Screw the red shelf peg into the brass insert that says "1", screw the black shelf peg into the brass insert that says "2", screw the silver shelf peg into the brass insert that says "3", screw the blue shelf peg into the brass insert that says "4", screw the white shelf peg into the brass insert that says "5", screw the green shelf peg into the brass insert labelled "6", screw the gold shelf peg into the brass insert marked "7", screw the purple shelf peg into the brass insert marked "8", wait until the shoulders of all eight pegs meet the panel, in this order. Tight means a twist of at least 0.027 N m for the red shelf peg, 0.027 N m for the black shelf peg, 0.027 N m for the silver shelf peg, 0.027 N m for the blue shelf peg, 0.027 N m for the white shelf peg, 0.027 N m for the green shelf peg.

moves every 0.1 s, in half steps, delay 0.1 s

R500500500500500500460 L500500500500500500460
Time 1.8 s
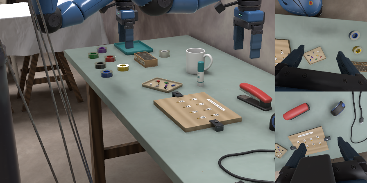C521 R577596583500600500525500403094e508546545 L485608664500600500475500597094e423572618

R489504512503500500460 L505504503500486500460
R473510527507500499460 L515512508501466502460
R453518547514502498500 L524522514503442503500
R436526566520502499460 L532530520505418503460
R426530577523502499460 L538534523507404502460
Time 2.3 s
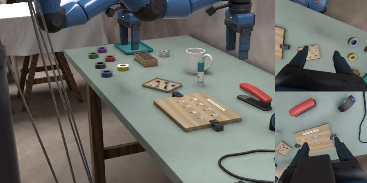C521 R570599591501600508525508403069e503549545 L489612666498600501443498582064e426572620

R425532578524502498460 L540536524506402501460
R425532578524502498469 L539534525507402502468
R423530577524502498500 L539534525508400501500
R423530577526502500500 L540534524510400500500
R425530578524502501500 L539534522510402500500
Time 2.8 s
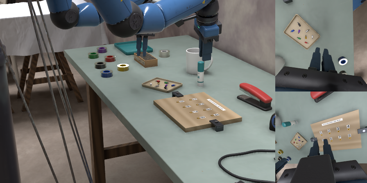C521 R548608614503595530523529407016e488559544 L500622673493600504400493501011e436571627

R425528578524502498500 L539534522512402498500
R425528578524502498500 L540534524514402498500
R434526568521500501500 L535530520512416498500
R450520549516500500500 L526522515510436497500
R472510529510500500500 L515512508506460498500
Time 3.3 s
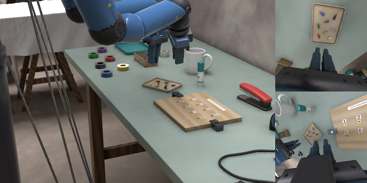C521 R528616635504587550522548415016e475564544 L511632679488599507440499420011e449567634

R489502512 L507502502502484499500
R498500501503500500500
L499500498
hold
hold
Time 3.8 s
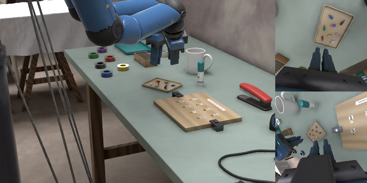C521 R527616636504585552522550416016e474564543 L512633680488599507445500416011e450567635

R499502498 L500500500
R499512498e500512500 L500512500e499512498
R500528500e500530500 L500528500e499530498
R500540500e500540500 L500540500e499542498
R500542500e500542500 L500542500e499542498
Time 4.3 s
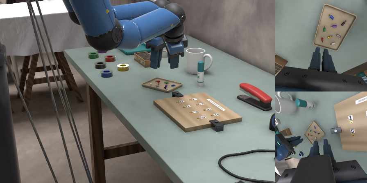C521 R526621636504585552522550416016e474568543 L512637680488599507445500416011e450570634

R500536500e500540500 L500536500e499540498
R500522500e500526500 L500522500e499528498
hold
hold
hold
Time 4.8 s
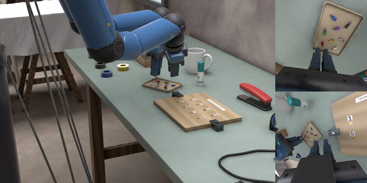C521 R527628636504585552522550416016e474576543 L512644680488599507445500416011e450578634

hold
hold
L499502498510500515500
L499504498519498529500
L499508498521498532500
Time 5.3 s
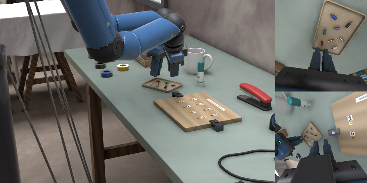C521 R526628636504585552522550416016e474576543 L511644680481597512445500416011e452578634

L499512498520498530500
L500516500515498521500
L500518500509500511500
L499514498
L497508500500500500496
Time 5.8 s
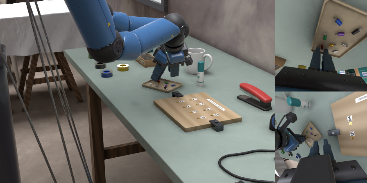C521 R527628636504585552522550416016e474576543 L511649679462589525447500416011e463573635

hold
hold
hold
hold
hold
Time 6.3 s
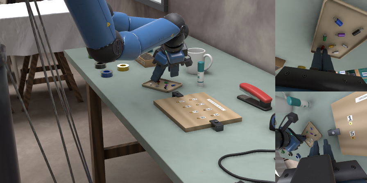C521 R526628636504585552522550416016e474576543 L511649679462589524447500415006e463573635

L500498500500500500497
L500488500
L502476499497500500500
L504470486486504496507
L507472474473510489500
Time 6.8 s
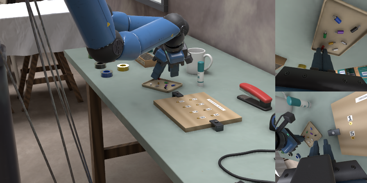C521 R527628636504585552522550416016e474576543 L512646679463590523446499416006e463573635

L511484457456516482500
L515492443442522478500
L517494439439524473500
L520494439439524467500
L520492437441524463500
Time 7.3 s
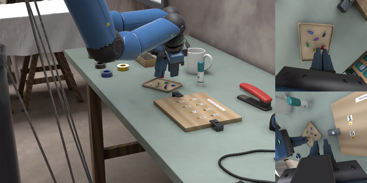C521 R526628636504585552522550416016e474576543 L516642664486596477426475437006e456576637

L520490437441522460500
L519488438443522456500
L518488441445520455500
L518486441448518453500
L518484443450514453500
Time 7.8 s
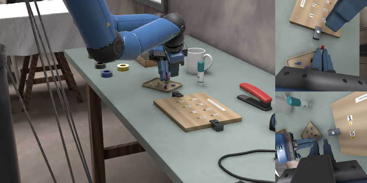C521 R526628636504585552522550416016e474576543 L521639648510575435408482465006e453576640

R500502500 L514486454460510461500
L510488471472506469500
L503494485486502483500
L501498494
hold
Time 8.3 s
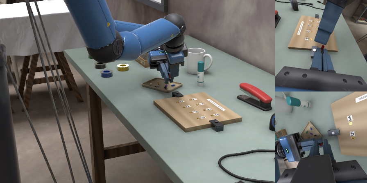C521 R526628636504585552522550416016e474576543 L524636639523550417403500474006e453576642

hold
R499510506
R499520511
R499518511
R498510507
hold
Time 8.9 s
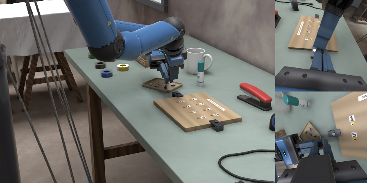C521 R526632638504585552522550416016e475575545 L524636639522551417403500474006e453576642

hold
R500500500499500498484
R500500500
hold
hold
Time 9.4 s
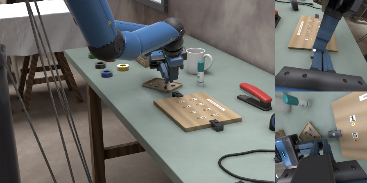C521 R526632639505585552522550416009e475575545 L524636639522551417403500474006e453576642

hold
hold
L500500500500502500510
L500500500500502500505
L500500500500500500500
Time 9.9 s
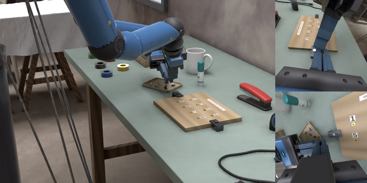C521 R526632639505585552522550416006e475575545 L524636639522550417403500475006e453575642

hold
R502502493499496498500 L500500500504504492500
R507506481495488494500 L500502503515516477500
R517510473490470485500 L499506508528530461500
R525514471483446473500 L500510513539542447500
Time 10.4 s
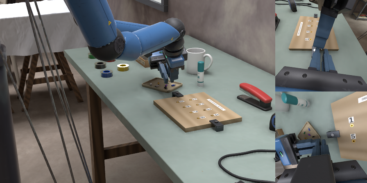C521 R527633636504587550531546417006e476575545 L524636640521554419402514484011e452576641

R530516470476430468500 L500510516545552439500
R531516472473424468500 L500510516547558440500
R531514474473422470500 L500510516546564443500
R531514474474420475500 L500510516545568447500
R528514474475424479500 L498510517543570451500
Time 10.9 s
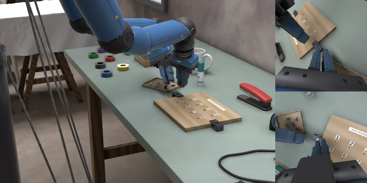C521 R536637628502595531587514453006e484569551 L524639644518575437433557548011e449578636

R523516478479432484500 L498508517543574454500
R517516483487450490500 L500508518544576459500
R509516492493474495500 L500508516542578463500
R503512497 L498508517540582467500
L500506518540584472500
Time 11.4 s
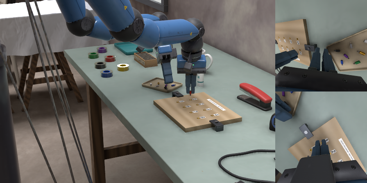C521 R541642624500598518600500496006e488565556 L524642649514589457501543590011e448579633

R499500498500500500500 L500506518539586478500
L498506517537588482500
L499506514534578488500
L499504511525560492500
L499502508515538496500
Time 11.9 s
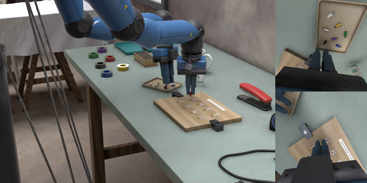C521 R541642624501598517600500497006e488564556 L523644654508598483575505566011e447580629

hold
hold
hold
R500506500
R498514501
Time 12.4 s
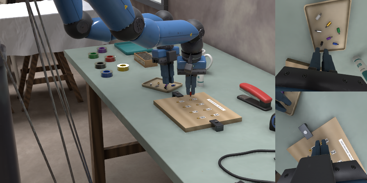C521 R541642624501598517600500497006e489564556 L523644655508599488585500553011e446580629

R500514503
R500510500500502500500
R503506500500512500500
R503506500500526500500
R503502497500548500500
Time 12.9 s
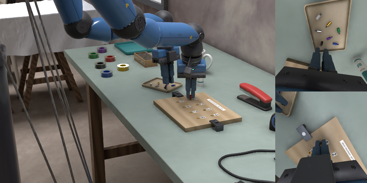C521 R541646624501598517600500493006e489563557 L523644655507599488585500553011e446580629

R506502498500572500500
R506502495500592500500
R506502495500604500500
R505502493500606500500
R504500492500600500500
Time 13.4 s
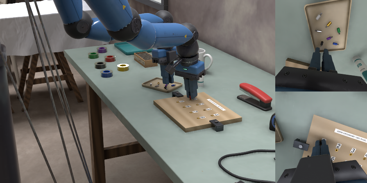C521 R542646623512599512569500428006e486565557 L523644655508599488585500553011e446580629

R501494494500562500500
R500490497500520500500
R499488498
hold
hold
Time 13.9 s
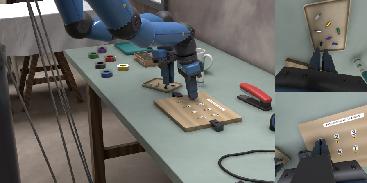C521 R543646622517599505528500404006e486564559 L524644655507599488585500553011e446580629

R500488500500500500510
R500488500500500500505
hold
hold
hold
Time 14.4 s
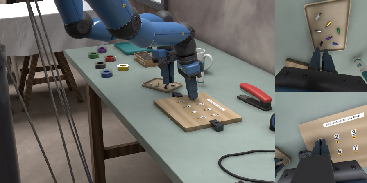C521 R543646622517598505528500404008e486564559 L524644655507599488585500553011e446580629

R496500498
R497502500500494500500
R496508501500468500500 L500502500489502493500
R490512498500438500500 L502504499479504487500
R481508487500426500500 L499508498474502485500
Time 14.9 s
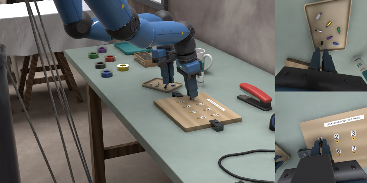C521 R542645622516598507538500408011e485565558 L523644654510598484585500552011e446580629

R476504478500428500500 L499512498476502486500
R487504482500456500500 L499516498484502490500
R505504493500486500500 L499518498492502494500
R521502516 L500516500
R531500534 L501510502499500498495
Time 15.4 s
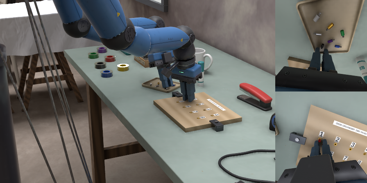C521 R539647619511598514577500436012e484568554 L523649654519592467587500550011e445580632

R518498532
R497498515 L500502500
R476500486
R469498466
R480500467
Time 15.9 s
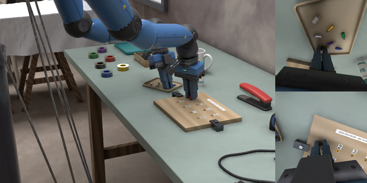C521 R541647623511598513577500436011e485566556 L524649654520592466587500550006e445580632

R503500485
R524500514
R534500534
R518500532
R496498517 L503498500
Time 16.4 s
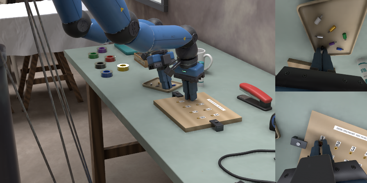C521 R543647623511598513577500436011e488564558 L523649654520592466587500550006e445580632

R474500488 L500488500
R468498467 L497476497498498501500
R479500465 L498468494492486506500
R503500482 L498468494486470511500
R523500512 L501478492477450519500
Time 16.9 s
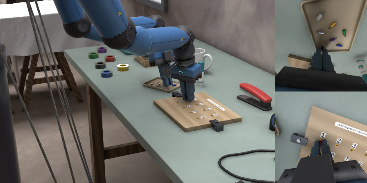C521 R539647619511598513577500436011e482569552 L523645654519592465584503554006e445580632

R534500534 L501490486468434527500
R520500533 L503496485464430532500
R496500517 L503496485464432538500
R474500488 L502492483464432541500
R466498466 L497490481464434541500
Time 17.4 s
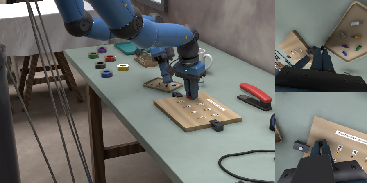C521 R542647625511598513577500436011e487564558 L523642650520585451535540585006e446579634

R478498467 L497490481465436542500
R500498482 L497492484465436545500
R525500511 L500494487463438549500
R534502534 L503494487461442550500
R520500533 L504494486464444553500
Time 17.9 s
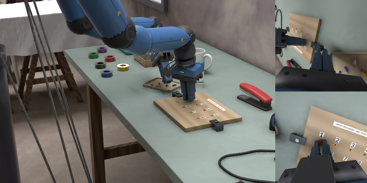C521 R540647620511598514577500436012e484568554 L523639645521574436460566564006e448578637

R496500517 L503494485464446556500
R474500488 L500492484464448556500
R465496464 L497490484465450558500
R478498467 L496488483465452561500
R502500483 L497490484465456561500
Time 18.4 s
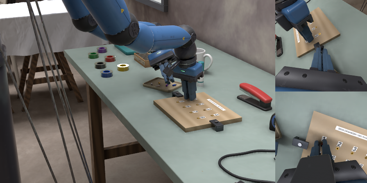C521 R539647621512598513577500436011e483568553 L524638642521560423409542508006e451577640

R525500511 L501494492471464550500
R532502533 L502498496478476536500
R520500533 L503500497488488520500
R496498517
R473498486
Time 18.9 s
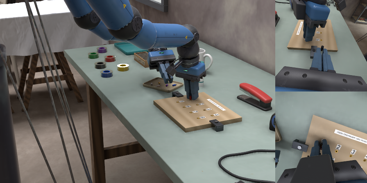C521 R543647624511598513577500436011e488563558 L523637639522550416403500475006e453575642

R465498464
R478500467
R503500482 L497498500
R525500511
R534500534
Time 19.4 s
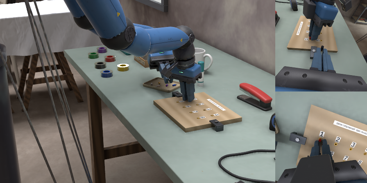C521 R539647619511598514577500436012e483569552 L523636639522550416403500475006e453575642

R520500533
R496500517 L500500500
R474500488
R466496466 L497496497
R478498467
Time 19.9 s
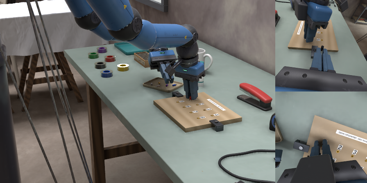C521 R541647623511598513577500436012e486566556 L524637639522550416403500475006e453575642

R502500480
R525500511
R534500534
R524500529
R506500513 L503502500
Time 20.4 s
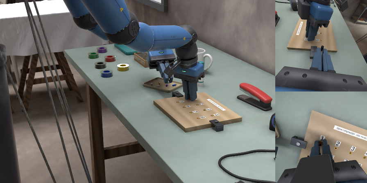C521 R543647623511598513577500436011e488564558 L523636639522550416403500475006e453575642

R497498503 L499500498
hold
hold
R498500501
L501500502
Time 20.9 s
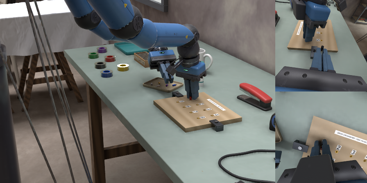C521 R543647624511598513577500436011e488563558 L523636639522550416403500475006e453575642

hold
R500500500
L499498498
R497498497
hold
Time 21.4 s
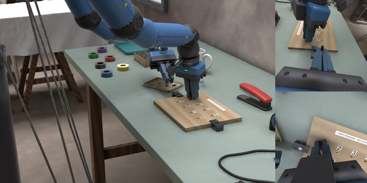C521 R543647624511598513577500436011e488563558 L524636639522550416403500475006e453575642

hold
hold
R495500504
R490500503
R479498484
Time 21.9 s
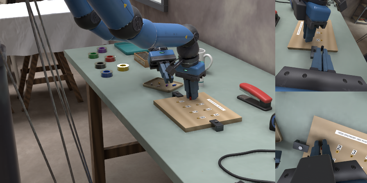C521 R542647624511598513577500436012e487564558 L524636639522550416403500475006e453575642

R466498466
R480500467
R503500482
R522498511
R532500533
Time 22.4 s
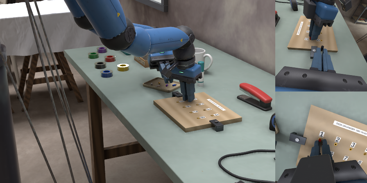C521 R539647619511598514577500436011e483569552 L523636639522550416403500475006e453575642

R520500533
R496500517
R474500488
R466498466
R478498464
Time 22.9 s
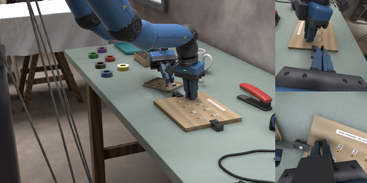C521 R541647623511598513577500436012e485566556 L524637639522550416403500475006e453575642

R499498480 L496498498
R523500512
R534502534
R524500529
R507500515 L501502502
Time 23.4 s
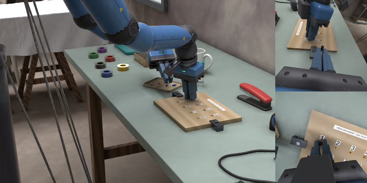C521 R542647622511598513577500436011e486565556 L523636639522550416403500475006e453575642

L499498498
hold
hold
hold
hold
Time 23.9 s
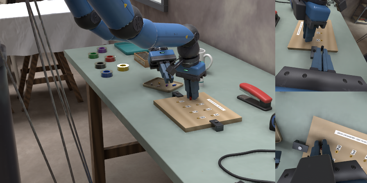C521 R543647624511598513577500436011e488564558 L523636639522550416403500475006e453575642

L501502502
hold
R498500501
hold
hold
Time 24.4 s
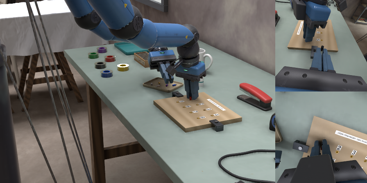C521 R543647624511598513577500436011e488563558 L524636639522550416403500475006e453575642

hold
R501500502
R497500500500474500500
R490498498500430500500
R491498495500428500489
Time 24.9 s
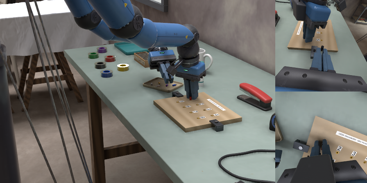C521 R542647625510598514582500443011e488563558 L524636639522550416403500475006e453575642

R496500498500462500500
hold
hold
hold
hold
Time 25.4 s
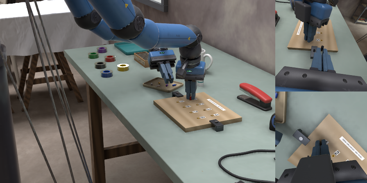C521 R541647624505599516596500473006e489563557 L524636639522550416403500475006e453575642

R502498499500522500500
R504498499500558500500
R506498498500582500500
R505498496500590500500
R503498495500590500500
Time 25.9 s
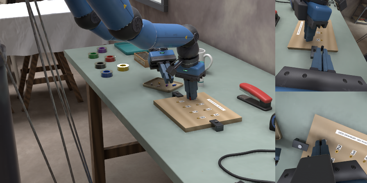C521 R542647623513599511567500426006e487564558 L524636639522550416403500475006e453575642

R502498493500590500500
R501498494502570499510
R499498498502532499500
R498498501501508502500
hold
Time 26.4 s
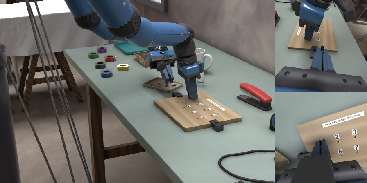C521 R543647622517598504525500403011e486563560 L524636639522550416403500475006e453575642

hold
hold
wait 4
R500500497
hold
hold
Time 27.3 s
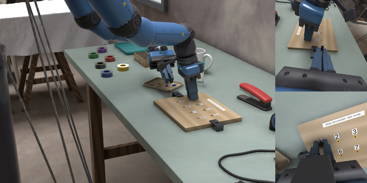C521 R543647622517598504524500403016e487563560 L524636639522550416403500475006e453575642

hold
R494482502504500502500
R485464510509498505500
R468456524521498513500
R450452537535496523500
R439450543543494530500
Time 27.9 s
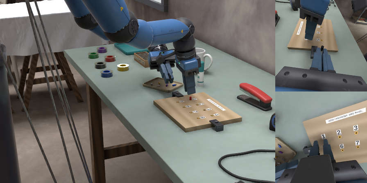C521 R539640625512598513525510404016e484567556 L524636639522550416403500475006e453575642

R438452544544494528500
R450462537536496525500
R465472527527496520500
R482484515516498510500
hold
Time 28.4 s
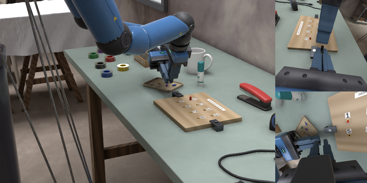C521 R525629635488588546523548415016e480572548 L523636639522550416403500475006e453575642

hold
hold
R498510507
R496520514
R496518511
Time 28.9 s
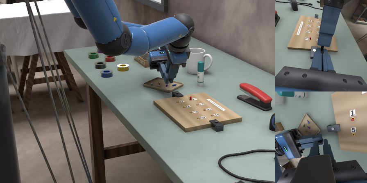C521 R524630637487587548522550416016e480572547 L524636639522550416403500475006e453575642

R499512506
hold
hold
R497500500500500500484
hold
R500500500
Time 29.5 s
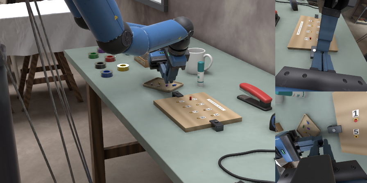C521 R524632638487587548522550416016e480572549 L524636639522550416403500475006e453575642

hold
hold
hold
hold
hold
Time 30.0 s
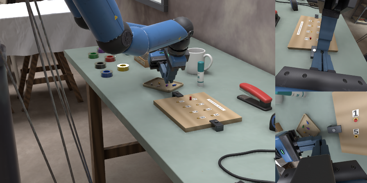C521 R524632638487587548522550416006e480571549 L524636639522550416403500475006e453575642

L499498498500500500505
hold
L499500498
hold
hold
hold
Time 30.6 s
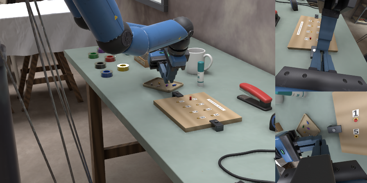C521 R524632638487587548522550416006e480571549 L523636639522550416403500475011e453575642

R502502493500494497500 L500500503506506492500
R507504481498484491500 L497502505515516477500
R514508470496466480500 L494504508524532460500
R520510465496442467500 L492506512532548442500
R525510464492424460500 L490508516539556434500
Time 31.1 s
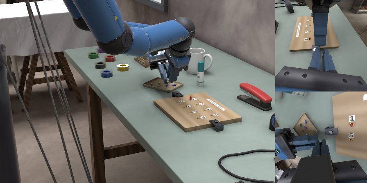C521 R526633635488588545538547420006e481572548 L523637640520555419403519489011e452576641

R526508465490416459500 L488508517539562434500
R526508468491412461500 L488506517537566435500
R527508470491412464500 L490508516535570439500
R526508468489410468500 L490508516535572442500
R526508468489410471500 L488506517534574443500
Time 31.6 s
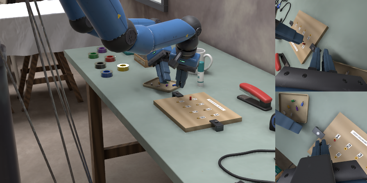C521 R533636624492596528598513483006e484569550 L520639645513573433453564561011e449578638

R526508468488410473500 L487506516532578448500
R524508467486408477500 L490506516532582450500
R524506467485406479500 L488506517530584454500
R526506468485406482500 L488506517528586459500
R524508470484412487500 L488506517528588461500
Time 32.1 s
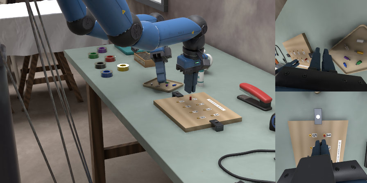C521 R540638616497599513580495559006e487567552 L517641650507585448532547582011e448579635

R522510474485420492500 L488506517525588464500
R515514480489442496500 L488506517523590468500
R508514491495470497500 L490504519521594472500
R503514497499490498500 L490504519519594476500
R499516498500498500500 L488504517519594479500
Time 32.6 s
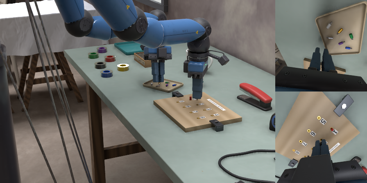C521 R545642610500600500530500595006e491564554 L514643655499594466595511528011e447579633

R499516498 L488504517517598483500
R500512500 L488504517517598489500
R500508500500506500500 L490502516514586491500
R500506500500518500500 L492502512509566495500
R500504500500538500500 L496502508506542498500
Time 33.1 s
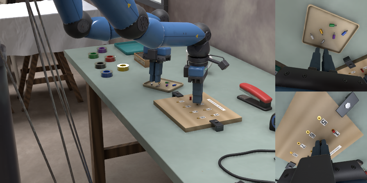C521 R545646610500600500531500595006e492563555 L511644660491599486582499443011e445580630

R499504498500562500500 L500500503503518500500
R499504498500582500500 L500500500
R499504498500598500500
R499504498500608500500
R499504498500610500500
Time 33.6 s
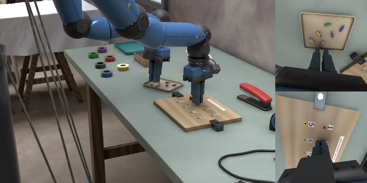C521 R545646610500600500582500557006e492563555 L510644661490599491569501428011e446580630

R499500498498584501500
R499494498498540501500
R499490498
hold
hold
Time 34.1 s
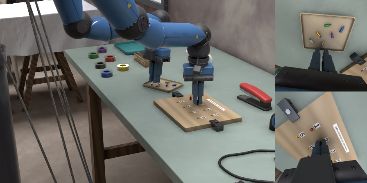C521 R545646610499600500600501501006e491563555 L511644661489599491570501428011e446580630

hold
hold
hold
L496498498
L495496497
hold
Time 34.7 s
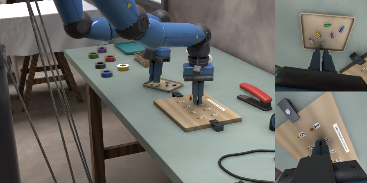C521 R545646610500600500600500501006e491563555 L510644661489599491570501428011e445580630

hold
hold
R499490498500500500510
R499490498500500500505
hold
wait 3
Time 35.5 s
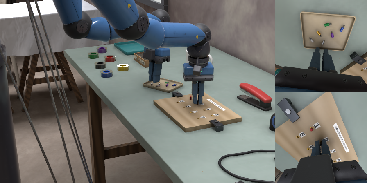C521 R545645610500600500600500501011e491563555 L510644661489599491570501428011e445580630

R499504493 L500502500494502505500
R502512483 L504504502483502517500
R503516482 L505506503475504526500
R507512489 L505510503473504527500
R507504512 L503512503478504524500
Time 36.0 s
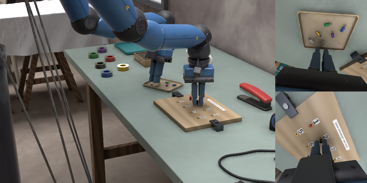C521 R545647607500600500600500501011e491565553 L510645661478595480568500427011e454577635

R503498539 L501514502487502513500
R499496543 L500516500494500505500
R489496525 L498512501
R488498495 L501506502500500500495
R494500461
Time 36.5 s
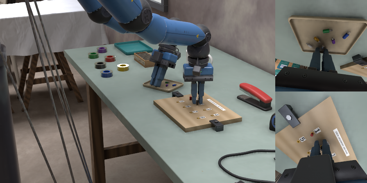C521 R545647613500600500600500501011e494560559 L511649661466589469567500426011e465570642

R501500455
R510502474
R512500508
R508498540
R499498545
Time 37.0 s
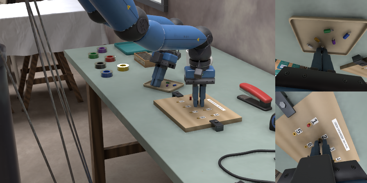C521 R546647608499600500600501501012e494561557 L511649661466589469567500426006e465570642

R490498526
R486498493 L500500500
R491500461
R499500454 L497492497
R508500472 L499480498
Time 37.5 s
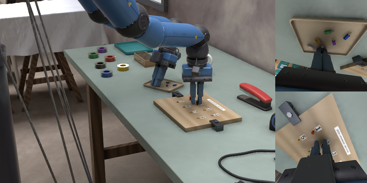C521 R544647609500600500600500501011e490565553 L511649661466589469567500426006e465571642

R514500507 L502472499501492502500
R509500539 L502470496504476505500
R497498544 L505478493508456509500
R489498527 L508490488510438515500
R486500493 L508496485510426518500
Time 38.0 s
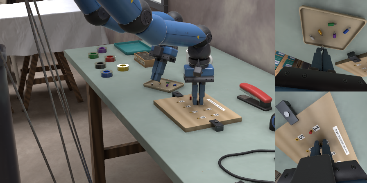C521 R545647612499600500600501501011e494559559 L511643660469589466580505440006e462572641

R492498460 L509494482509422521500
R500500453500500500500 L507492481506422523500
R510500474 L507494481503422526500
R514500507 L507496484502422527500
R509500539 L507498486501424530500
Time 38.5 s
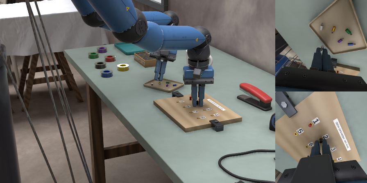C521 R545647606500600500600500501011e491565553 L514641655480587454596527509006e460573641

R497500544 L508498488498424533500
R490498526 L510498487497426534500
R486498493 L510496484495428535500
R491498461 L509492482492428538500
R500500453 L507492481491428539500
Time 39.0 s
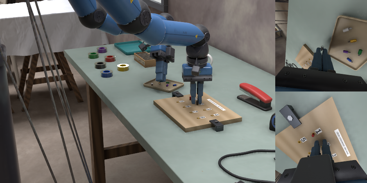C521 R544647613500600500600500501011e492561558 L516641652492581442554552566006e457574641

R510502471 L506494482490430542500
R514500507 L506494485487432544500
R508498540 L508496488485432544500
R499498545 L510498487483434545500
R489498527 L510496487480436548500
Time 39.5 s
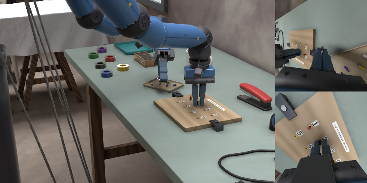C521 R545647611500600500600500502011e494559559 L519639646504572431471567568006e454575641

R486500493 L510494487480438551500
R492500460 L509492482478440552500
R500500453 L507490481478442552500
R508500472 L506492482477444553500
R514500507 L506494485472446554500
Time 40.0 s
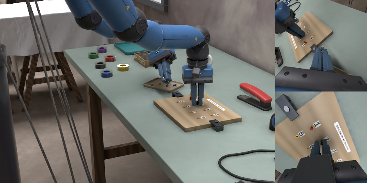C521 R545647607500600500600500502011e490565553 L521638643513562423418550527006e454575642

R509500539 L507496489471448555500
R499498545 L509496492472456551500
R489498527 L506496492478468539500
R485500492 L505496493486480524500
R491500458
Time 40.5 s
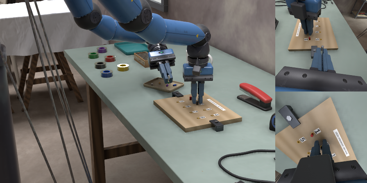C521 R544647613500600500600500502011e492561558 L523636639522550416403503477006e453575642

R500500453 L499498496500498503500
R510500474 L497498497
R514500507
R509500539
R500498544
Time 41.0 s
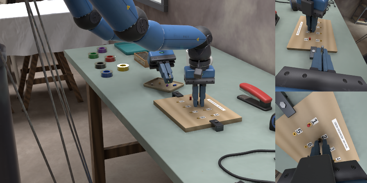C521 R546647607500600500600500501012e492563554 L523636638522550416403500474006e453575642

R496498527
R495498507 L502500499
L499498496
R497498497
hold
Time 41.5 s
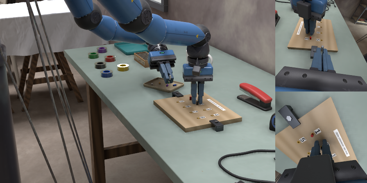C521 R545647613500600500600500501011e494560559 L523636639522550416403500475006e453575642

hold
hold
hold
R500500503 L503500503
R500500503 L503500503
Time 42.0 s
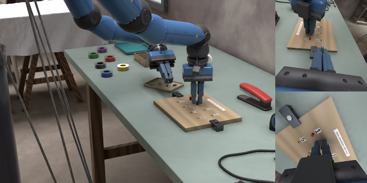C521 R545647613500600500600500501011e494560559 L523636639522550416403500475006e453576642

hold
hold
R494500499
R491500495
R494500474
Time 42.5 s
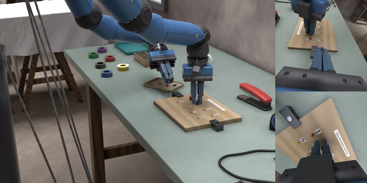C521 R545647613500600500600500501011e494559559 L524636639522550416403500475006e454575642

R497500456
R506500464
R513500487
R511498522
R503500544
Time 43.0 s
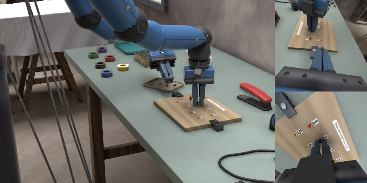C521 R546647608500600500600500501012e493562556 L523636639522550416403500475006e453575642

R495498538
R487498513
R487500475 L500500500
R496498454
R505500462
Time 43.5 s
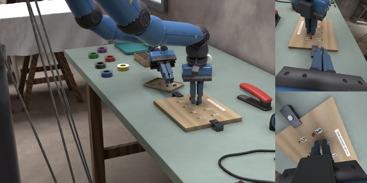C521 R544647612500600500600500502011e492562557 L524637640522550416403500475006e454575643

R513502487
R512500524 L498500501
R503500544
R495498538
R487498513 L501500502
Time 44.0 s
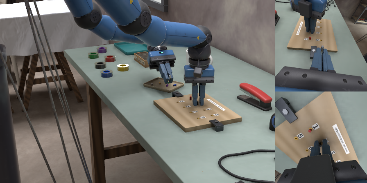C521 R546648611500600500600500502011e494559558 L523636639522550416403500475006e453575642

R487500475
R496498454
R505500462 L499498496
R513500487 L499498498
R512498524
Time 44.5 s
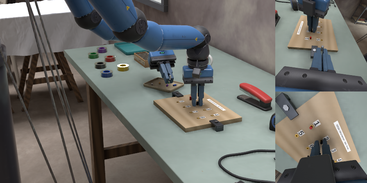C521 R545647607500600500600500501011e492564554 L523636639522550416403500475006e454575642

R504500546
R501498538
R496498517 L501502502
hold
hold
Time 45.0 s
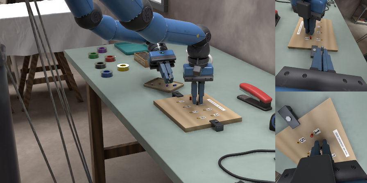C521 R545647614500600500600500501011e494559560 L524637640522550416403500475006e453575643

R499498498
L500498500
R498500501
hold
R499500498 L500500500
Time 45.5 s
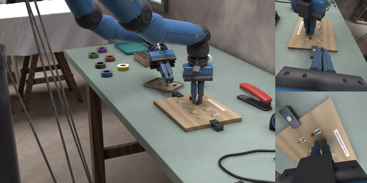C521 R545647614500600500600500501011e494559560 L524636639522550416403500475006e454575643

R499500498
R499500498
hold
hold
hold
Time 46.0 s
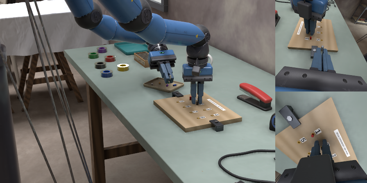C521 R545647613500600500600500501011e494559559 L524636639522550416403500475006e454575643

R500500487
R501500476500500500489
R500500482
hold
hold
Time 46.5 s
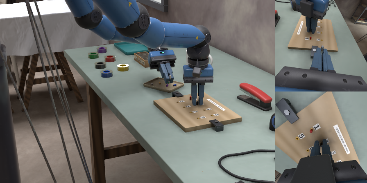C521 R545647610500600500600500501007e492562556 L524636639522550416403500475006e454575643

hold
hold
R498500501500508500500
R498500501500546500500
R498500501500588500500
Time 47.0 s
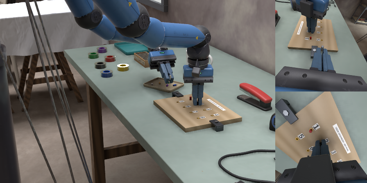C521 R545647610500600500599500486006e492562556 L524636639522550416403500475006e454575643

R499500498500604500500
R499500498500608500500
R497500500500610500500
R497500500500600500510
R498500501501562502500
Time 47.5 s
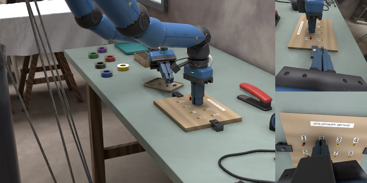C521 R545647610500600499549499413006e492562556 L524636639522550416403500475006e454575643

R498500501
hold
R498498501500500500500
R500498500
hold
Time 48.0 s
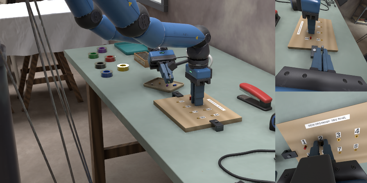C521 R545647610500600500532500405016e492562556 L524636639522550416403500475006e454575643

hold
hold
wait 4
R500498497
hold
hold
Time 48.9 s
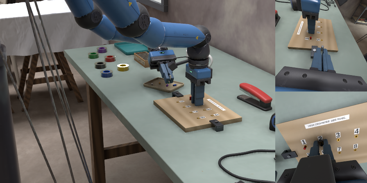C521 R545647610500600500532500405016e492562556 L524636639522550416403500475006e454575643

hold
R493482511506500501500
R482462522513502503500
R462452545525504508500
R441450570539506512500
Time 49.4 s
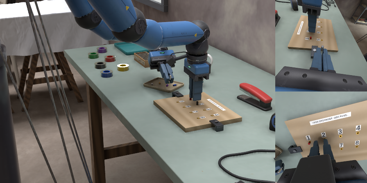C521 R542642614498600507531507405016e490565554 L524636639522550416403500475006e454575643

R431450583546506514500
R431450586547506516500
R444460570539506512500
R460472549529504510500
R480484527
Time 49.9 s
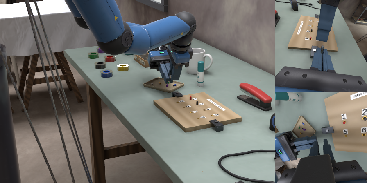C521 R526629634489589544523545414016e481572548 L524636639522550416403500475006e454575643

R494496508505500503500
R498498501503500500500
hold
hold
R499512506
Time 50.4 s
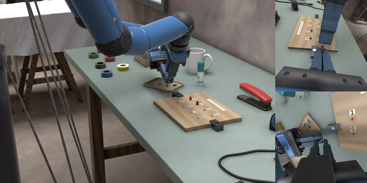C521 R524628636487587548522550416016e479573547 L524636639522550416403500475006e454575643

R499522511
R499518511
R499510506
R500504503
hold
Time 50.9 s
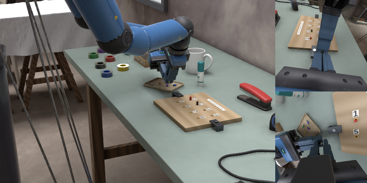C521 R524632638487587548522550416016e480571549 L524636639522550416403500475006e454575643

hold
R500500500500500500484
R500500500
hold
hold
hold
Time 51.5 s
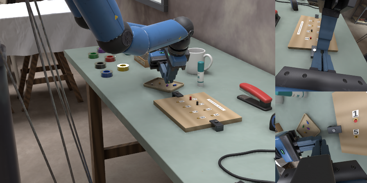C521 R524632638487587548522550416006e480571549 L524636639522550416403500475006e454575643

hold
hold
hold
L499500498500500500505
hold
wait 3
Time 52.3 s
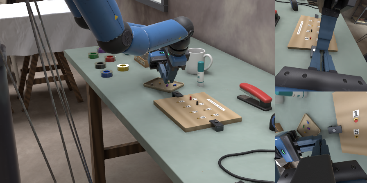C521 R524632638487587548522550416006e480571549 L523636639522550416403500475011e453575642

hold
R502502490500494497500 L502502506509504495500
R509506477498484491500 L506506516524508488500
R517508465496466480500 L509510526539516481500
R524510454496440467500 L512514537555528475500
R529510450492424460500 L516516547566536474500
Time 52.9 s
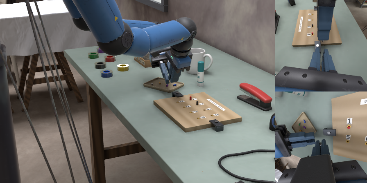C521 R527634633488589544544545422006e481572548 L525638644521565427402515486011e452576641

R531508453491416458500 L518516550568540475500
R530508454491412461500 L517516551566542482500
R531510453489412465500 L515514553565544488500
R531508453489412468500 L515512553566548492500
R531506453489410471500 L517510551566550498500
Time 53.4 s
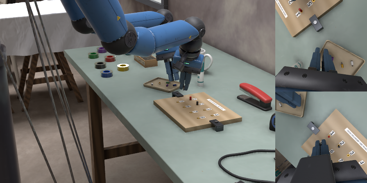C521 R536637618493596527599510492006e484571546 L530643660514597478415523547011e452578634

R531508453488408473500 L514506545557546502500
R531508453486408477500 L511504535542536504500
R530508454485408479500 L505504522527522504500
R530508454485406482500 L502502509511508501500
R528508456484410487500
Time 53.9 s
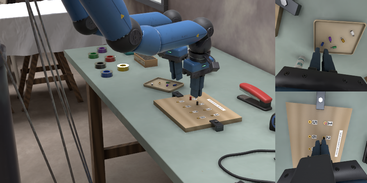C521 R544639606497599511575495566006e487570547 L533644668510599509432500573011e454578631

R526510460485420492500
R520512471488442495500
R510514487495470497500
R502516496499490498500
R499516498500498500500
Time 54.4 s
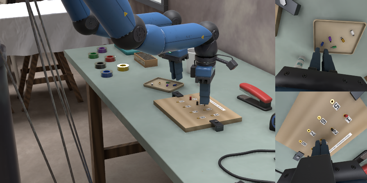C521 R549642598500600500530500595006e490568547 L533644668510599509432500573011e453578631

R500514500
R500512500 L500498500
R500510500500506500500
R500506500500518500500
R500504500500538500500
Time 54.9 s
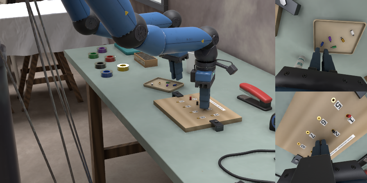C521 R549646598500600500533500594006e490567548 L533644668510599509432501573011e453578631

R500504500500562500500
R500504500500584500500
R500504500500598500500
R500504500500606500500
R499504498500610500500
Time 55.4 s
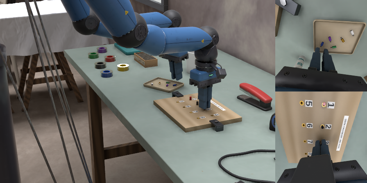C521 R549646598500600500587500549006e491567548 L533644668510599509432501573011e454578631

R499500498500584500500
R499494498500540500500
R499492498
hold
R500490500
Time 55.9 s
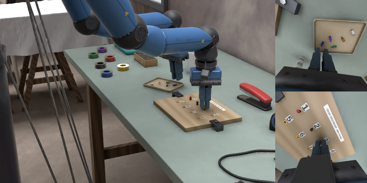C521 R549646598500600500600500502006e490568548 L533644668510599509432500573011e454578631

hold
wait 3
L496498498
L495498497
hold
hold
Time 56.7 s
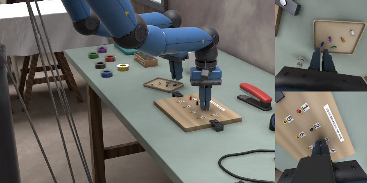C521 R549646598500600500600500502006e490568548 L533644668510599509432500573011e453578631

L499498498
R499490498500500500510
R499490498500500500505
hold
hold
hold
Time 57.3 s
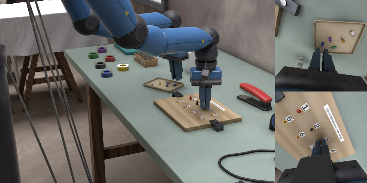C521 R549646598499600500600501502006e490568548 L533644667510599509432500573011e453578631

hold
R497506497 L500500500502500499500
R500512487 L501502502512500490500
R501516479 L503504500521502478500
R502512483 L502506499525502471500
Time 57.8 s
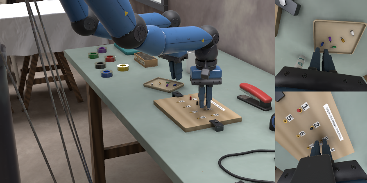C521 R550645597500600500600500502011e490568547 L533644668514598513432500573011e451579630

R505504496 L500508500527502473500
R505502522 L500514500519502479500
R503500544 L503518500509500490500
R495498538 L501518502505500496500
R489500515 L503512503502500499495
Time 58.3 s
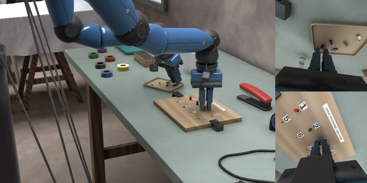C521 R550647599500600500600500502011e493565550 L533647667533589530433500574011e439582624

R489502478
R496498454
R505498462
R513500487 L499498498
R511500522
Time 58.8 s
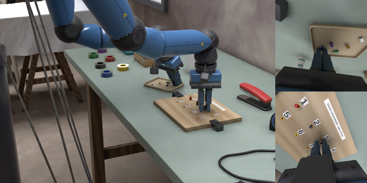C521 R549647595500600500600500502011e490569546 L533649667534589531433500574006e439582624

R504500546
R496498539
R487498513
R488498479
R494498455
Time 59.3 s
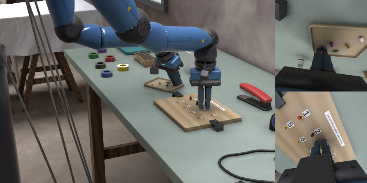C521 R549647601500600500600500502011e492565550 L533649668533589531433500574006e439582624

R505500462 L497488497
R513502484 L497476497499500498500
R511500519 L496472493489496499500
R504498546 L495472488477490498500
R495498541 L493482479462482498500
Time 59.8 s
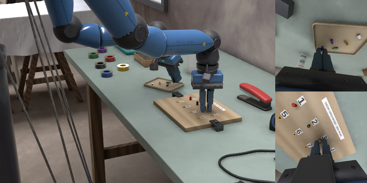C521 R550648596499600500600501502012e491567548 L533645666534590528432503573006e438582624

R487498516 L492494468446474498500
R488500479 L489496462439470501500
R496498454 L488492461439470504500
R504500461 L487490459438470507500
R514500486 L487492459438470510500
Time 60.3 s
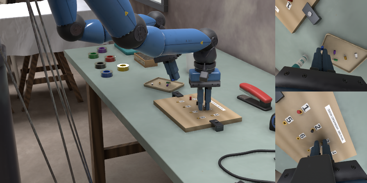C521 R549647597500600500600500502012e489569547 L530642658531594490417532545006e441582627

R512498521 L487492462439472514500
R504500546 L486492465439472517500
R495498541 L488490466440474521500
R487498513 L490490466440478524500
R488500479 L488488463439480527500
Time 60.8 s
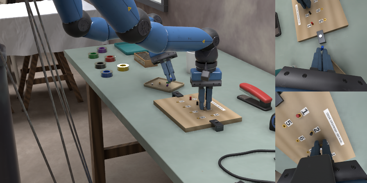C521 R550647601500600500600500502011e493565551 L526639647527580446405532499006e446580634

R497498456 L485484463443480529500
R505500462 L489484471454486525500
R511500485 L492488481466492518500
R512500521 L495496491482496510500
R504500546 L499500498
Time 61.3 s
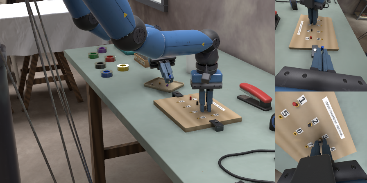C521 R550647595500600500600500502011e490568546 L523636639522552417403502475006e453576642

R495498538
R487496513
R488498479
R495500457
R505502462
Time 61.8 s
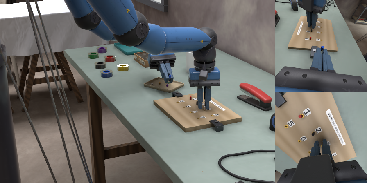C521 R549647600500600500600500502012e491567549 L523636639522550416403500475006e453575642

R513500484
R512498521
R504500546
R495498541
R487498513 L501502502
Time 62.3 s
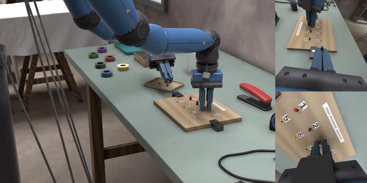C521 R550648599499600500600501502012e493565550 L523636638522550416403500475006e453576642

R488500479
R496498454
R504500461
R511500485 L499498498
R512500521
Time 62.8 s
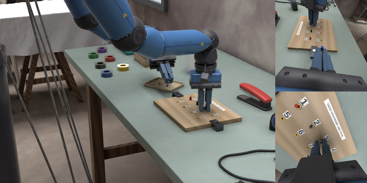C521 R549647595500600500600500502011e489569546 L523636639522550416403500475006e453576642

R504500546
R499498540
R496498517 L501500502
hold
hold
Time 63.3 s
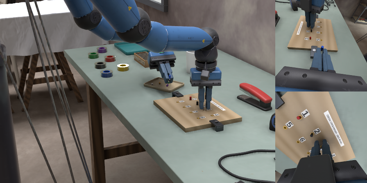C521 R550647602500600500600500502011e493565551 L523636639522550416403500475006e453575642

R499498498
hold
hold
hold
L500500503
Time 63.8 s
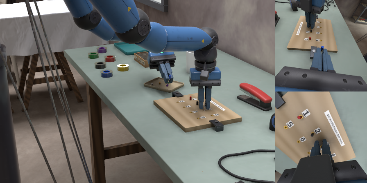C521 R549647601500600500600500502011e492565551 L523636639522550416403500475006e453576642

R498500501 L501500502
L501500502
hold
hold
R496500501
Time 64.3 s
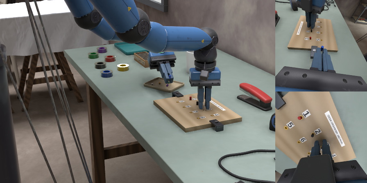C521 R549647602500600500600500502011e492565551 L523636639522550416403500475006e453575642

R492500496
R494500474
R497500453
R505500462
R514500489
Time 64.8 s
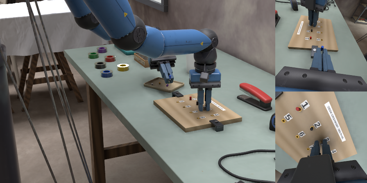C521 R549647596500600500600500502011e490568547 L524636639522550416403500475006e453575642

R512498524
R503498544
R495498538
R486498511 L501502502
R488500476
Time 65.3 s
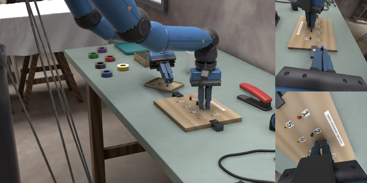C521 R549647602500600500600500502011e493564551 L523636639522550416403500475006e453575642

R496500454
R505500462
R513500487 L499498498
R512500524
R504500546 L500500503
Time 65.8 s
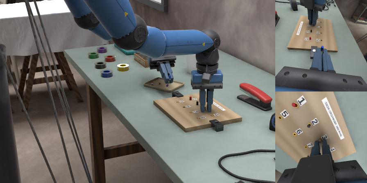C521 R550648596499600500600501502012e491568547 L523636639522550416403500475006e453575642

R495498538
R487496513
R488498476
R496500454
R505502462
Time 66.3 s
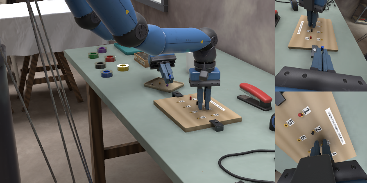C521 R549647599500600500600500502011e491567549 L524637640522550416403500475006e453575642

R514502486
R512498524 L500500500
R504498546
R495498538
R487498513
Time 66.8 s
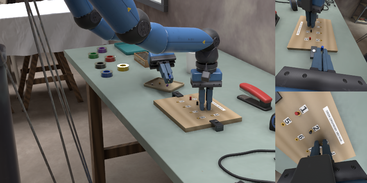C521 R550647601500600500600500502011e493565551 L523636639522550416403500475006e453575642

R488500479 L500500500
R497498456
R505500459
R513502484
R512500524 L500498500
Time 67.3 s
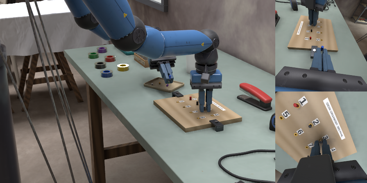C521 R550647595500600500600500502011e490569546 L523636639522550416403500475006e453575642

R503498547 L501500504
R495496541
R487498513
R488500476 L500500500
R496498454
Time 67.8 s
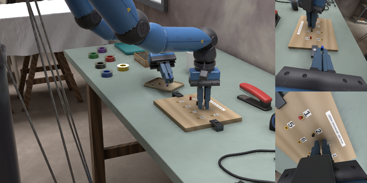C521 R549647601500600500600500502011e492566550 L524637640522550416403500475006e453575642

R505500462
R513502487
R512500524
R504500546
R495498538
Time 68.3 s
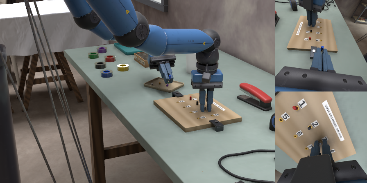C521 R550648598499600500600501502012e492567548 L523636638522550416403500475006e453575642

R487498513
R488500479
R497498456
R505500462
R513500487
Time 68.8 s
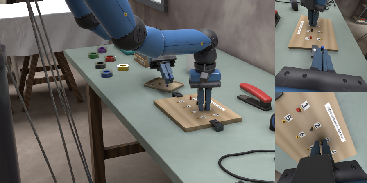C521 R549647596500600500600500502011e489569547 L524636639522550416403500475006e453575642

R512500524
R504500546
R499498540
R497496518
L500500500
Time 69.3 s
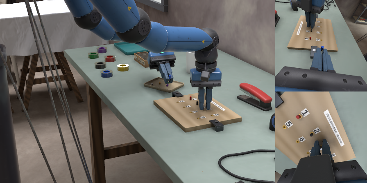C521 R550648601500600500600500502011e493565551 L523636639522550416403500475006e453575642

R496498498 L500498497
hold
R499500498
hold
R500500500
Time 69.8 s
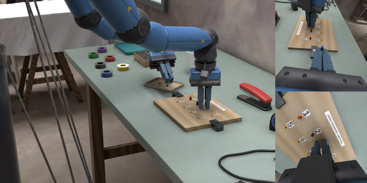C521 R549647601500600500600500502011e493565551 L523636639522550416403500475006e453575642

R501500489
R499500477
R499498483
hold
hold
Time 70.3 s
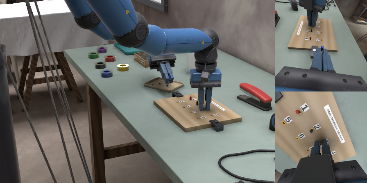C521 R549647598500600500600500502011e491567548 L523636639522550416403500475006e453575642

R500500500500500500489
hold
hold
hold
hold
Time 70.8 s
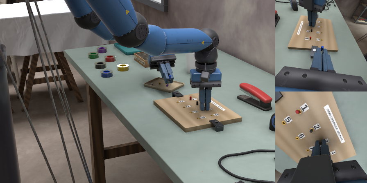C521 R549647599500600500600500502006e491567548 L523636639522550416403500475006e453575642

hold
R500500500500508500500
R500500500500548500500
R500500500500588500500
R500500500500604500500
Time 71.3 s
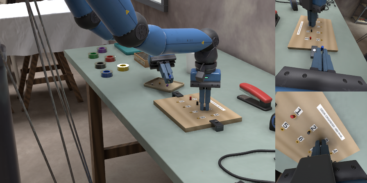C521 R550647599500600500597500476006e491567548 L523636639522550416403500475006e453575642

R500500500500608500500
R499500498500608500500
R499500498500600500510
R498500501500562500500
R498500501500520500500
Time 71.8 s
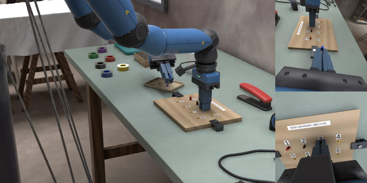C521 R550647598500600500534500406014e491567548 L524636639522550416403500475006e453575642

hold
hold
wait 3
R500498497
hold
hold
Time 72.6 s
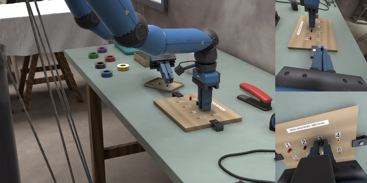C521 R550647598500600500533500406016e491567548 L523636639522550416403500475006e453575642

hold
R494482508504502502500
R484466521508502504500
R467460548518502506500
R450460575528504508500
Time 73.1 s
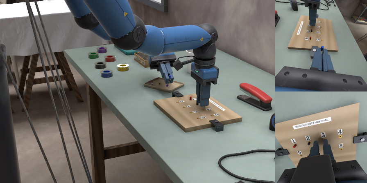C521 R547643602498600505532505405016e489568547 L524636639522550416403500475006e453575642

R439462587533506509500
R438464591535506510500
R437464594536504512500
R440464591536504512500
R451472572529504510500
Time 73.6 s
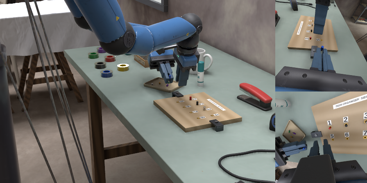C521 R529631629490591539524541412016e481572547 L523636639522550416403500475006e453575642

R464480551521502506500
R482488525511500504500
R496496508504500502500
hold
R500500500
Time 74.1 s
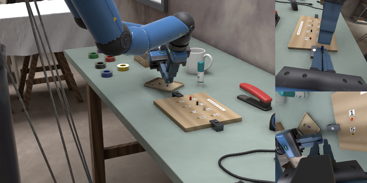C521 R524628636487587548522550416016e480572547 L523636639522550416403500475006e453575642

hold
R497510505
R496520511
R498518510
R499510506
R500504503
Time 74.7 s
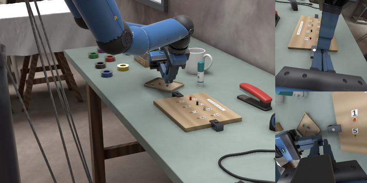C521 R524632638487587548522550416016e480572549 L523636639522550416403500475006e453575642

hold
hold
R500500500500500500484
hold
hold
R500498500
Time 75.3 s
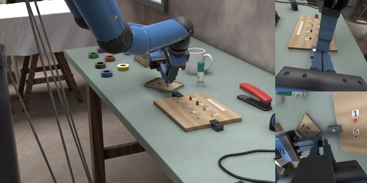C521 R524632638487587548522550416011e480571549 L523636639522550416403500475006e453575642

hold
hold
hold
hold
L499500498500500500505
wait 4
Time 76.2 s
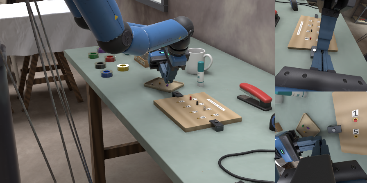C521 R524632638487587548522549416006e480571549 L523636639522550416403500475006e453575642

hold
R502502490500496497500 L498502507508500501500
R510506474501486492500 L493506519520502502500
R520508458499464480500 L486510533535504502500
R529510445495440465500 L477514548551506505500
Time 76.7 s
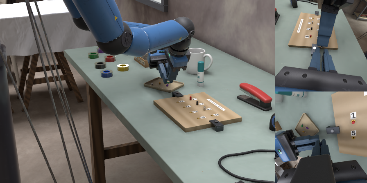C521 R525633636487587548528549417006e480572548 L523637641521556420403501476011e452576641

R534510438492424460500 L473518556559508506500
R536510437490416459500 L475518560562510506500
R537508438491412461500 L474516563562510509500
R537508441491412464500 L473514564560510510500
R538508440488412466500 L471512565560512510500
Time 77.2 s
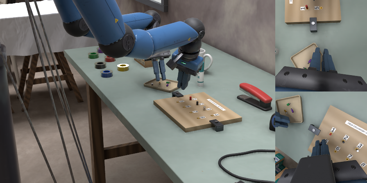C521 R535636617491594532592520467006e483573544 L515642659511593465401507487011e443580632

R538508440487410469500 L473510564561512511500
R537506438488408473500 L475506554554510512500
R535506439486408477500 L480504542542508510500
R537508438485406482500 L489502527526506507500
R537508438483406483500 L495502512511502504500
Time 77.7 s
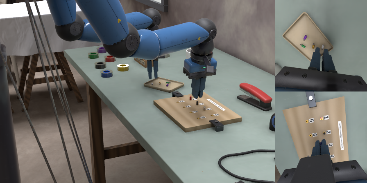C521 R546638600496599515586496551006e487572542 L509644673501599511400501499011e439582627

R535510442486412486500
R530512449487420490500
R521512462489440493500
R510514481495470497500
R505516493497490500500
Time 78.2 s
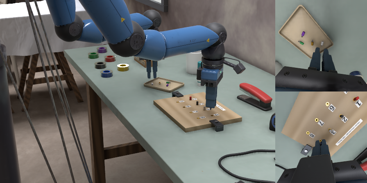C521 R553641587500600501534499594006e489571541 L508644674500599514400500499011e439582627

R502516499
R498516501
R498512501
R500508500500506500500
R500506500500518500500
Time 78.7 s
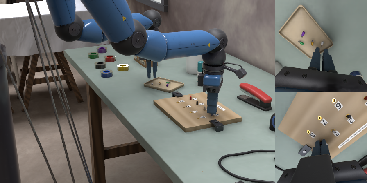C521 R554645587500600500530500596006e490570541 L508644674500599514400500499011e439582627

R499506498500538500500
R499506498500562500500
R499506498500582500500
R499506498500598500500
R499506498500608500500
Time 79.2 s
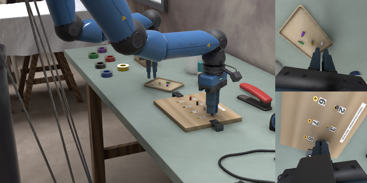C521 R554645587500600500569500573006e490570541 L508644674500599514400500499011e439582627

R499506498500610500500
R499502498500584500500
R499496498500540503500
R499492498
R499492498500502500500
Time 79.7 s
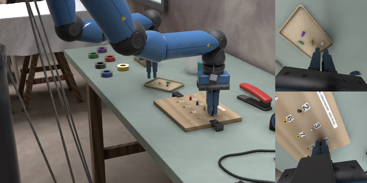C521 R554645587500600500600500502006e490570541 L509644674500599514400500499011e439582627

hold
hold
hold
hold
L496498495
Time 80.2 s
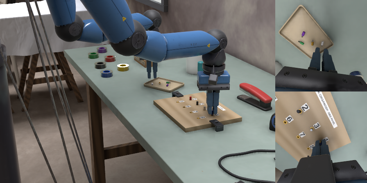C521 R554645587500600500600500501006e490571541 L509644674500599514400500499011e439582627

hold
hold
hold
R499492498500500500510
R499492498500500500505
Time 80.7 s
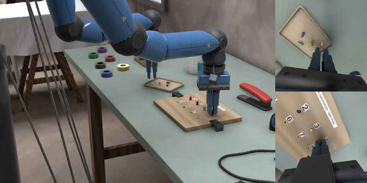C521 R554645587500600500600500501006e490571541 L508644674500599514400500499011e438582627

hold
hold
R499506493 L500500500513500500500
R500514482 L501502502535500502500
R503516479 L500506500551498502500
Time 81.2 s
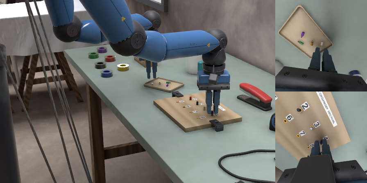C521 R554645585500600500600500501011e489571541 L508644674500598522400500499011e438582626

R507510489 L499508498555498501500
R506502511 L499510498544500500500
R503500539 L500516500527500498500
R499500545 L500518500513500500500
R490498526 L501514502
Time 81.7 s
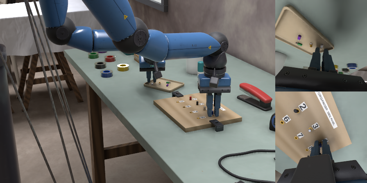C521 R554647589500600500600500501011e492568544 L508648673499582557400500498011e433583621

R488498495 L500506503500500500495
R492500462
R501500455
R510500474 L499498498
R512498508 L500500500
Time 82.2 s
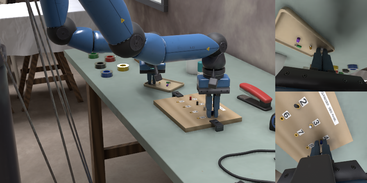C521 R554647583500600501600500501011e489571540 L508648674499582557400500498006e433583621

R509500539
R500500544
R489498525 L501500502
R486498493
R491500461
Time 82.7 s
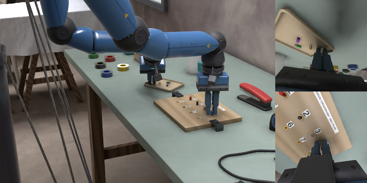C521 R553647589500600500600500501012e490570543 L508649674499582557400500498006e433583621

R500500456 L499492498
R510500474 L499480498
R514500507 L501474494494498499500
R509498539 L504472489483498496500
R499498545 L510480481471498493500
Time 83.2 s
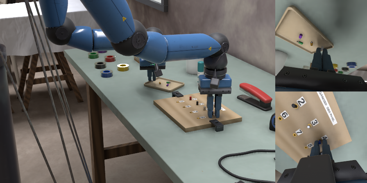C521 R555648586499600500600501501012e492569542 L509643672500585553400502497006e432583621

R489498527 L514494470457496492500
R486500493 L519500463450494490500
R492500460 L518498459449494488500
R501500455 L517496458447496489500
R510500474 L515494456447496489500
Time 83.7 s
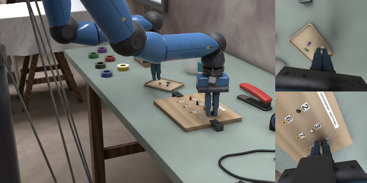C521 R554647584500600501600500501011e489571540 L513643662507599509401508490006e436583624

R512500508 L515494459445494491500
R508500540 L518494462447496492500
R500498544 L518494462447496492500
R489498525 L518492462445496493500
R486498493 L518490462445496493500
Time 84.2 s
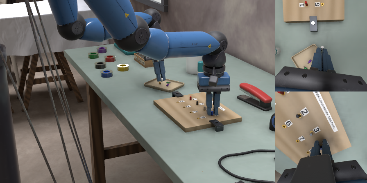C521 R554647590500600500600500501011e491569544 L518641651516590459402509481006e442581631

R491500461 L515488459446496495500
R500500456 L515484459446496495500
R510502474 L515482462446496495500
R514500507 L513484469452498496500
R508498538 L511490478463498497500
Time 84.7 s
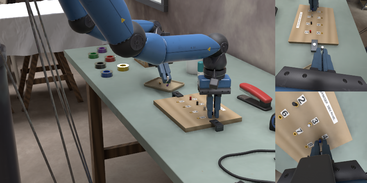C521 R555647584500600500600500501012e490570541 L522637640521558422403502475006e451577640

R499498543 L507494489477498498500
R490498526 L502498496
R486498493
R491500461
R500500456
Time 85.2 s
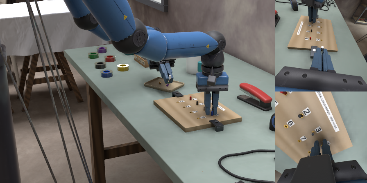C521 R553647588500600500600500501012e490570543 L523636639522550416403500474006e453576642

R510500474 L499498498
R514500507
R509500539
R499500545
R490498526 L501500502
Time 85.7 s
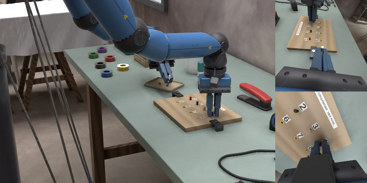C521 R554648588499600500600501501011e492569542 L523636639522550416403500475006e453576642

R486498493
R491498461
R500500456
R510500474
R514500507 L498500501
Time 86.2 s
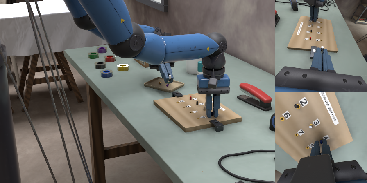C521 R554647583500600501600500501011e489572540 L523636639522550416403500475006e453576642

R508500538
R500500544
R498498525 L501500502
R495498507
hold
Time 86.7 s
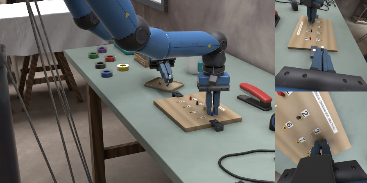C521 R554647590500600500600500501011e492568544 L523636639522550416403500474006e453576642

hold
R499500498
R498500501
hold
L501500502
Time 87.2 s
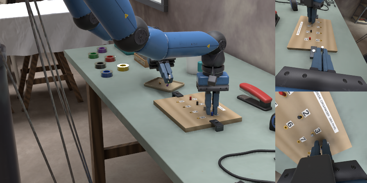C521 R554647590500600500600500501011e491569544 L523636639522550416403500475006e453576642

R500500503 L501502502
L501500502
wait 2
L500500500
hold
R494500499
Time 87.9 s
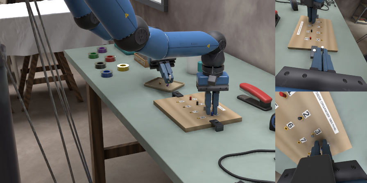C521 R554647590500600500600500501011e492568544 L523636639522550416403500475006e453575642

R491498495
R492500475
R496500454
R503500463498500501500
R511500488
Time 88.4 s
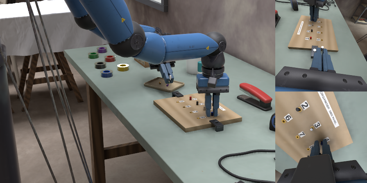C521 R553647585500600501600500501011e489571540 L524636639522550416403500475006e453575642

R511500522
R503500544
R494498536
R486498509
R487500475
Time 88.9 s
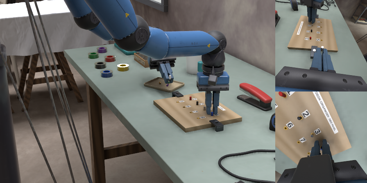C521 R554647590500600500600500501011e492568544 L524636639522550416403500475006e453575642

R496500454
R504502461
R511502485
R511498522
R504500546
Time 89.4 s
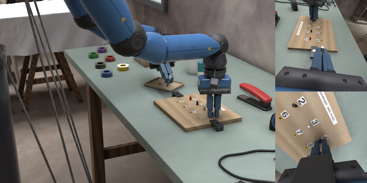C521 R555647584500600500600500501012e490571540 L523636639522550416403500475006e453575642

R498498538
R494498515
hold
hold
R497498497
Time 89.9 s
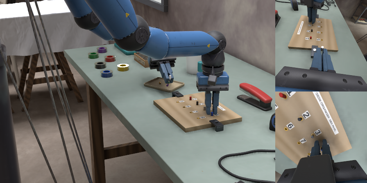C521 R554648591500600500600500501011e492568544 L524636639522550416403500474006e453575642

hold
hold
R501500489
R502500477500500500489
R499500483
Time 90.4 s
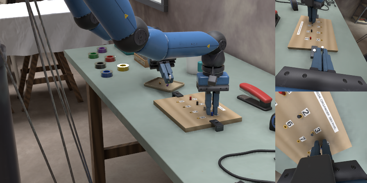C521 R554647588500600500600500501011e491569542 L524636639522550416403500475006e453575642

hold
hold
hold
hold
R499500498500508500500
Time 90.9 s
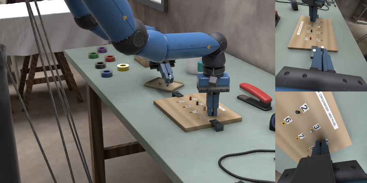C521 R554647587500600500600500501006e490570542 L524636639522550416403500475006e453575642

R499500498500546500500
R499500498500588500500
R497500500500604500500
R497500500500608500500
R497500500501608502500
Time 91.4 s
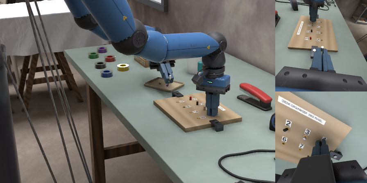C521 R554647587501600500580499440006e490570542 L524636639522550416403500475006e453575642

R498500501501600502510
R498500501500562500500
R498500501500522500500
hold
hold
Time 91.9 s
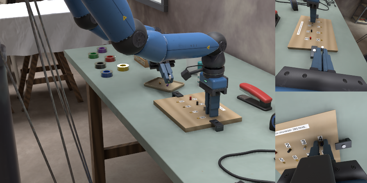C521 R554648587500600500532500405016e490570542 L523636639522550416403500474006e453575642

R500498500
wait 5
R500500497
hold
hold
hold
R495482509503500500500
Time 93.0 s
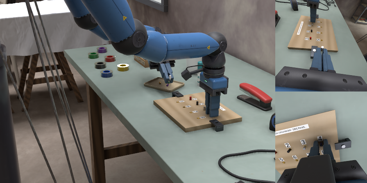C521 R554647587500600500532500405016e490570542 L524636639522550416403500475006e453575642

R487466521507500502500
R468464550514502504500
R452468576521504506500
R445470590526504507500
R443470594529504510500
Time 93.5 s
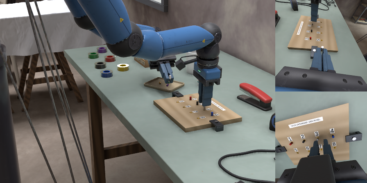C521 R547640597497599510531511405016e487572542 L524636639522550416403500475006e453575642

R441472595529504510500
R443472597529504510500
R444472596529504510500
R444470593528502508500
R455476574524502506500
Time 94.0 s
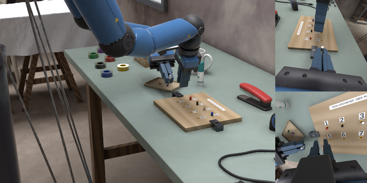C521 R530631626490591539524540412016e481572546 L524636639522550416403500475006e453575642

R468482552518502506500
R483490527
hold
hold
hold
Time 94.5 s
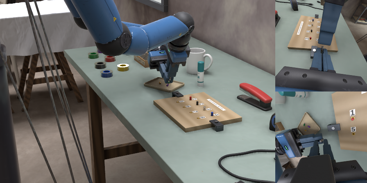C521 R524628636487587548522550416016e480572547 L523636639522550416403500475006e453575642

hold
R498510507
R497520513
R498518510
R498512507
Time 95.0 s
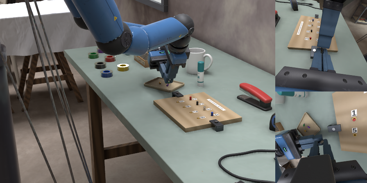C521 R524631638487587548522550416016e480572549 L523636639522550416403500474006e453575642

hold
hold
R499498498500500500484
R499500498
R500500500
hold
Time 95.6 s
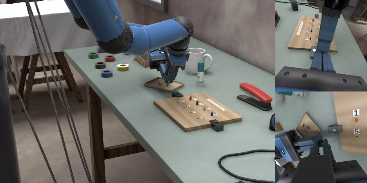C521 R524632638487587548522550416014e480571549 L523636639522550416403500475006e453575642

hold
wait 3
L499500498500500500505
hold
hold
hold
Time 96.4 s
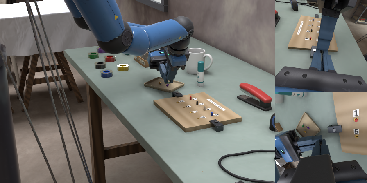C521 R524632638487587548522550416006e480571549 L523636639522550416403500474011e453575642

R502502493500496497500 L501500504506506492500
R505506481500486490500 L503504513517514480500
R507508474498466478500 L504506523530526464500
R505510472494440468500 L504510530542540450500
R507510474492422460500 L505512537551550445500
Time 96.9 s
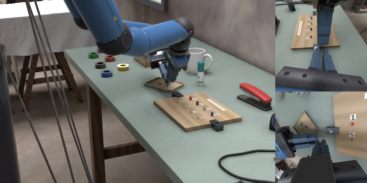C521 R525633635488588546538547420006e480572548 L524637642521557421403518487011e453576642

R505508475491416458500 L505512540552556447500
R504508476491414461500 L505510540552560449500
R505508478491412464500 L505510540551564455500
R505508478489410468500 L506510542549568459500
R506506476489410471500 L506510542550572463500
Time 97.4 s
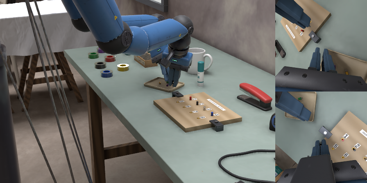C521 R526636628492596529598513484006e480571550 L526641654518583447439552560011e452577639

R506506476487410475500 L506510542550574469500
R504508476485408476500 L505508540548576473500
R505506478486406480500 L503508541547578479500
R505506475486406483500 L503508541547580484500
R505508478486412486500 L505504537541572490500
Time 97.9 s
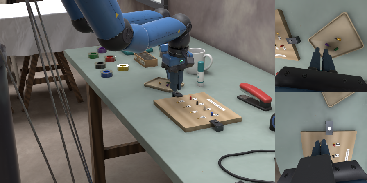C521 R528638621497599511575495566006e481570552 L527643666514596478513521597011e452577636

R505512481485420492500 L504502530532556494500
R504512486488442495500 L503502516522534498500
R501514492495470497500 L499502506510514500500
R500516497499490498500
R500516500500498500500 L500498500
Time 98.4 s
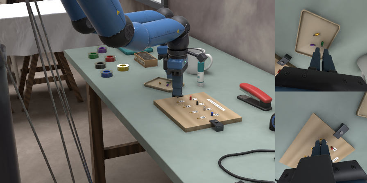C521 R529641617500600500530500595006e481569554 L528644671512599494548500588011e452578635

R500514500
R500512500
R500510500500506500500
R500506500500518500500
R499508498500538500500
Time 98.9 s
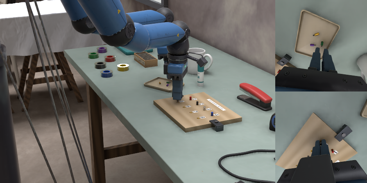C521 R529645617500600500533500594006e482568555 L528644671512599494548499588011e452577635

R499508498500562500500
R499508498500584500500
R499508498500600500500
R499508498500606500500
R499508498501608502500
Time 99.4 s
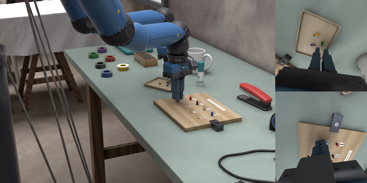C521 R529645617500600500588500548006e482568555 L528644671512599494548499588011e452577635

R499504498501584502500
R499498498500540500500
R499494498498512501500
hold
hold
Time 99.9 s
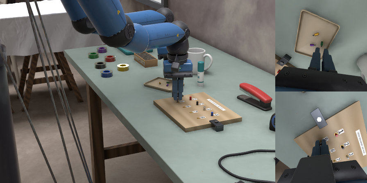C521 R529645617500600500600500502006e482568555 L528644672512599494548500588011e452578635

hold
hold
hold
L497498497
hold
hold
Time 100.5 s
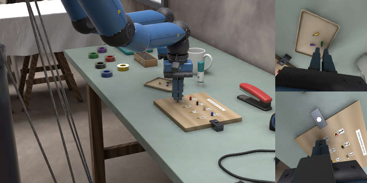C521 R529645617500600500600500501006e482568555 L528644671512599494548500588011e452578635

hold
R499494498500500500510
R499494498500500500505 L499498498
hold
hold
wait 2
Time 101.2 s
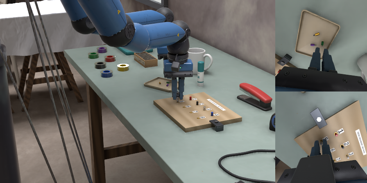C521 R529644617500600500600500501011e482568555 L528644671512599494548500588011e452578635

R499506493 L500500500495500491500
R502516483 L500502500488502479500
R503518482 L500506500483502470500
R505510491 L501510502480500467500
R503504510 L498514501484500472500
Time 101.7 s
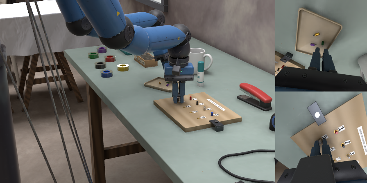C521 R529647614500600500600500501011e481569553 L528645671529594484549500587011e447579635

R502500537 L498518501490500482500
R498498541 L500518500496500493500
R491498523 L503512500
R488500492 L502506499500500500495
R494500461
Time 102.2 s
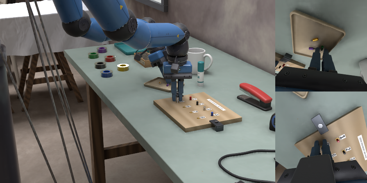C521 R528647620500600500600500501011e484565559 L528649671539589478549500587011e444580635

R501500455
R510500474 L499498498
R512500508
R508500540
R499500545 L500502503
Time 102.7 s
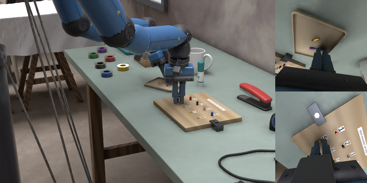C521 R529648617499600500600501501012e483566557 L528649671539589478549500587006e444580635

R489498525
R485498492
R491500461
R501500455 L499492496
R510500474 L497482497
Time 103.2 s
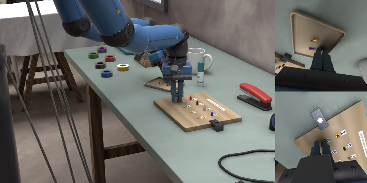C521 R528647616500600501600500501011e481568555 L528649671539589478549500587006e444580635

R512500505 L499472496494494502500
R506500539 L498470491484482506500
R497500544 L499476483471468511500
R489498525 L498486473457452520500
R488500492 L498492466448442528500
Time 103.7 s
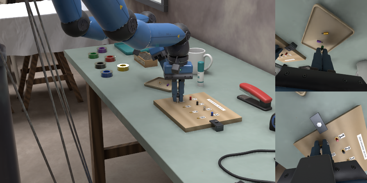C521 R528647620500600500600500501011e483565558 L527642667538587469525523594006e444580635

R492500462 L494492461447442533500
R499500454 L492490460448442535500
R510500471 L494490461451444538500
R514500507 L494492461451446541500
R508498540 L496492464450446544500
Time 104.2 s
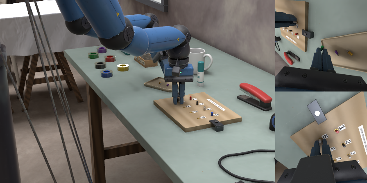C521 R529647614499600500600501501012e482568554 L526640656532578447461562568006e447578638

R499498545 L496494467451448548500
R490498526 L496494467453450550500
R485500492 L496492464453452552500
R490500459 L494490461455456555500
R500500453 L494488461456458557500
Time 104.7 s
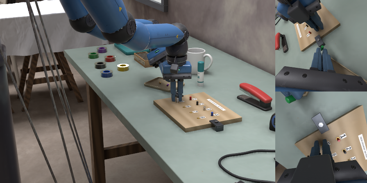C521 R528647619500600500600500501012e483566557 L525638648527565429415551515006e449577640

R510500474 L492488462456460560500
R514500507 L493490470462466555500
R508500540 L498494478472476544500
R497500544 L498498488482486528500
R489498525 L500500497492494512500
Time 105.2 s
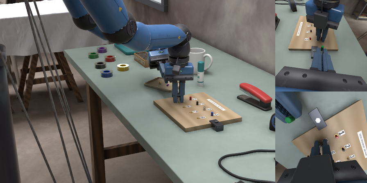C521 R529647620500600500600500501011e484565558 L523636639522551417403501475006e453576642

R487498490
R492498460
R500500456
R510500474
R512500505
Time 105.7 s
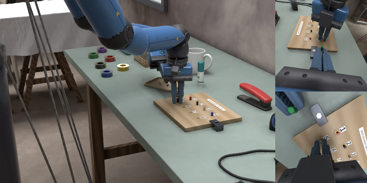C521 R529647614500600500600500501011e481569553 L523636639522550416403500475006e453576642

R508500540
R499500545
R489498525
R485498492
R491500461
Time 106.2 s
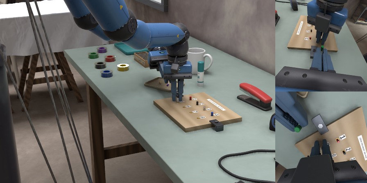C521 R528647620500600500600500501012e483566557 L523636639522550416403500475006e453575642

R500500453
R510500474
R514500507
R508500540
R500500544
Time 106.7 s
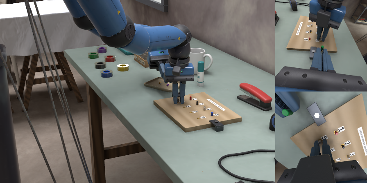C521 R529647615499600500600501501012e482568554 L523636638522550416403500475006e453576642

R498498525
R495498507
hold
hold
hold
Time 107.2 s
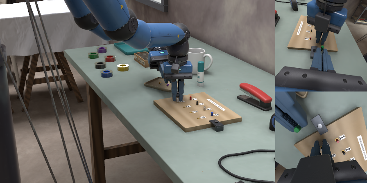C521 R529647620500600500600500501011e484565559 L523636639522550416403500475006e453575642

hold
hold
hold
L500500500
L500500500
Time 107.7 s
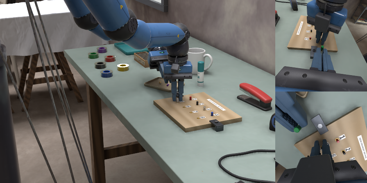C521 R529647620500600500600500501011e484565559 L523636639522550416403500475006e453575642

hold
hold
hold
R496500501
R492500496
R494500474
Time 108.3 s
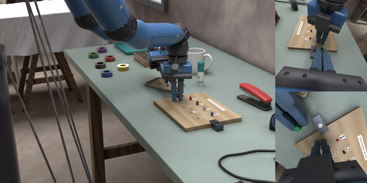C521 R528647620500600500600500501011e483565558 L523636639522550416403500475006e453575642

R496500454
R505500462
R513500487
R512500524
R501500546
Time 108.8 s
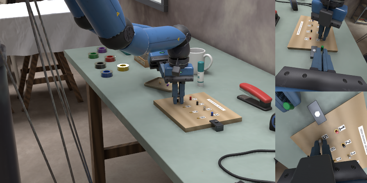C521 R529647614500600500600500501011e482569553 L523636639522550416403500475006e453575642

R494498536
R488498510
R488500476
R496498454
R505500462
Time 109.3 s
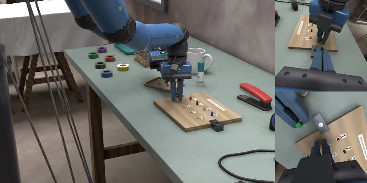C521 R528647617500600500600500501012e481569554 L524636639522550416403500475006e453575642

R513500487
R510500525 L498500501
R503500547
R494498536
R486498509 L501500502
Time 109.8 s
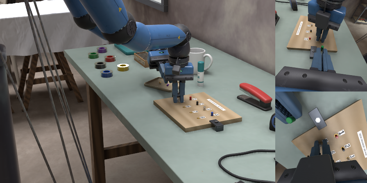C521 R529648618500600500600500501011e484566558 L523636639522550416403500475006e453575642

R488500473
R496498454 L499498496
R505500462
R511502485
R511500522
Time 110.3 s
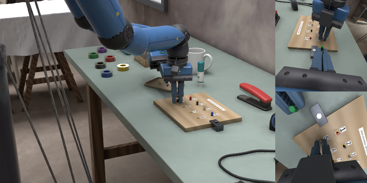C521 R529647614500600500600500501011e481569553 L523636639522550416403500475006e453575642

R503500544
R494498539
R487498513
R488500476
R496498454
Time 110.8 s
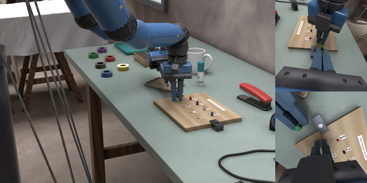C521 R528647620500600500600500501011e483566558 L523636639522550416403500475006e453575642

R505500459
R513502484
R511500522
R504500546
R499500540
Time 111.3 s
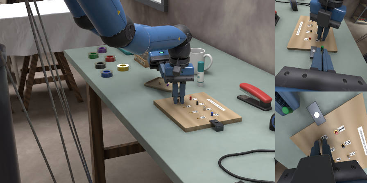C521 R529647615499600500600501501011e483567555 L523636638522550416403500475006e453575642

R494498518
L500500500
hold
hold
R499500498 L499498498
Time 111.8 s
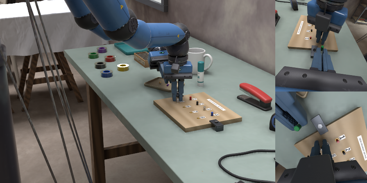C521 R529647620500600500600500501011e484565559 L523636639522550416403500475006e453575642

hold
hold
R500500503 L500500500
R500500503
hold
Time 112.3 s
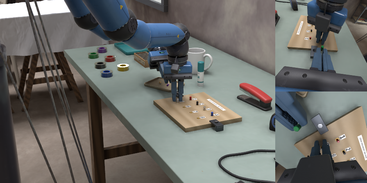C521 R529648621500600500600500501011e484565559 L523636639522550416403500475006e453575642

hold
hold
R494500499
R491500495
R494498474
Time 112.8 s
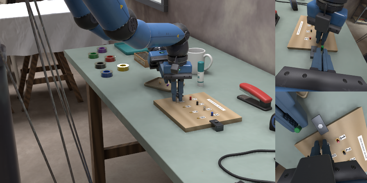C521 R528648621500600500600500501011e484565559 L523636639522550416403500475006e453575642

R497500456
R505502462 L499498498
R513502487
R511500522
R503498544
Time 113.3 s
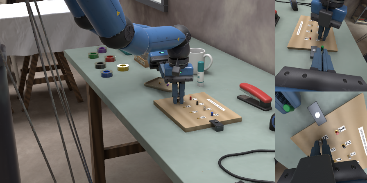C521 R529648614500600500600500501011e482569554 L523636639522550416403500475006e453575642

R499498537
R496498517
L500500500
hold
hold
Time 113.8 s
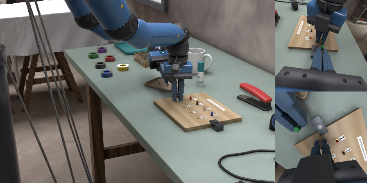C521 R529648621500600500600500501011e484565559 L523636639522550416403500475006e453575642

hold
L500500500
R499500498
hold
R499498498
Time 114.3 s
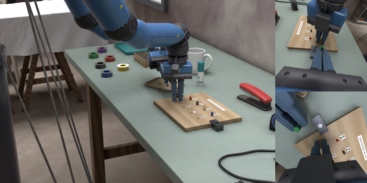C521 R529648620500600500600500501011e484565559 L523636639522550416403500475006e453575642

R499498498
hold
hold
R501500489
R499500477500500500489
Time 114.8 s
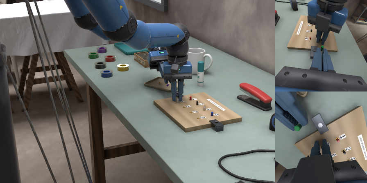C521 R529647620500600500600500501011e484565558 L523636639522550416403500475006e453575642

R499500480
hold
hold
R499498498500504500500
R499498498500542500500
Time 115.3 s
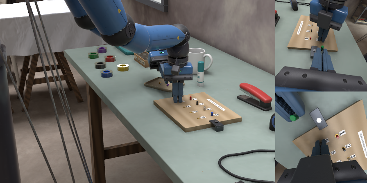C521 R529647617500600501600500501006e482568555 L523636639522550416403500475006e453575642

R499498498498586501500
R499500498498604501500
R499500498500606500500
R500498500500608500500
R500498500500604500510
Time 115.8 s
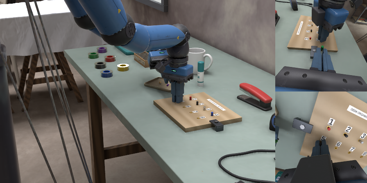C521 R529647617500600500574500433006e482568555 L523636639522550416403500475006e453575642

R501500502500568500500
hold
hold
R500500500500500500500
hold
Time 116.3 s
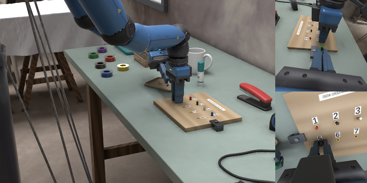C521 R529647617500600500532500405016e482567555 L523636639522550416403500475006e453575642

hold
R499498498
hold
hold
R500500500
R500498500
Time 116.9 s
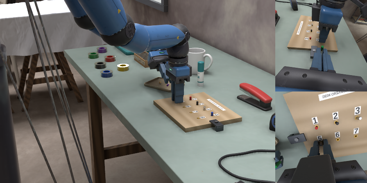C521 R529647617500600500532500405016e482568555 L523636639522550416403500475006e453575642

R498484504503500500500
R496470511510502502500
R493458529524504506500
R488448549537504511500
R484448560546506514500
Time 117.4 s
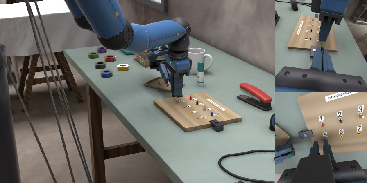C521 R527640622496599513530514406016e481570552 L523636639522550416403500475006e453575642

R484450562548508514500
R487458553540506514500
R491468539529504510500
R495484519517502504500
R498494507507500502500
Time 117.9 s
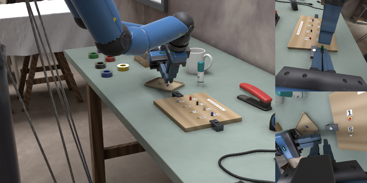C521 R524628636488587548522550416016e479573547 L523636639522550416403500475006e453575642

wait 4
R500500500
hold
hold
R498510507
R497520513
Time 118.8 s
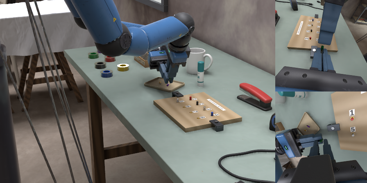C521 R524629636487586549522550416016e480572547 L523636639522550416403500475006e453575642

R497518513
R498512507
hold
hold
R499498498500500500484
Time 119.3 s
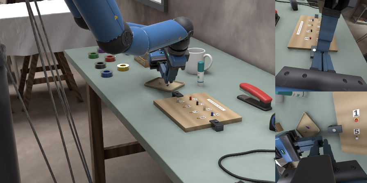C521 R524632638487586549522550416016e480571549 L523636639522550416403500475006e453575642

hold
R500500500
hold
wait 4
L499498498500500500505
hold
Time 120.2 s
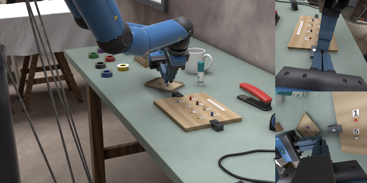C521 R524632638487587548522550416006e480572549 L523636639522550416403500475006e453575642

hold
L500500497
hold
L500500500
R502502493499494496500 L498500504505506491500
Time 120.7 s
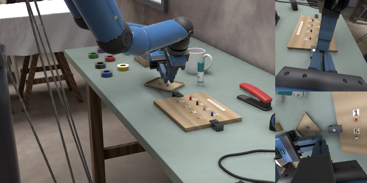C521 R524632638487587548522550416006e480572549 L523636639522550416403500475011e453575642

R506506479500484490500 L498502510516516476500
R509508467497466481500 L496506514529530460500
R509510461494442468500 L494508521539546444500
R511510460492424460500 L493510526544558437500
R512508461491416458500 L495510528547564438500
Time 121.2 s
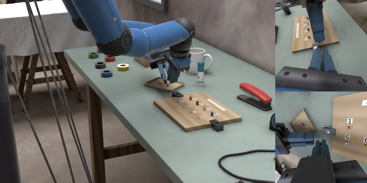C521 R526634631489590542558540429006e480573547 L522638643519563425408537507011e451577640

R511508463491412461500 L493510526547568440500
R511508463491412464500 L492510528545570445500
R511508463489412468500 L493508529543574449500
R511508463489410471500 L492508528543578454500
R511508463488408473500 L493510526541582458500
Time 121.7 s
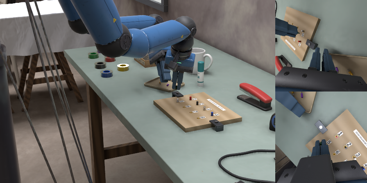C521 R528637621493596527599510491006e480573546 L521640650515581443458557571011e449578637

R512508461485408476500 L493508529541586461500
R512508461485406479500 L493506529540588467500
R511506463484406484500 L492508528537588472500
R510508465484412487500 L493508529536590478500
R510512468487420490500 L493506529537594482500
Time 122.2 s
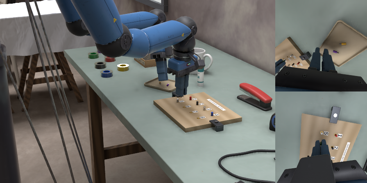C521 R532639611497600509569495573006e480573546 L519643658508594467545526586011e447579634

R506514476491442495500 L493504529534596488500
R503514487493470498500 L493506529530596493500
R502516496 L493506526529584497500
R500516500500498500500 L494502521521564501500
R498514501 L496500511513540503500
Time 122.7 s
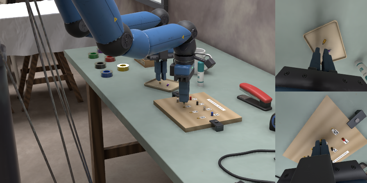C521 R533643605500600500530500595006e480572547 L517644666501600494598500521011e446580631

R498512501 L498500504506518501500
R500510500500506500500
R500506500500518500500
R500508500500538500500
R500508500500562500500
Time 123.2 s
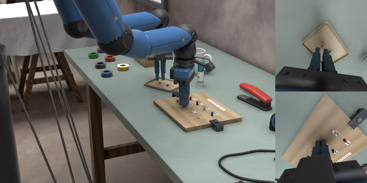C521 R533645605500600500539500592006e481572547 L516644668500600500600500502011e446580630

R500508500500582500500
R500508500500598500500
R500508500500608500500
R500508500500610500500
R498504501500584500500
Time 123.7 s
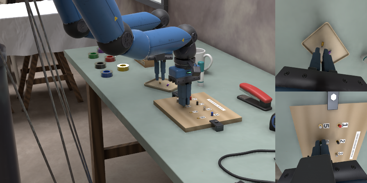C521 R533645605500600500596500529006e481572547 L516644668500600500600500502011e446580630

R498498501500540500500
R498496501
R498494501
hold
hold
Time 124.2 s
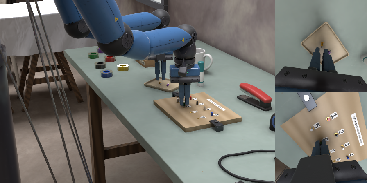C521 R533645605500600500600500502006e481572547 L517645668500600500600500502011e446580630

hold
hold
L497498500
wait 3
R500494500500502500510
R500494500500502500505
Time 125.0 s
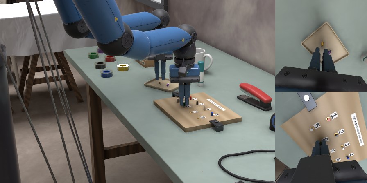C521 R533645605500600500600500502006e481572547 L516644668500600500600500502011e446580630

hold
hold
hold
R496502498
hold
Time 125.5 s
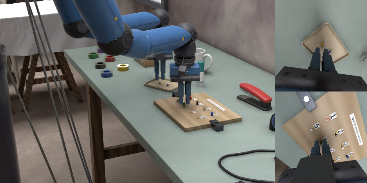C521 R533644606500600500600500501011e481572547 L516644668500600500600500502011e446580630

R499502498
R501506492 L500504500
R502512480 L500514500500502500500
R503514479 L500520500500504500500
R507508489 L500522500
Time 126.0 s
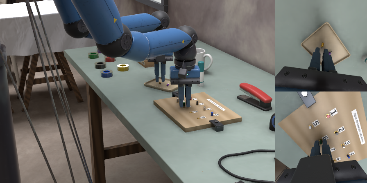C521 R533647603500600500600500501011e480573546 L516647668500600500600500501011e446580630

R505504512 L498520501
R503502539 L500514500
R499500543 L500508500500500500495
R491498523 L501504502
R486498493
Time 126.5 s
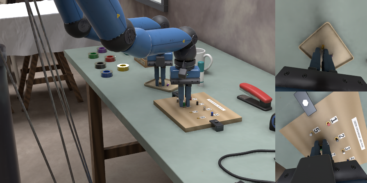C521 R534648608500600500600500501011e483570550 L516651668500600500600500500011e446580631

R492498462
R501500455
R510502474
R514500507
R506500539
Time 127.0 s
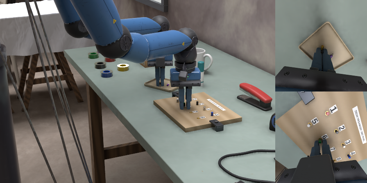C521 R534648603500600500600500501012e481572546 L516651668500600500600500500006e446580631

R499498545
R490498526
R486498493 L501494502
R491498461 L499482498
R500500456 L499470496497492500500
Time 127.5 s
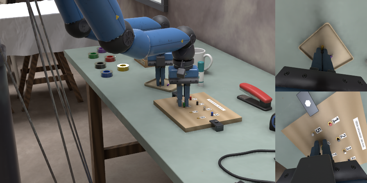C521 R533647606500600500600500501012e480573547 L516649669500600500600500500006e446580631

R510502474 L500466490493478498500
R512500505 L501474486487458497500
R506500539 L505488481480438501500
R499498545 L509494480474426503500
R489498525 L508496478474422506500
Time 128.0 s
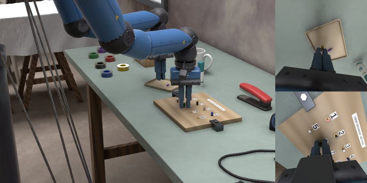C521 R534648607500600500600500501011e482571548 L517643664503599488592502538006e446580631

R486500493 L505496475472420510500
R491500461 L504494473472422513500
R500500453 L504492473472424516500
R510500474 L505492475470426520500
R514500507 L506492476469426523500
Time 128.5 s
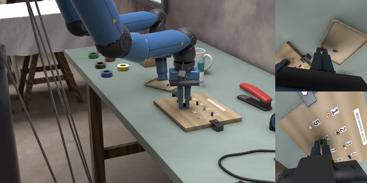C521 R533647602500600500600500501011e480573545 L519642658509594466540528587006e447579634

R508500538 L506494476468428527500
R497498544 L505496478465430529500
R490498526 L506494479464432532500
R486500493 L506492476465434537500
R491500461 L507490474465436539500
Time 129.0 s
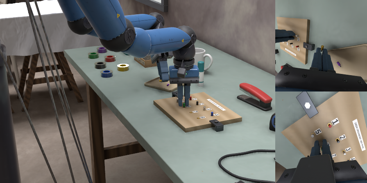C521 R533647609500600500600500501011e482570550 L520641651514582445468557576006e448578636

R500500453 L504490473465438542500
R508500472 L502490475465440545500
R512500505 L504490476461442548500
R509500539 L506492479461444550500
R499500545 L507492481461448553500
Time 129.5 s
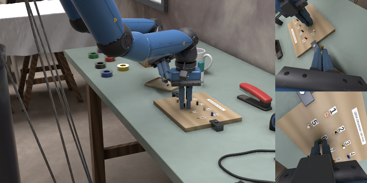C521 R534648604500600500600500501012e481572546 L522638644519567428414546520006e450577639

R489498525 L506492479459452554500
R486498493 L505492481464460551500
R491498461 L503492485472470539500
R500500453 L501494489484482524500
R510500474 L499496493493494511500
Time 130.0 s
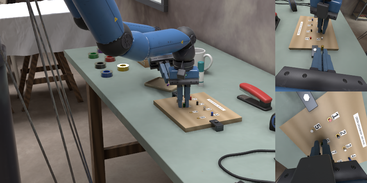C521 R533647604500600500600500501011e480573547 L523636639522551417403503476006e453576642

R514500507
R506500539
R499500545 L500502503
R489498525
R485498492
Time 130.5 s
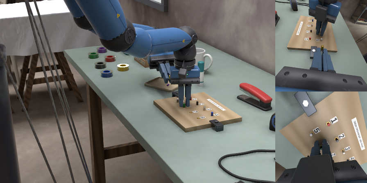C521 R534647609500600500600500501011e483570550 L523636639522550416403500475006e453575642

R491498461
R500500453
R510502474 L497498497
R512500505
R508498538
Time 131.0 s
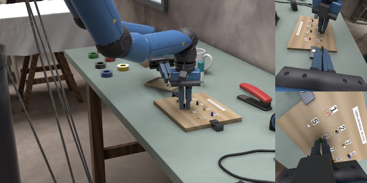C521 R534647602500600500600500501011e480573545 L523636638522550416403500475006e453575642

R501498546
R498498525 L501500502
R495498507
hold
hold
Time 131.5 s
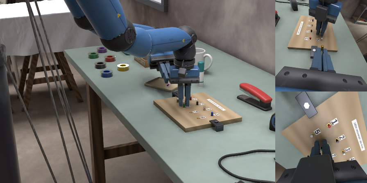C521 R533647609500600500600500501011e482570550 L523636639522550416403500475006e453575642

R499500498 L499500498
hold
R497500503
R493500501
R493500485
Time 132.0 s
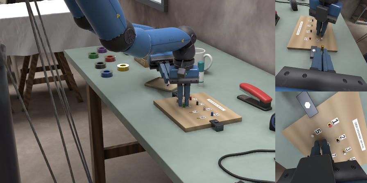C521 R533647609500600500600500501011e482570550 L523636639522550416403500475006e453575642

R495500460
R500500456
R510500474
R512500505
R506500539
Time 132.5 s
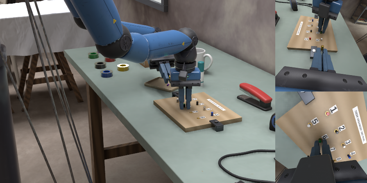C521 R534648603500600500600500501011e481572546 L523636638522550416403500475006e453575642

R499498545
R489498525
R486500493
R491498461
R500500453
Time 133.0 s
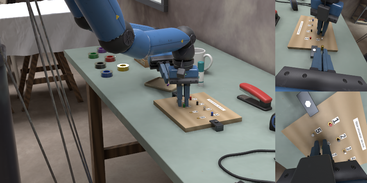C521 R533647607500600500600500501012e481571549 L523636639522550416403500475006e453575642

R510502471
R512500505 L499498498
R506498539
R499498545
R490498526
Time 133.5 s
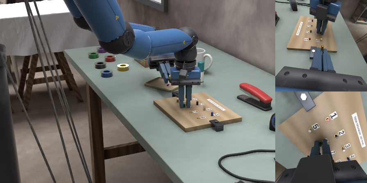C521 R534647607500600500600500501011e482571548 L523636638522550416403500475006e453575642

R486500493 L500500500
R491500461
R500500453
R509502470 L497498497
R513500503
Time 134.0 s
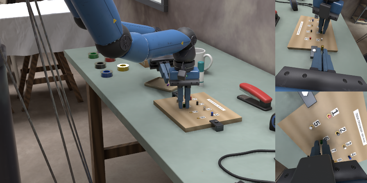C521 R533647602500600500600500501011e480573545 L523636639522550416403500475006e453575642

R508500538 L501500502
R501498546
R497496528
R495498509
L499498498
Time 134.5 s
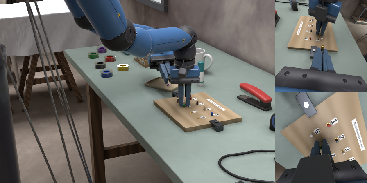C521 R534647609500600499600500501011e483570550 L523636639522550416403500475006e453575642

hold
R499500498
hold
hold
hold
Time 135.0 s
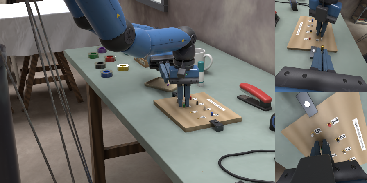C521 R533648609500600500600500501011e482570550 L523636639522550416403500475006e453575642

hold
R500498500
hold
hold
hold
R501500489
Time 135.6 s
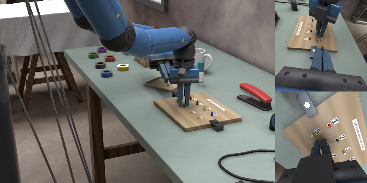C521 R533647609500600500600500501011e482570550 L523636639522550416403500475006e453575642

R501500479500500500489
R500500482
R499498493
hold
hold
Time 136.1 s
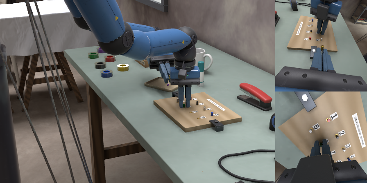C521 R533647606500600500600500501009e481572548 L523636639522550416403500475006e453575642

hold
R500500500500506500500
R500500500500546500500
R500500500500588500500
R500500500500604500500
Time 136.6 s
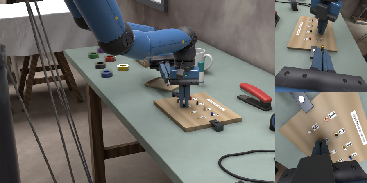C521 R533647606500600500599500486006e481572548 L523636639522550416403500475006e453575642

R500500500500608500500
R500500500500608500500
R497500500500600500510
R497500500500562500500
R498500501 L500500500
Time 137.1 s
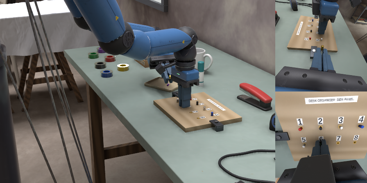C521 R534647606500600500541500409006e481572548 L523636639522550416403500475006e453575642

R498500501501504502500
hold
hold
hold
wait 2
R500500497
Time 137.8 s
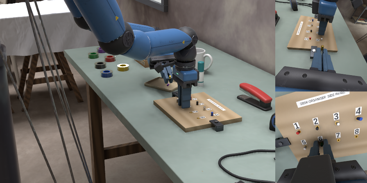C521 R533647606499600500532500405016e481572548 L523636639522550416403500475006e453575642

hold
hold
hold
R496480508504500499500
R492462522511500501500
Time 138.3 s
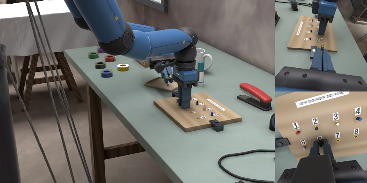C521 R533647606499600500532501405016e481572547 L523636639522550416403500475006e453575642

R484454552525504508500
R475450583539506512500
R471448597547506513500
R470452598548506514500
R475460580540506514500
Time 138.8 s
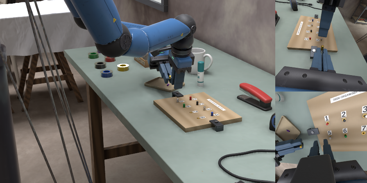C521 R527633628491593536526537411016e479573546 L523636639522550416403500475006e453575642

R483468558529504510500
R491482530515502506500
hold
R498500501
hold
hold
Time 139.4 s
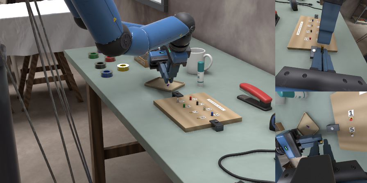C521 R524628636487587548522550416016e480573547 L523636639522550416403500475006e453575642

hold
R497512505
R496522511
R496518511
R497510505
R498504501502500499500
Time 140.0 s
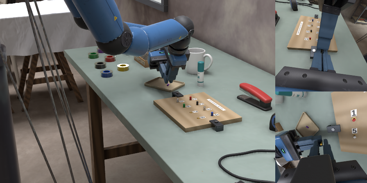C521 R524632637487587548522550416016e480572548 L523636639522550416403500475006e453575642

hold
hold
R500500500500500500484
R500500500
hold
hold
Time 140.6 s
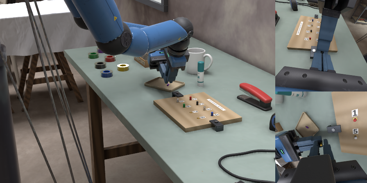C521 R524632638487586549522550416016e480572548 L523636639522550416403500475006e453575642

hold
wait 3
L500498500500500500505
hold
hold
hold
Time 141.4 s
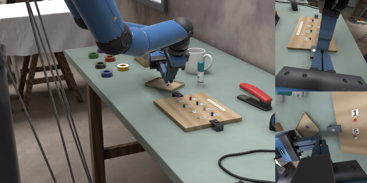C521 R524632638487586549522550416006e480572548 L523636639522550416403500475006e453575642

hold
hold
R504500492500494497500 L499502506507502499500
R506504476498484491500 L500506516519504497500
R511508463496466480500 L500512528533510493500
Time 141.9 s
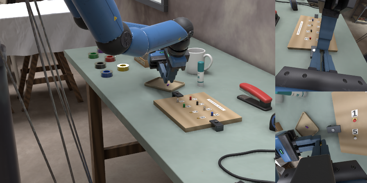C521 R524633637487587548524550417006e480572548 L523636639521552417403501475011e453576642

R514510452495440465500 L500516541548516492500
R516510448492424460500 L502516550556520492500
R516508448492416460500 L502516553557524494500
R518508449491412461500 L502518553556526498500
R518508449491412464500 L502516556555526501500
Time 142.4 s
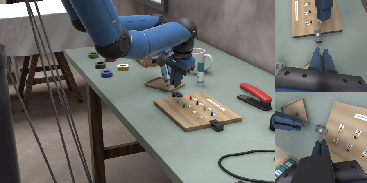C521 R528635624490592537579530446006e479574544 L524640651515582444401514495011e451577638

R518510449489410468500 L503512557557528502500
R516508448487410469500 L502512556556528505500
R516508448487410472500 L501508548548526507500
R516508448486408477500 L501504536535520508500
R518508449485406482500 L501504523522512505500
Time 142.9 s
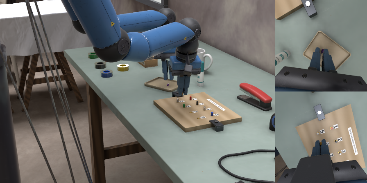C521 R533638609495598520596500526006e479575542 L524644666503599490404505527011e453577634

R518508449484406484500 L500502510510506502500
R516508453484412487500
R514510457487420490500
R509514467489440493500
R504516483495470497500
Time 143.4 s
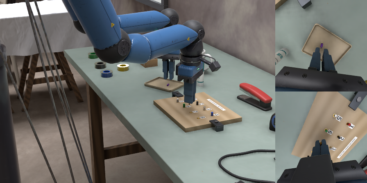C521 R537641595499600502537498593006e479575540 L525644669500600500406500533011e454577634

R501516494497490500500
R500516500
R501514502
R500510500
R500508500502506499500
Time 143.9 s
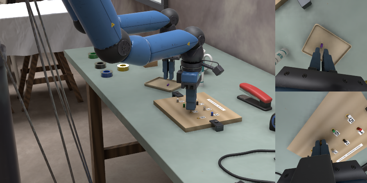C521 R538645594500600500529500596006e480575540 L525644669500600500406500533011e454577634

R500508500502518499500
R499506498500538500500
R499508498498562501500
R499508498498584501500
R499508498500598500500
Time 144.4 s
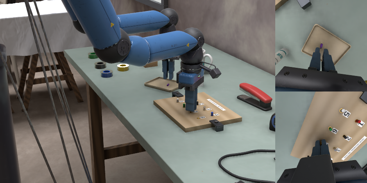C521 R538646594500600500555500583006e480575540 L524644669500600500406500533011e454577634

R499506498500606500500
R500506500501610502500 L500500500
R500504500501586502500
R500498500500540500500
R500494500500510500500
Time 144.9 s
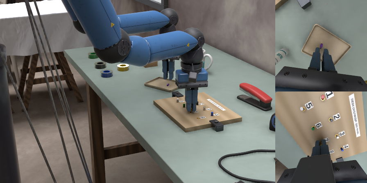C521 R538646594500600500600500503006e479575540 L524644669500600500406500533011e454577634

hold
hold
hold
hold
R500494500500500500510
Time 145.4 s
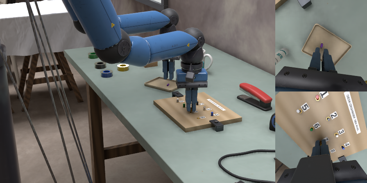C521 R538646594500600500600500502006e479575540 L525645669500600499406500533011e454577634

R500494500500500500505
hold
hold
hold
hold
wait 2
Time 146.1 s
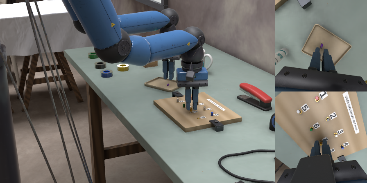C521 R538645594500600500600500502011e479575540 L524644669500600499406500533011e454577634

R497502497 L500502500
R500508487 L501510502
R502516477 L502518506502500499500
R504514483 L501522504
R504506499 L500522503
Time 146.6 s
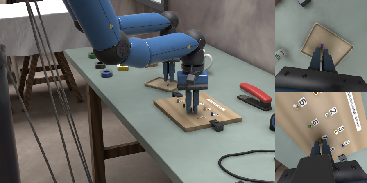C521 R538647591500600500600500502011e479576539 L525648670500600500406500533011e454577634

R504502523 L501516502
R502500543 L500510500500500500495
R494498536 L500506500
R489498512
R491500476
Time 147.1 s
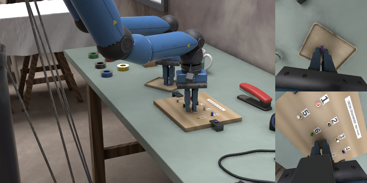C521 R537647597500600500600500502011e480574542 L525651670500600500406500533009e455577634

R497500456
R505502465
R512500490
R512498524
R503500544
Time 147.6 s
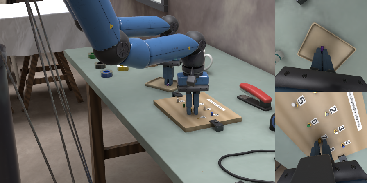C521 R538648592500600500600500502012e480575540 L525651670500600500406500533006e455577634

R495498538
R487498513 L501498502
R488500476 L500488500
R496500454 L499474496497500500500
R505500462 L498466486490494498500
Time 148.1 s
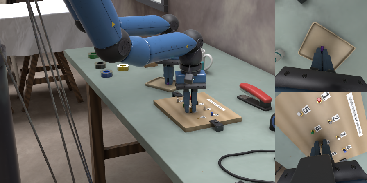C521 R537647594500600500600500502012e479575541 L525649670500600500406500533006e454577634

R514500489 L498466473478486495500
R510498525 L497478459461478494500
R503500547 L498488450451472494500
R495498538 L499490446446472495500
R488498510 L501488445443472498500
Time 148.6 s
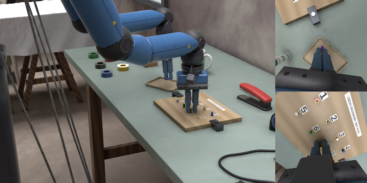C521 R538648596500600500600500502011e481574542 L524642659508595469402513513006e452577636

R488500476 L500484443443472500500
R496500454 L497482443443474503500
R505500462 L494480443441478504500
R514500489 L495480447444480505500
R512500524 L498484460454484507500
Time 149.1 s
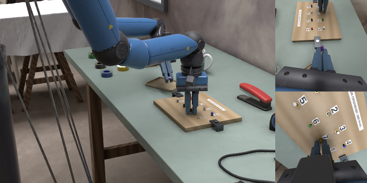C521 R538647590500600501600500502011e478576538 L524638644519566427402508482006e452576640

R503500544 L500490474467490507500
R495498538 L500496487483496504500
R486498511
R488500476
R496500454
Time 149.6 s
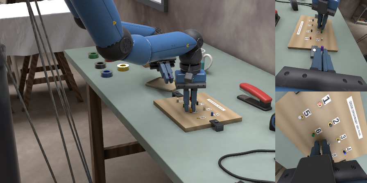C521 R537647595500600500600500502011e479575541 L524636639522550416403500475006e453575642

R505500462
R514500489 L499498498
R512500524
R503500547
R495498538
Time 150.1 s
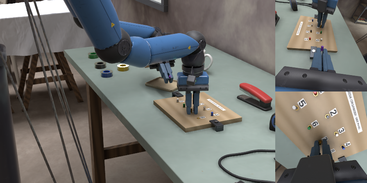C521 R538648595500600500600500502011e481574542 L523636639522550416403500475006e453575642

R488498510
R488500476
R496498454
R505500462
R512500490
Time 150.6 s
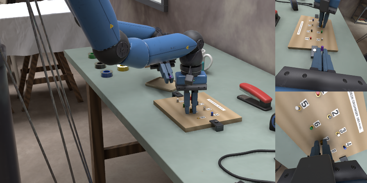C521 R537647591500600500600500502011e478576539 L524636639522550416403500475006e453575642

R513498525
R504500546
R495498538
R486498511
R488500476
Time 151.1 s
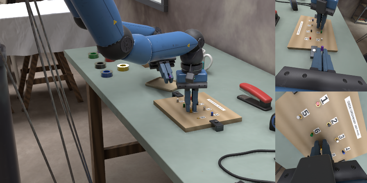C521 R538647597500600500600500502011e481574543 L523636639522550416403500475006e453575642

R496500454
R505500462
R514500489
R512500524
R504500546
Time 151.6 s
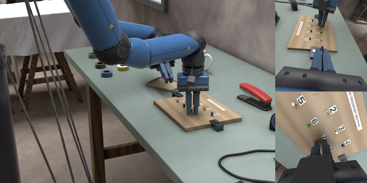C521 R538647591500600500600500502012e479576539 L523636638522550416403500475006e453575642

R501498538
R496498517
hold
hold
hold
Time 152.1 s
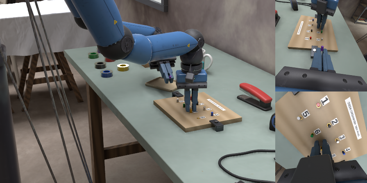C521 R538648597500600500600500502011e481574543 L524636639522550416403500475006e453575642

hold
R494500499
R489500496
R492500475
R497500456
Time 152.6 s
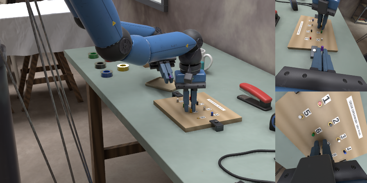C521 R537647596501600501600499502012e480574542 L524636639522550416403500475006e453575642

R505500462
R513500487
R512498524
R504500546
R495498538
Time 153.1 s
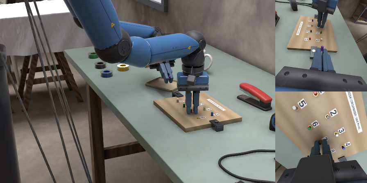C521 R538648595500600500600500502012e481574542 L523636639522550416403500475006e453575642

R486498511
R488500476
R496500454 L497498497
R505500462
R513500487
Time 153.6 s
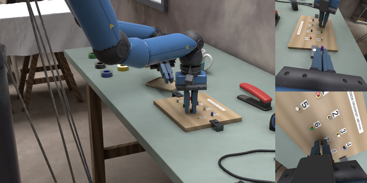C521 R537647592500600500600500502011e478576539 L524636639522550416403500475006e453575642

R512500524
R504500546
R495498538
R487498513
R488500476
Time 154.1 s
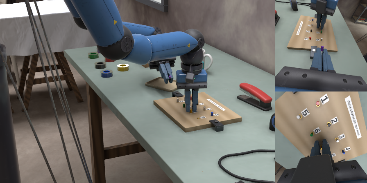C521 R538647597500600500600500502011e481574543 L523636639522550416403500475006e453575642

R496498454
R505500462
R513502487
R512500524
R504500546
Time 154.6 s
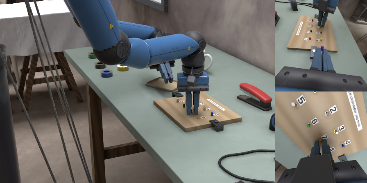C521 R538648591500600500600500502012e479576539 L523636638522550416403500475006e453575642

R501498538
R496498517
R495498504 L502500499
L500498497
R499498498
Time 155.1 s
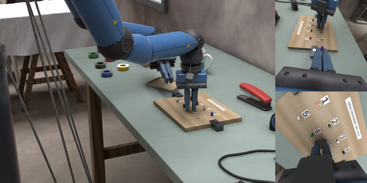C521 R538648597500600500600500502011e481574543 L524636639522550416403500475006e453575642

hold
hold
hold
R500500503
R500500503
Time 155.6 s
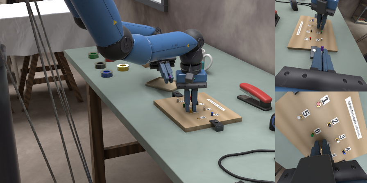C521 R538647597500600500600500502011e481574543 L523636639522550416403500475006e453575642

hold
hold
R500500487
R499500477500500500489
R499500483
hold
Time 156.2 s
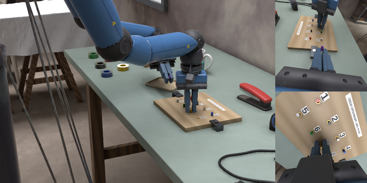C521 R538648595500600500600500502011e480575541 L523636639522550416403500475006e453575642

hold
hold
hold
R500498500500508500500
R500500500500546500500
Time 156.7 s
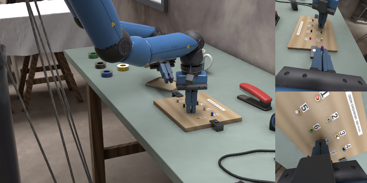C521 R538648594500600500600500502006e480575541 L523636639522550416403500475006e453575642

R500500500500588500500
R500500500500606500500
R500498500500608500500
R499498498501608502500
R497500500501600502510
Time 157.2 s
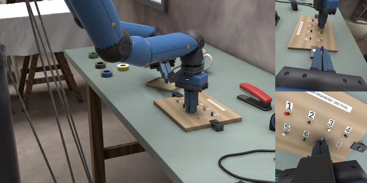C521 R538648594500600500565500424006e480575541 L523636639522550416403500475006e453575642

R498500501500562500500
R498500501500520500500
hold
R500498500500500500500
hold
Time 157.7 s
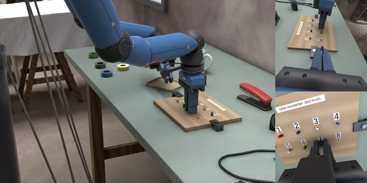C521 R538648594500600500532500405016e480575541 L523636639522550416403500475006e453575642

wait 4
R499500498
hold
hold
hold
R496482508503500500500
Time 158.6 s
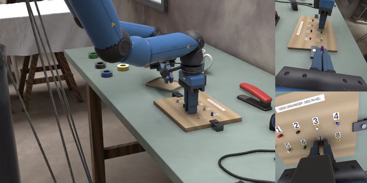C521 R538648594500600500532500405016e480575540 L523636639522550416403500475006e453575642

R492466522508502504500
R484460552518504506500
R474460584529504507500
R467462598533504509500
R466462601535504510500
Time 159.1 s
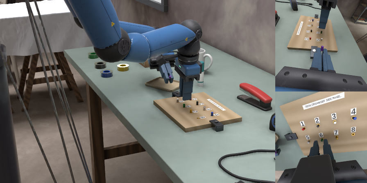C521 R533638608496598517530517406016e479575541 L523636639522550416403500475006e453575642

R466464603536504512500
R468466599536504512500
R474470581529504510500
R482478557522504508500
R490488529
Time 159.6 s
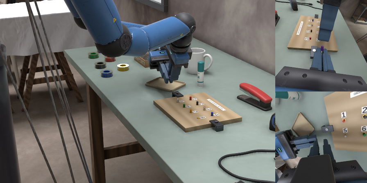C521 R525629633488588545523547415016e479573546 L523636639522550416403500475006e453575642

R496496508504500502500
hold
hold
R497510505
R496520511
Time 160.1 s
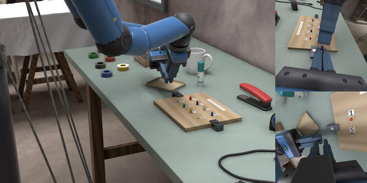C521 R524629636487587548522550416016e480573547 L523636639522550416403500475006e453575642

R496518511
R498510507
R500504503
hold
hold
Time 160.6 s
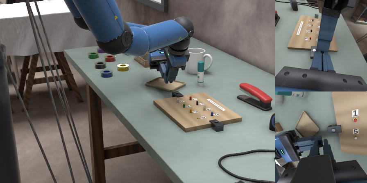C521 R524632638487587548522550416016e480572549 L523636639522550416403500475006e453575642

R499500498502500499484
hold
R500500500
hold
hold
hold
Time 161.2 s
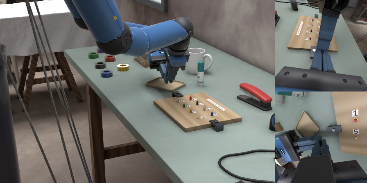C521 R524632638487586549522551417006e480572548 L523636639522550416403500475006e453575642

hold
hold
L500500500500500500510
L500500500500498500505
hold
hold
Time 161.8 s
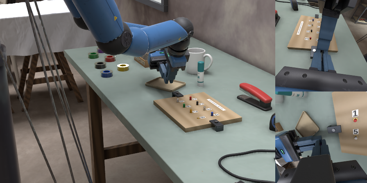C521 R524632638487586549522550417006e480572548 L523636639522550417403500474016e453576642

R502500490499494496500 L495496512
R507504474498486491500 L490492535
R513508456497466481500 L487490550
R520510442496440467500 L485488554
R522510435492424460500 L488490541500502500500
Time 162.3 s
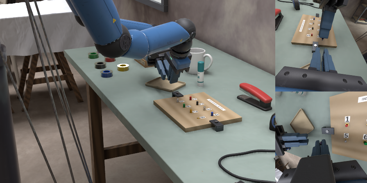C521 R526634630488588545545545423006e479573546 L521635647523550417404500474011e454574645

R522510432490416459500
R523508434491412461500
R523508434491412464500
R520508434488412466500
R520506434487410469500
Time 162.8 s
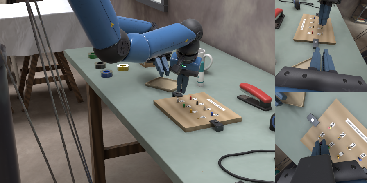C521 R533637610493596527599510492006e478576540 L520634651522550416403500475011e455573649

R522506435487408475500
R523508434486408477500
R523508434485408479500
R522508432485406482500
R521508438484410487500
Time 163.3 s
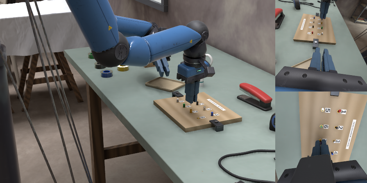C521 R538638593497599511575495566006e478577537 L520634651522550416403500475011e455573649

R518510443485420492500
R514514460488442495500
R506516479495470497500
R502516493499488498500
R499516498
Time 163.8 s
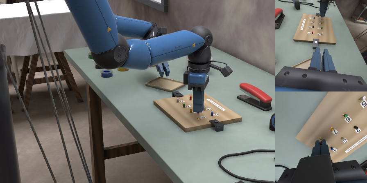C521 R542642582500600501530499595006e478577534 L520634651522550416403500475011e455573649

R500514500
R500512500
R501510502500508500500
R500506500498518501500
R500506500500536500500
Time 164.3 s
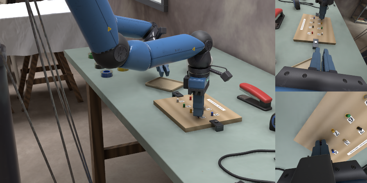C521 R542645582500600500533500594006e479577535 L520634651522550416403500475011e455573649

R500508500500562500500 L501500502
R500508500500584500500
R500506500500600500500
R500506500500606500500
R500506500501608502500
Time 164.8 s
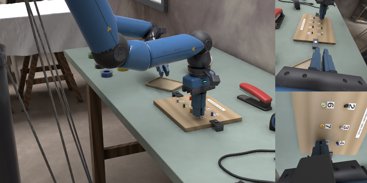C521 R542645582500600500588500548006e479577535 L520634651522550416403500475011e455573649

R500504500501584502500
R500496500500540500500
R500494500500512500500
hold
hold
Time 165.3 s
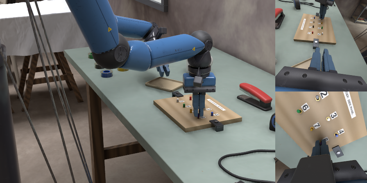C521 R542645582500600500600500501006e478577535 L520634651522550416403500475011e455573649

hold
hold
R500492500
R500490500
R500488500
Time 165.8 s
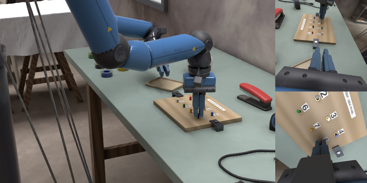C521 R542645582500600500600500501006e478577534 L520634651522550416403500475011e455573649

hold
hold
R500488500500500500510
R500490500500500500505
R500490500
hold
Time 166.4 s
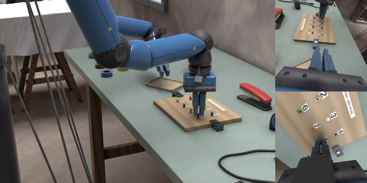C521 R543644582500600501600500501015e479577535 L520634651522550416403500475011e455573649

hold
hold
R499506496
R498512486
R499516477
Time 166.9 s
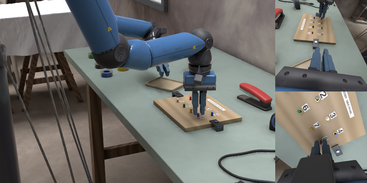C521 R542644581500600500600500501011e478577534 L520634651522550416403500475011e455573649

R504512486
R508506504
R504500530
R500500544
R494498531
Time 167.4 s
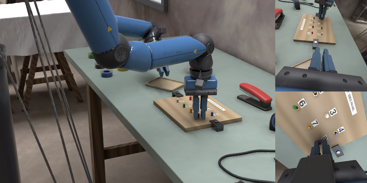C521 R543647581499600500600501501011e479577535 L520634651522550416403500475011e455573649

R488498505
R489500471
R499500454
R507500468
R513500497
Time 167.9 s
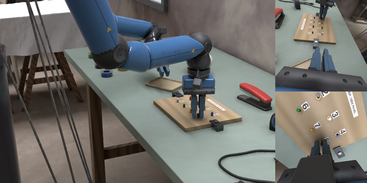C521 R542647580500600500600500501011e478578533 L520634651522550416403500475011e455573649

R511500529
R501500546
R493498532
R485498504
R489500471
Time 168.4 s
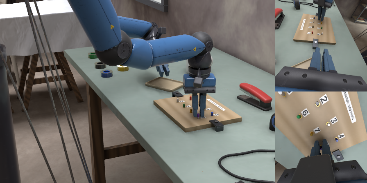C521 R542647585500600500600500501011e480576537 L520634651522550416403500475011e455573649

R499500454
R506500466500500500500
R513498497
R511498529
R501500546
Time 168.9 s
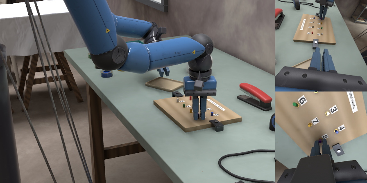C521 R543647580500600500600500501012e479577535 L520633650522550416403500475011e455573649

R493498532
R487498506
R489500471
R499500454
R507500468
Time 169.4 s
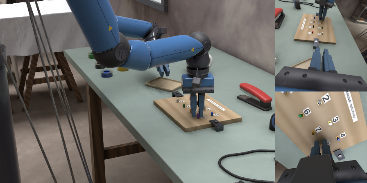C521 R542647583500600500600500502011e478577535 L520634651522550416403500475011e455573649

R513500497
R511500529
R501500546
R493498532
R487498503
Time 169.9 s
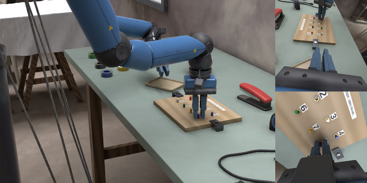C521 R543647584500600500600500502011e480576536 L520634651522550416403500475011e455573649

R489500471
R497498456
R507500468
R515500496
R511500529
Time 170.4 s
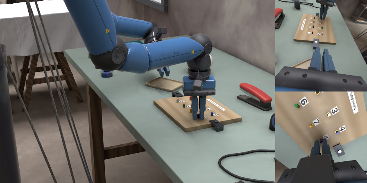C521 R542647579500600501600500501011e477578533 L520634651522550416403500475011e455573649

R501498546
R493498532
R487498503 L501500502
R489500471
R497500456
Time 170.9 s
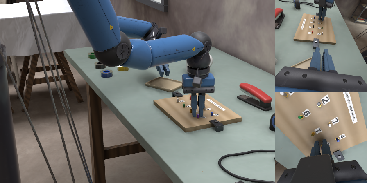C521 R542647585500600500600500502012e479576536 L520634651522550416403500475011e455573649

R507500468 L497498497
R515500496
R511498529
R501498546
R492498535
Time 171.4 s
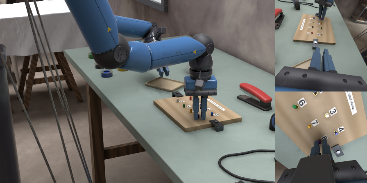C521 R543647581500600500600500501012e479577535 L520634651522550416403500475011e455573649

R487498506 L501500502
R489500471
R499500454
R508500465
R513500494
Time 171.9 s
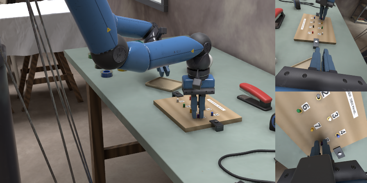C521 R542647581500600501600500502011e477578533 L520634651522550416403500475011e455573649

R510498531
R503498547
R498498533
R495498512
hold
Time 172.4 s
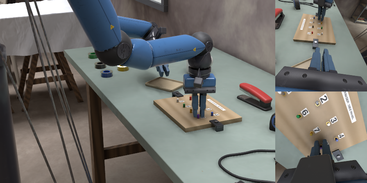C521 R543647585500600500600500502011e480576537 L520634651522550416403500475011e455573649

hold
hold
R500500500
R498500501
R494500499
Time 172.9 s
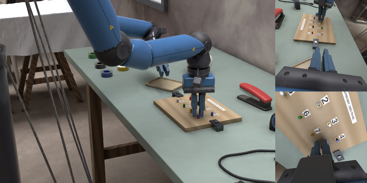C521 R542647585500600500600500502011e480576537 L520634651522550416403500475011e455573649

R491500492
R494498471
R499500454
R507500468
R513500497
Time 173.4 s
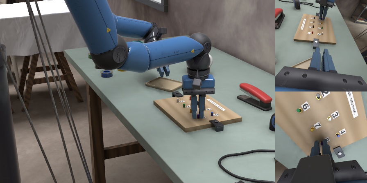C521 R542647580500600501600500502011e477578533 L520634651522550416403500475011e455573649

R510500528
R503498544
R493498532
R485498504
R489500471
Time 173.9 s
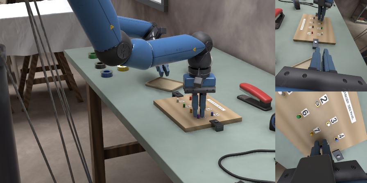C521 R542647585500600500600500502011e480576537 L520634651522550416403500475011e455573649

R499500454
R506500466
R515500496
R511500529 L500500500
R501498546
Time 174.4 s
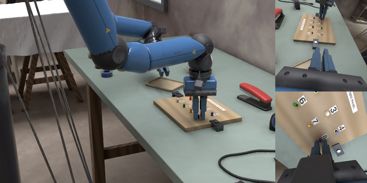C521 R543647579500600501600500501012e478577533 L520633651522550416403500475011e455573649

R492498535
R487498506
R489500471
R499500454
R508500465
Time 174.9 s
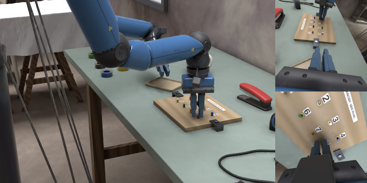C521 R542647582500600500600500502012e477578533 L520634651522550416403500475011e455573649

R513500494
R511500529
R503500547
R498498535
R496498514
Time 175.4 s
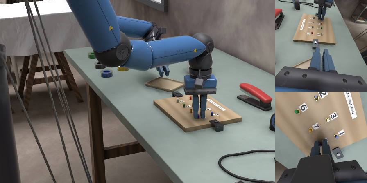C521 R543647584499600500600501502011e480576536 L520634651522550416403500475011e455573649

R496498501
hold
hold
hold
R500500500
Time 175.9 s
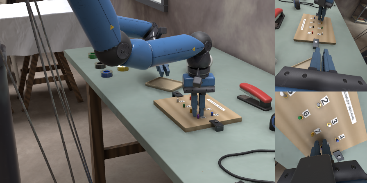C521 R542647585500600500600500502011e480576537 L520634651522550416403500475011e455573649

hold
R500502500
R500504500
R500504500
hold
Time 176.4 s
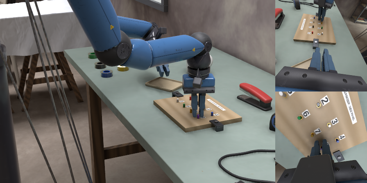C521 R542647585500600500600500501011e480576537 L520634651522550416403500475011e455573649

hold
R500498487
R499498477500500500489
R499500483
hold
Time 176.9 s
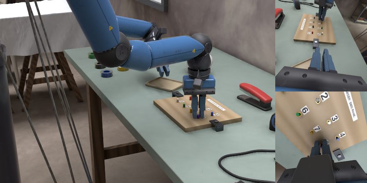C521 R542647583500600500600500501011e479577535 L520634651522550416403500475011e455573649

hold
hold
hold
R500500500500508500500
R500500500500546500500
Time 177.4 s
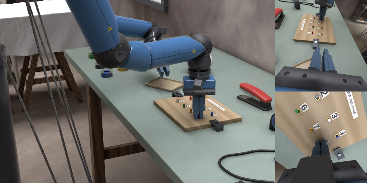C521 R542648582500600500600500501006e479577535 L520634651522550416403500475011e455573649

R500500500500588500500
R500500500500604500500
R500500500500608500500
R500500500500608500500
R500500500501600502510
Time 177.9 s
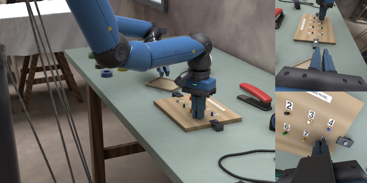C521 R542648582500600500573500431006e479577535 L520634651522550416403500475011e455573649

R499500498501562502500
R497500500500522500500
hold
hold
hold
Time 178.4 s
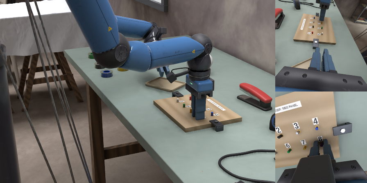C521 R542648582500600500532500405016e479577535 L520634651522550416403500475011e455573649

R499482493
R499464483
R494452461
R490448444
R488458445
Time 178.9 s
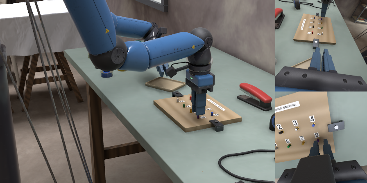C521 R541639576500600500532500405016e474579530 L520634651522550416403500475011e455573649

R491470458
R495484478
hold
hold
hold
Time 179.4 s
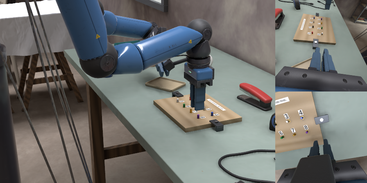C521 R540634569500600500532500405016e472580527 L520634651522550416403500475011e455573649

hold
hold
hold
hold
hold
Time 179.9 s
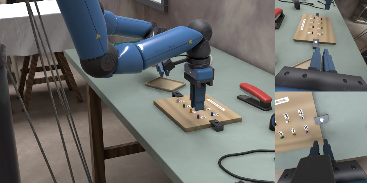C521 R540634569500600500532500405016e472580527 L520634651522550416403500475011e455573649

hold
hold
hold
hold
hold
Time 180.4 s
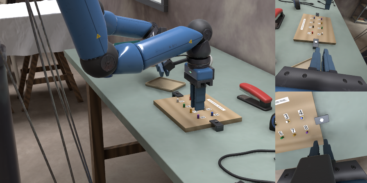C521 R540634569500600500532500405016e472580527 L520634651522550416403500475011e455573649

hold
hold
hold
hold
hold
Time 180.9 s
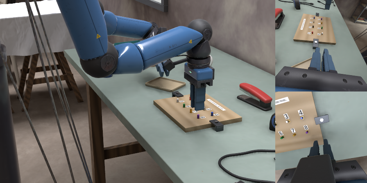C521 R540634569500600500532500405016e472580527 L520634651522550416403500475011e455573649

done
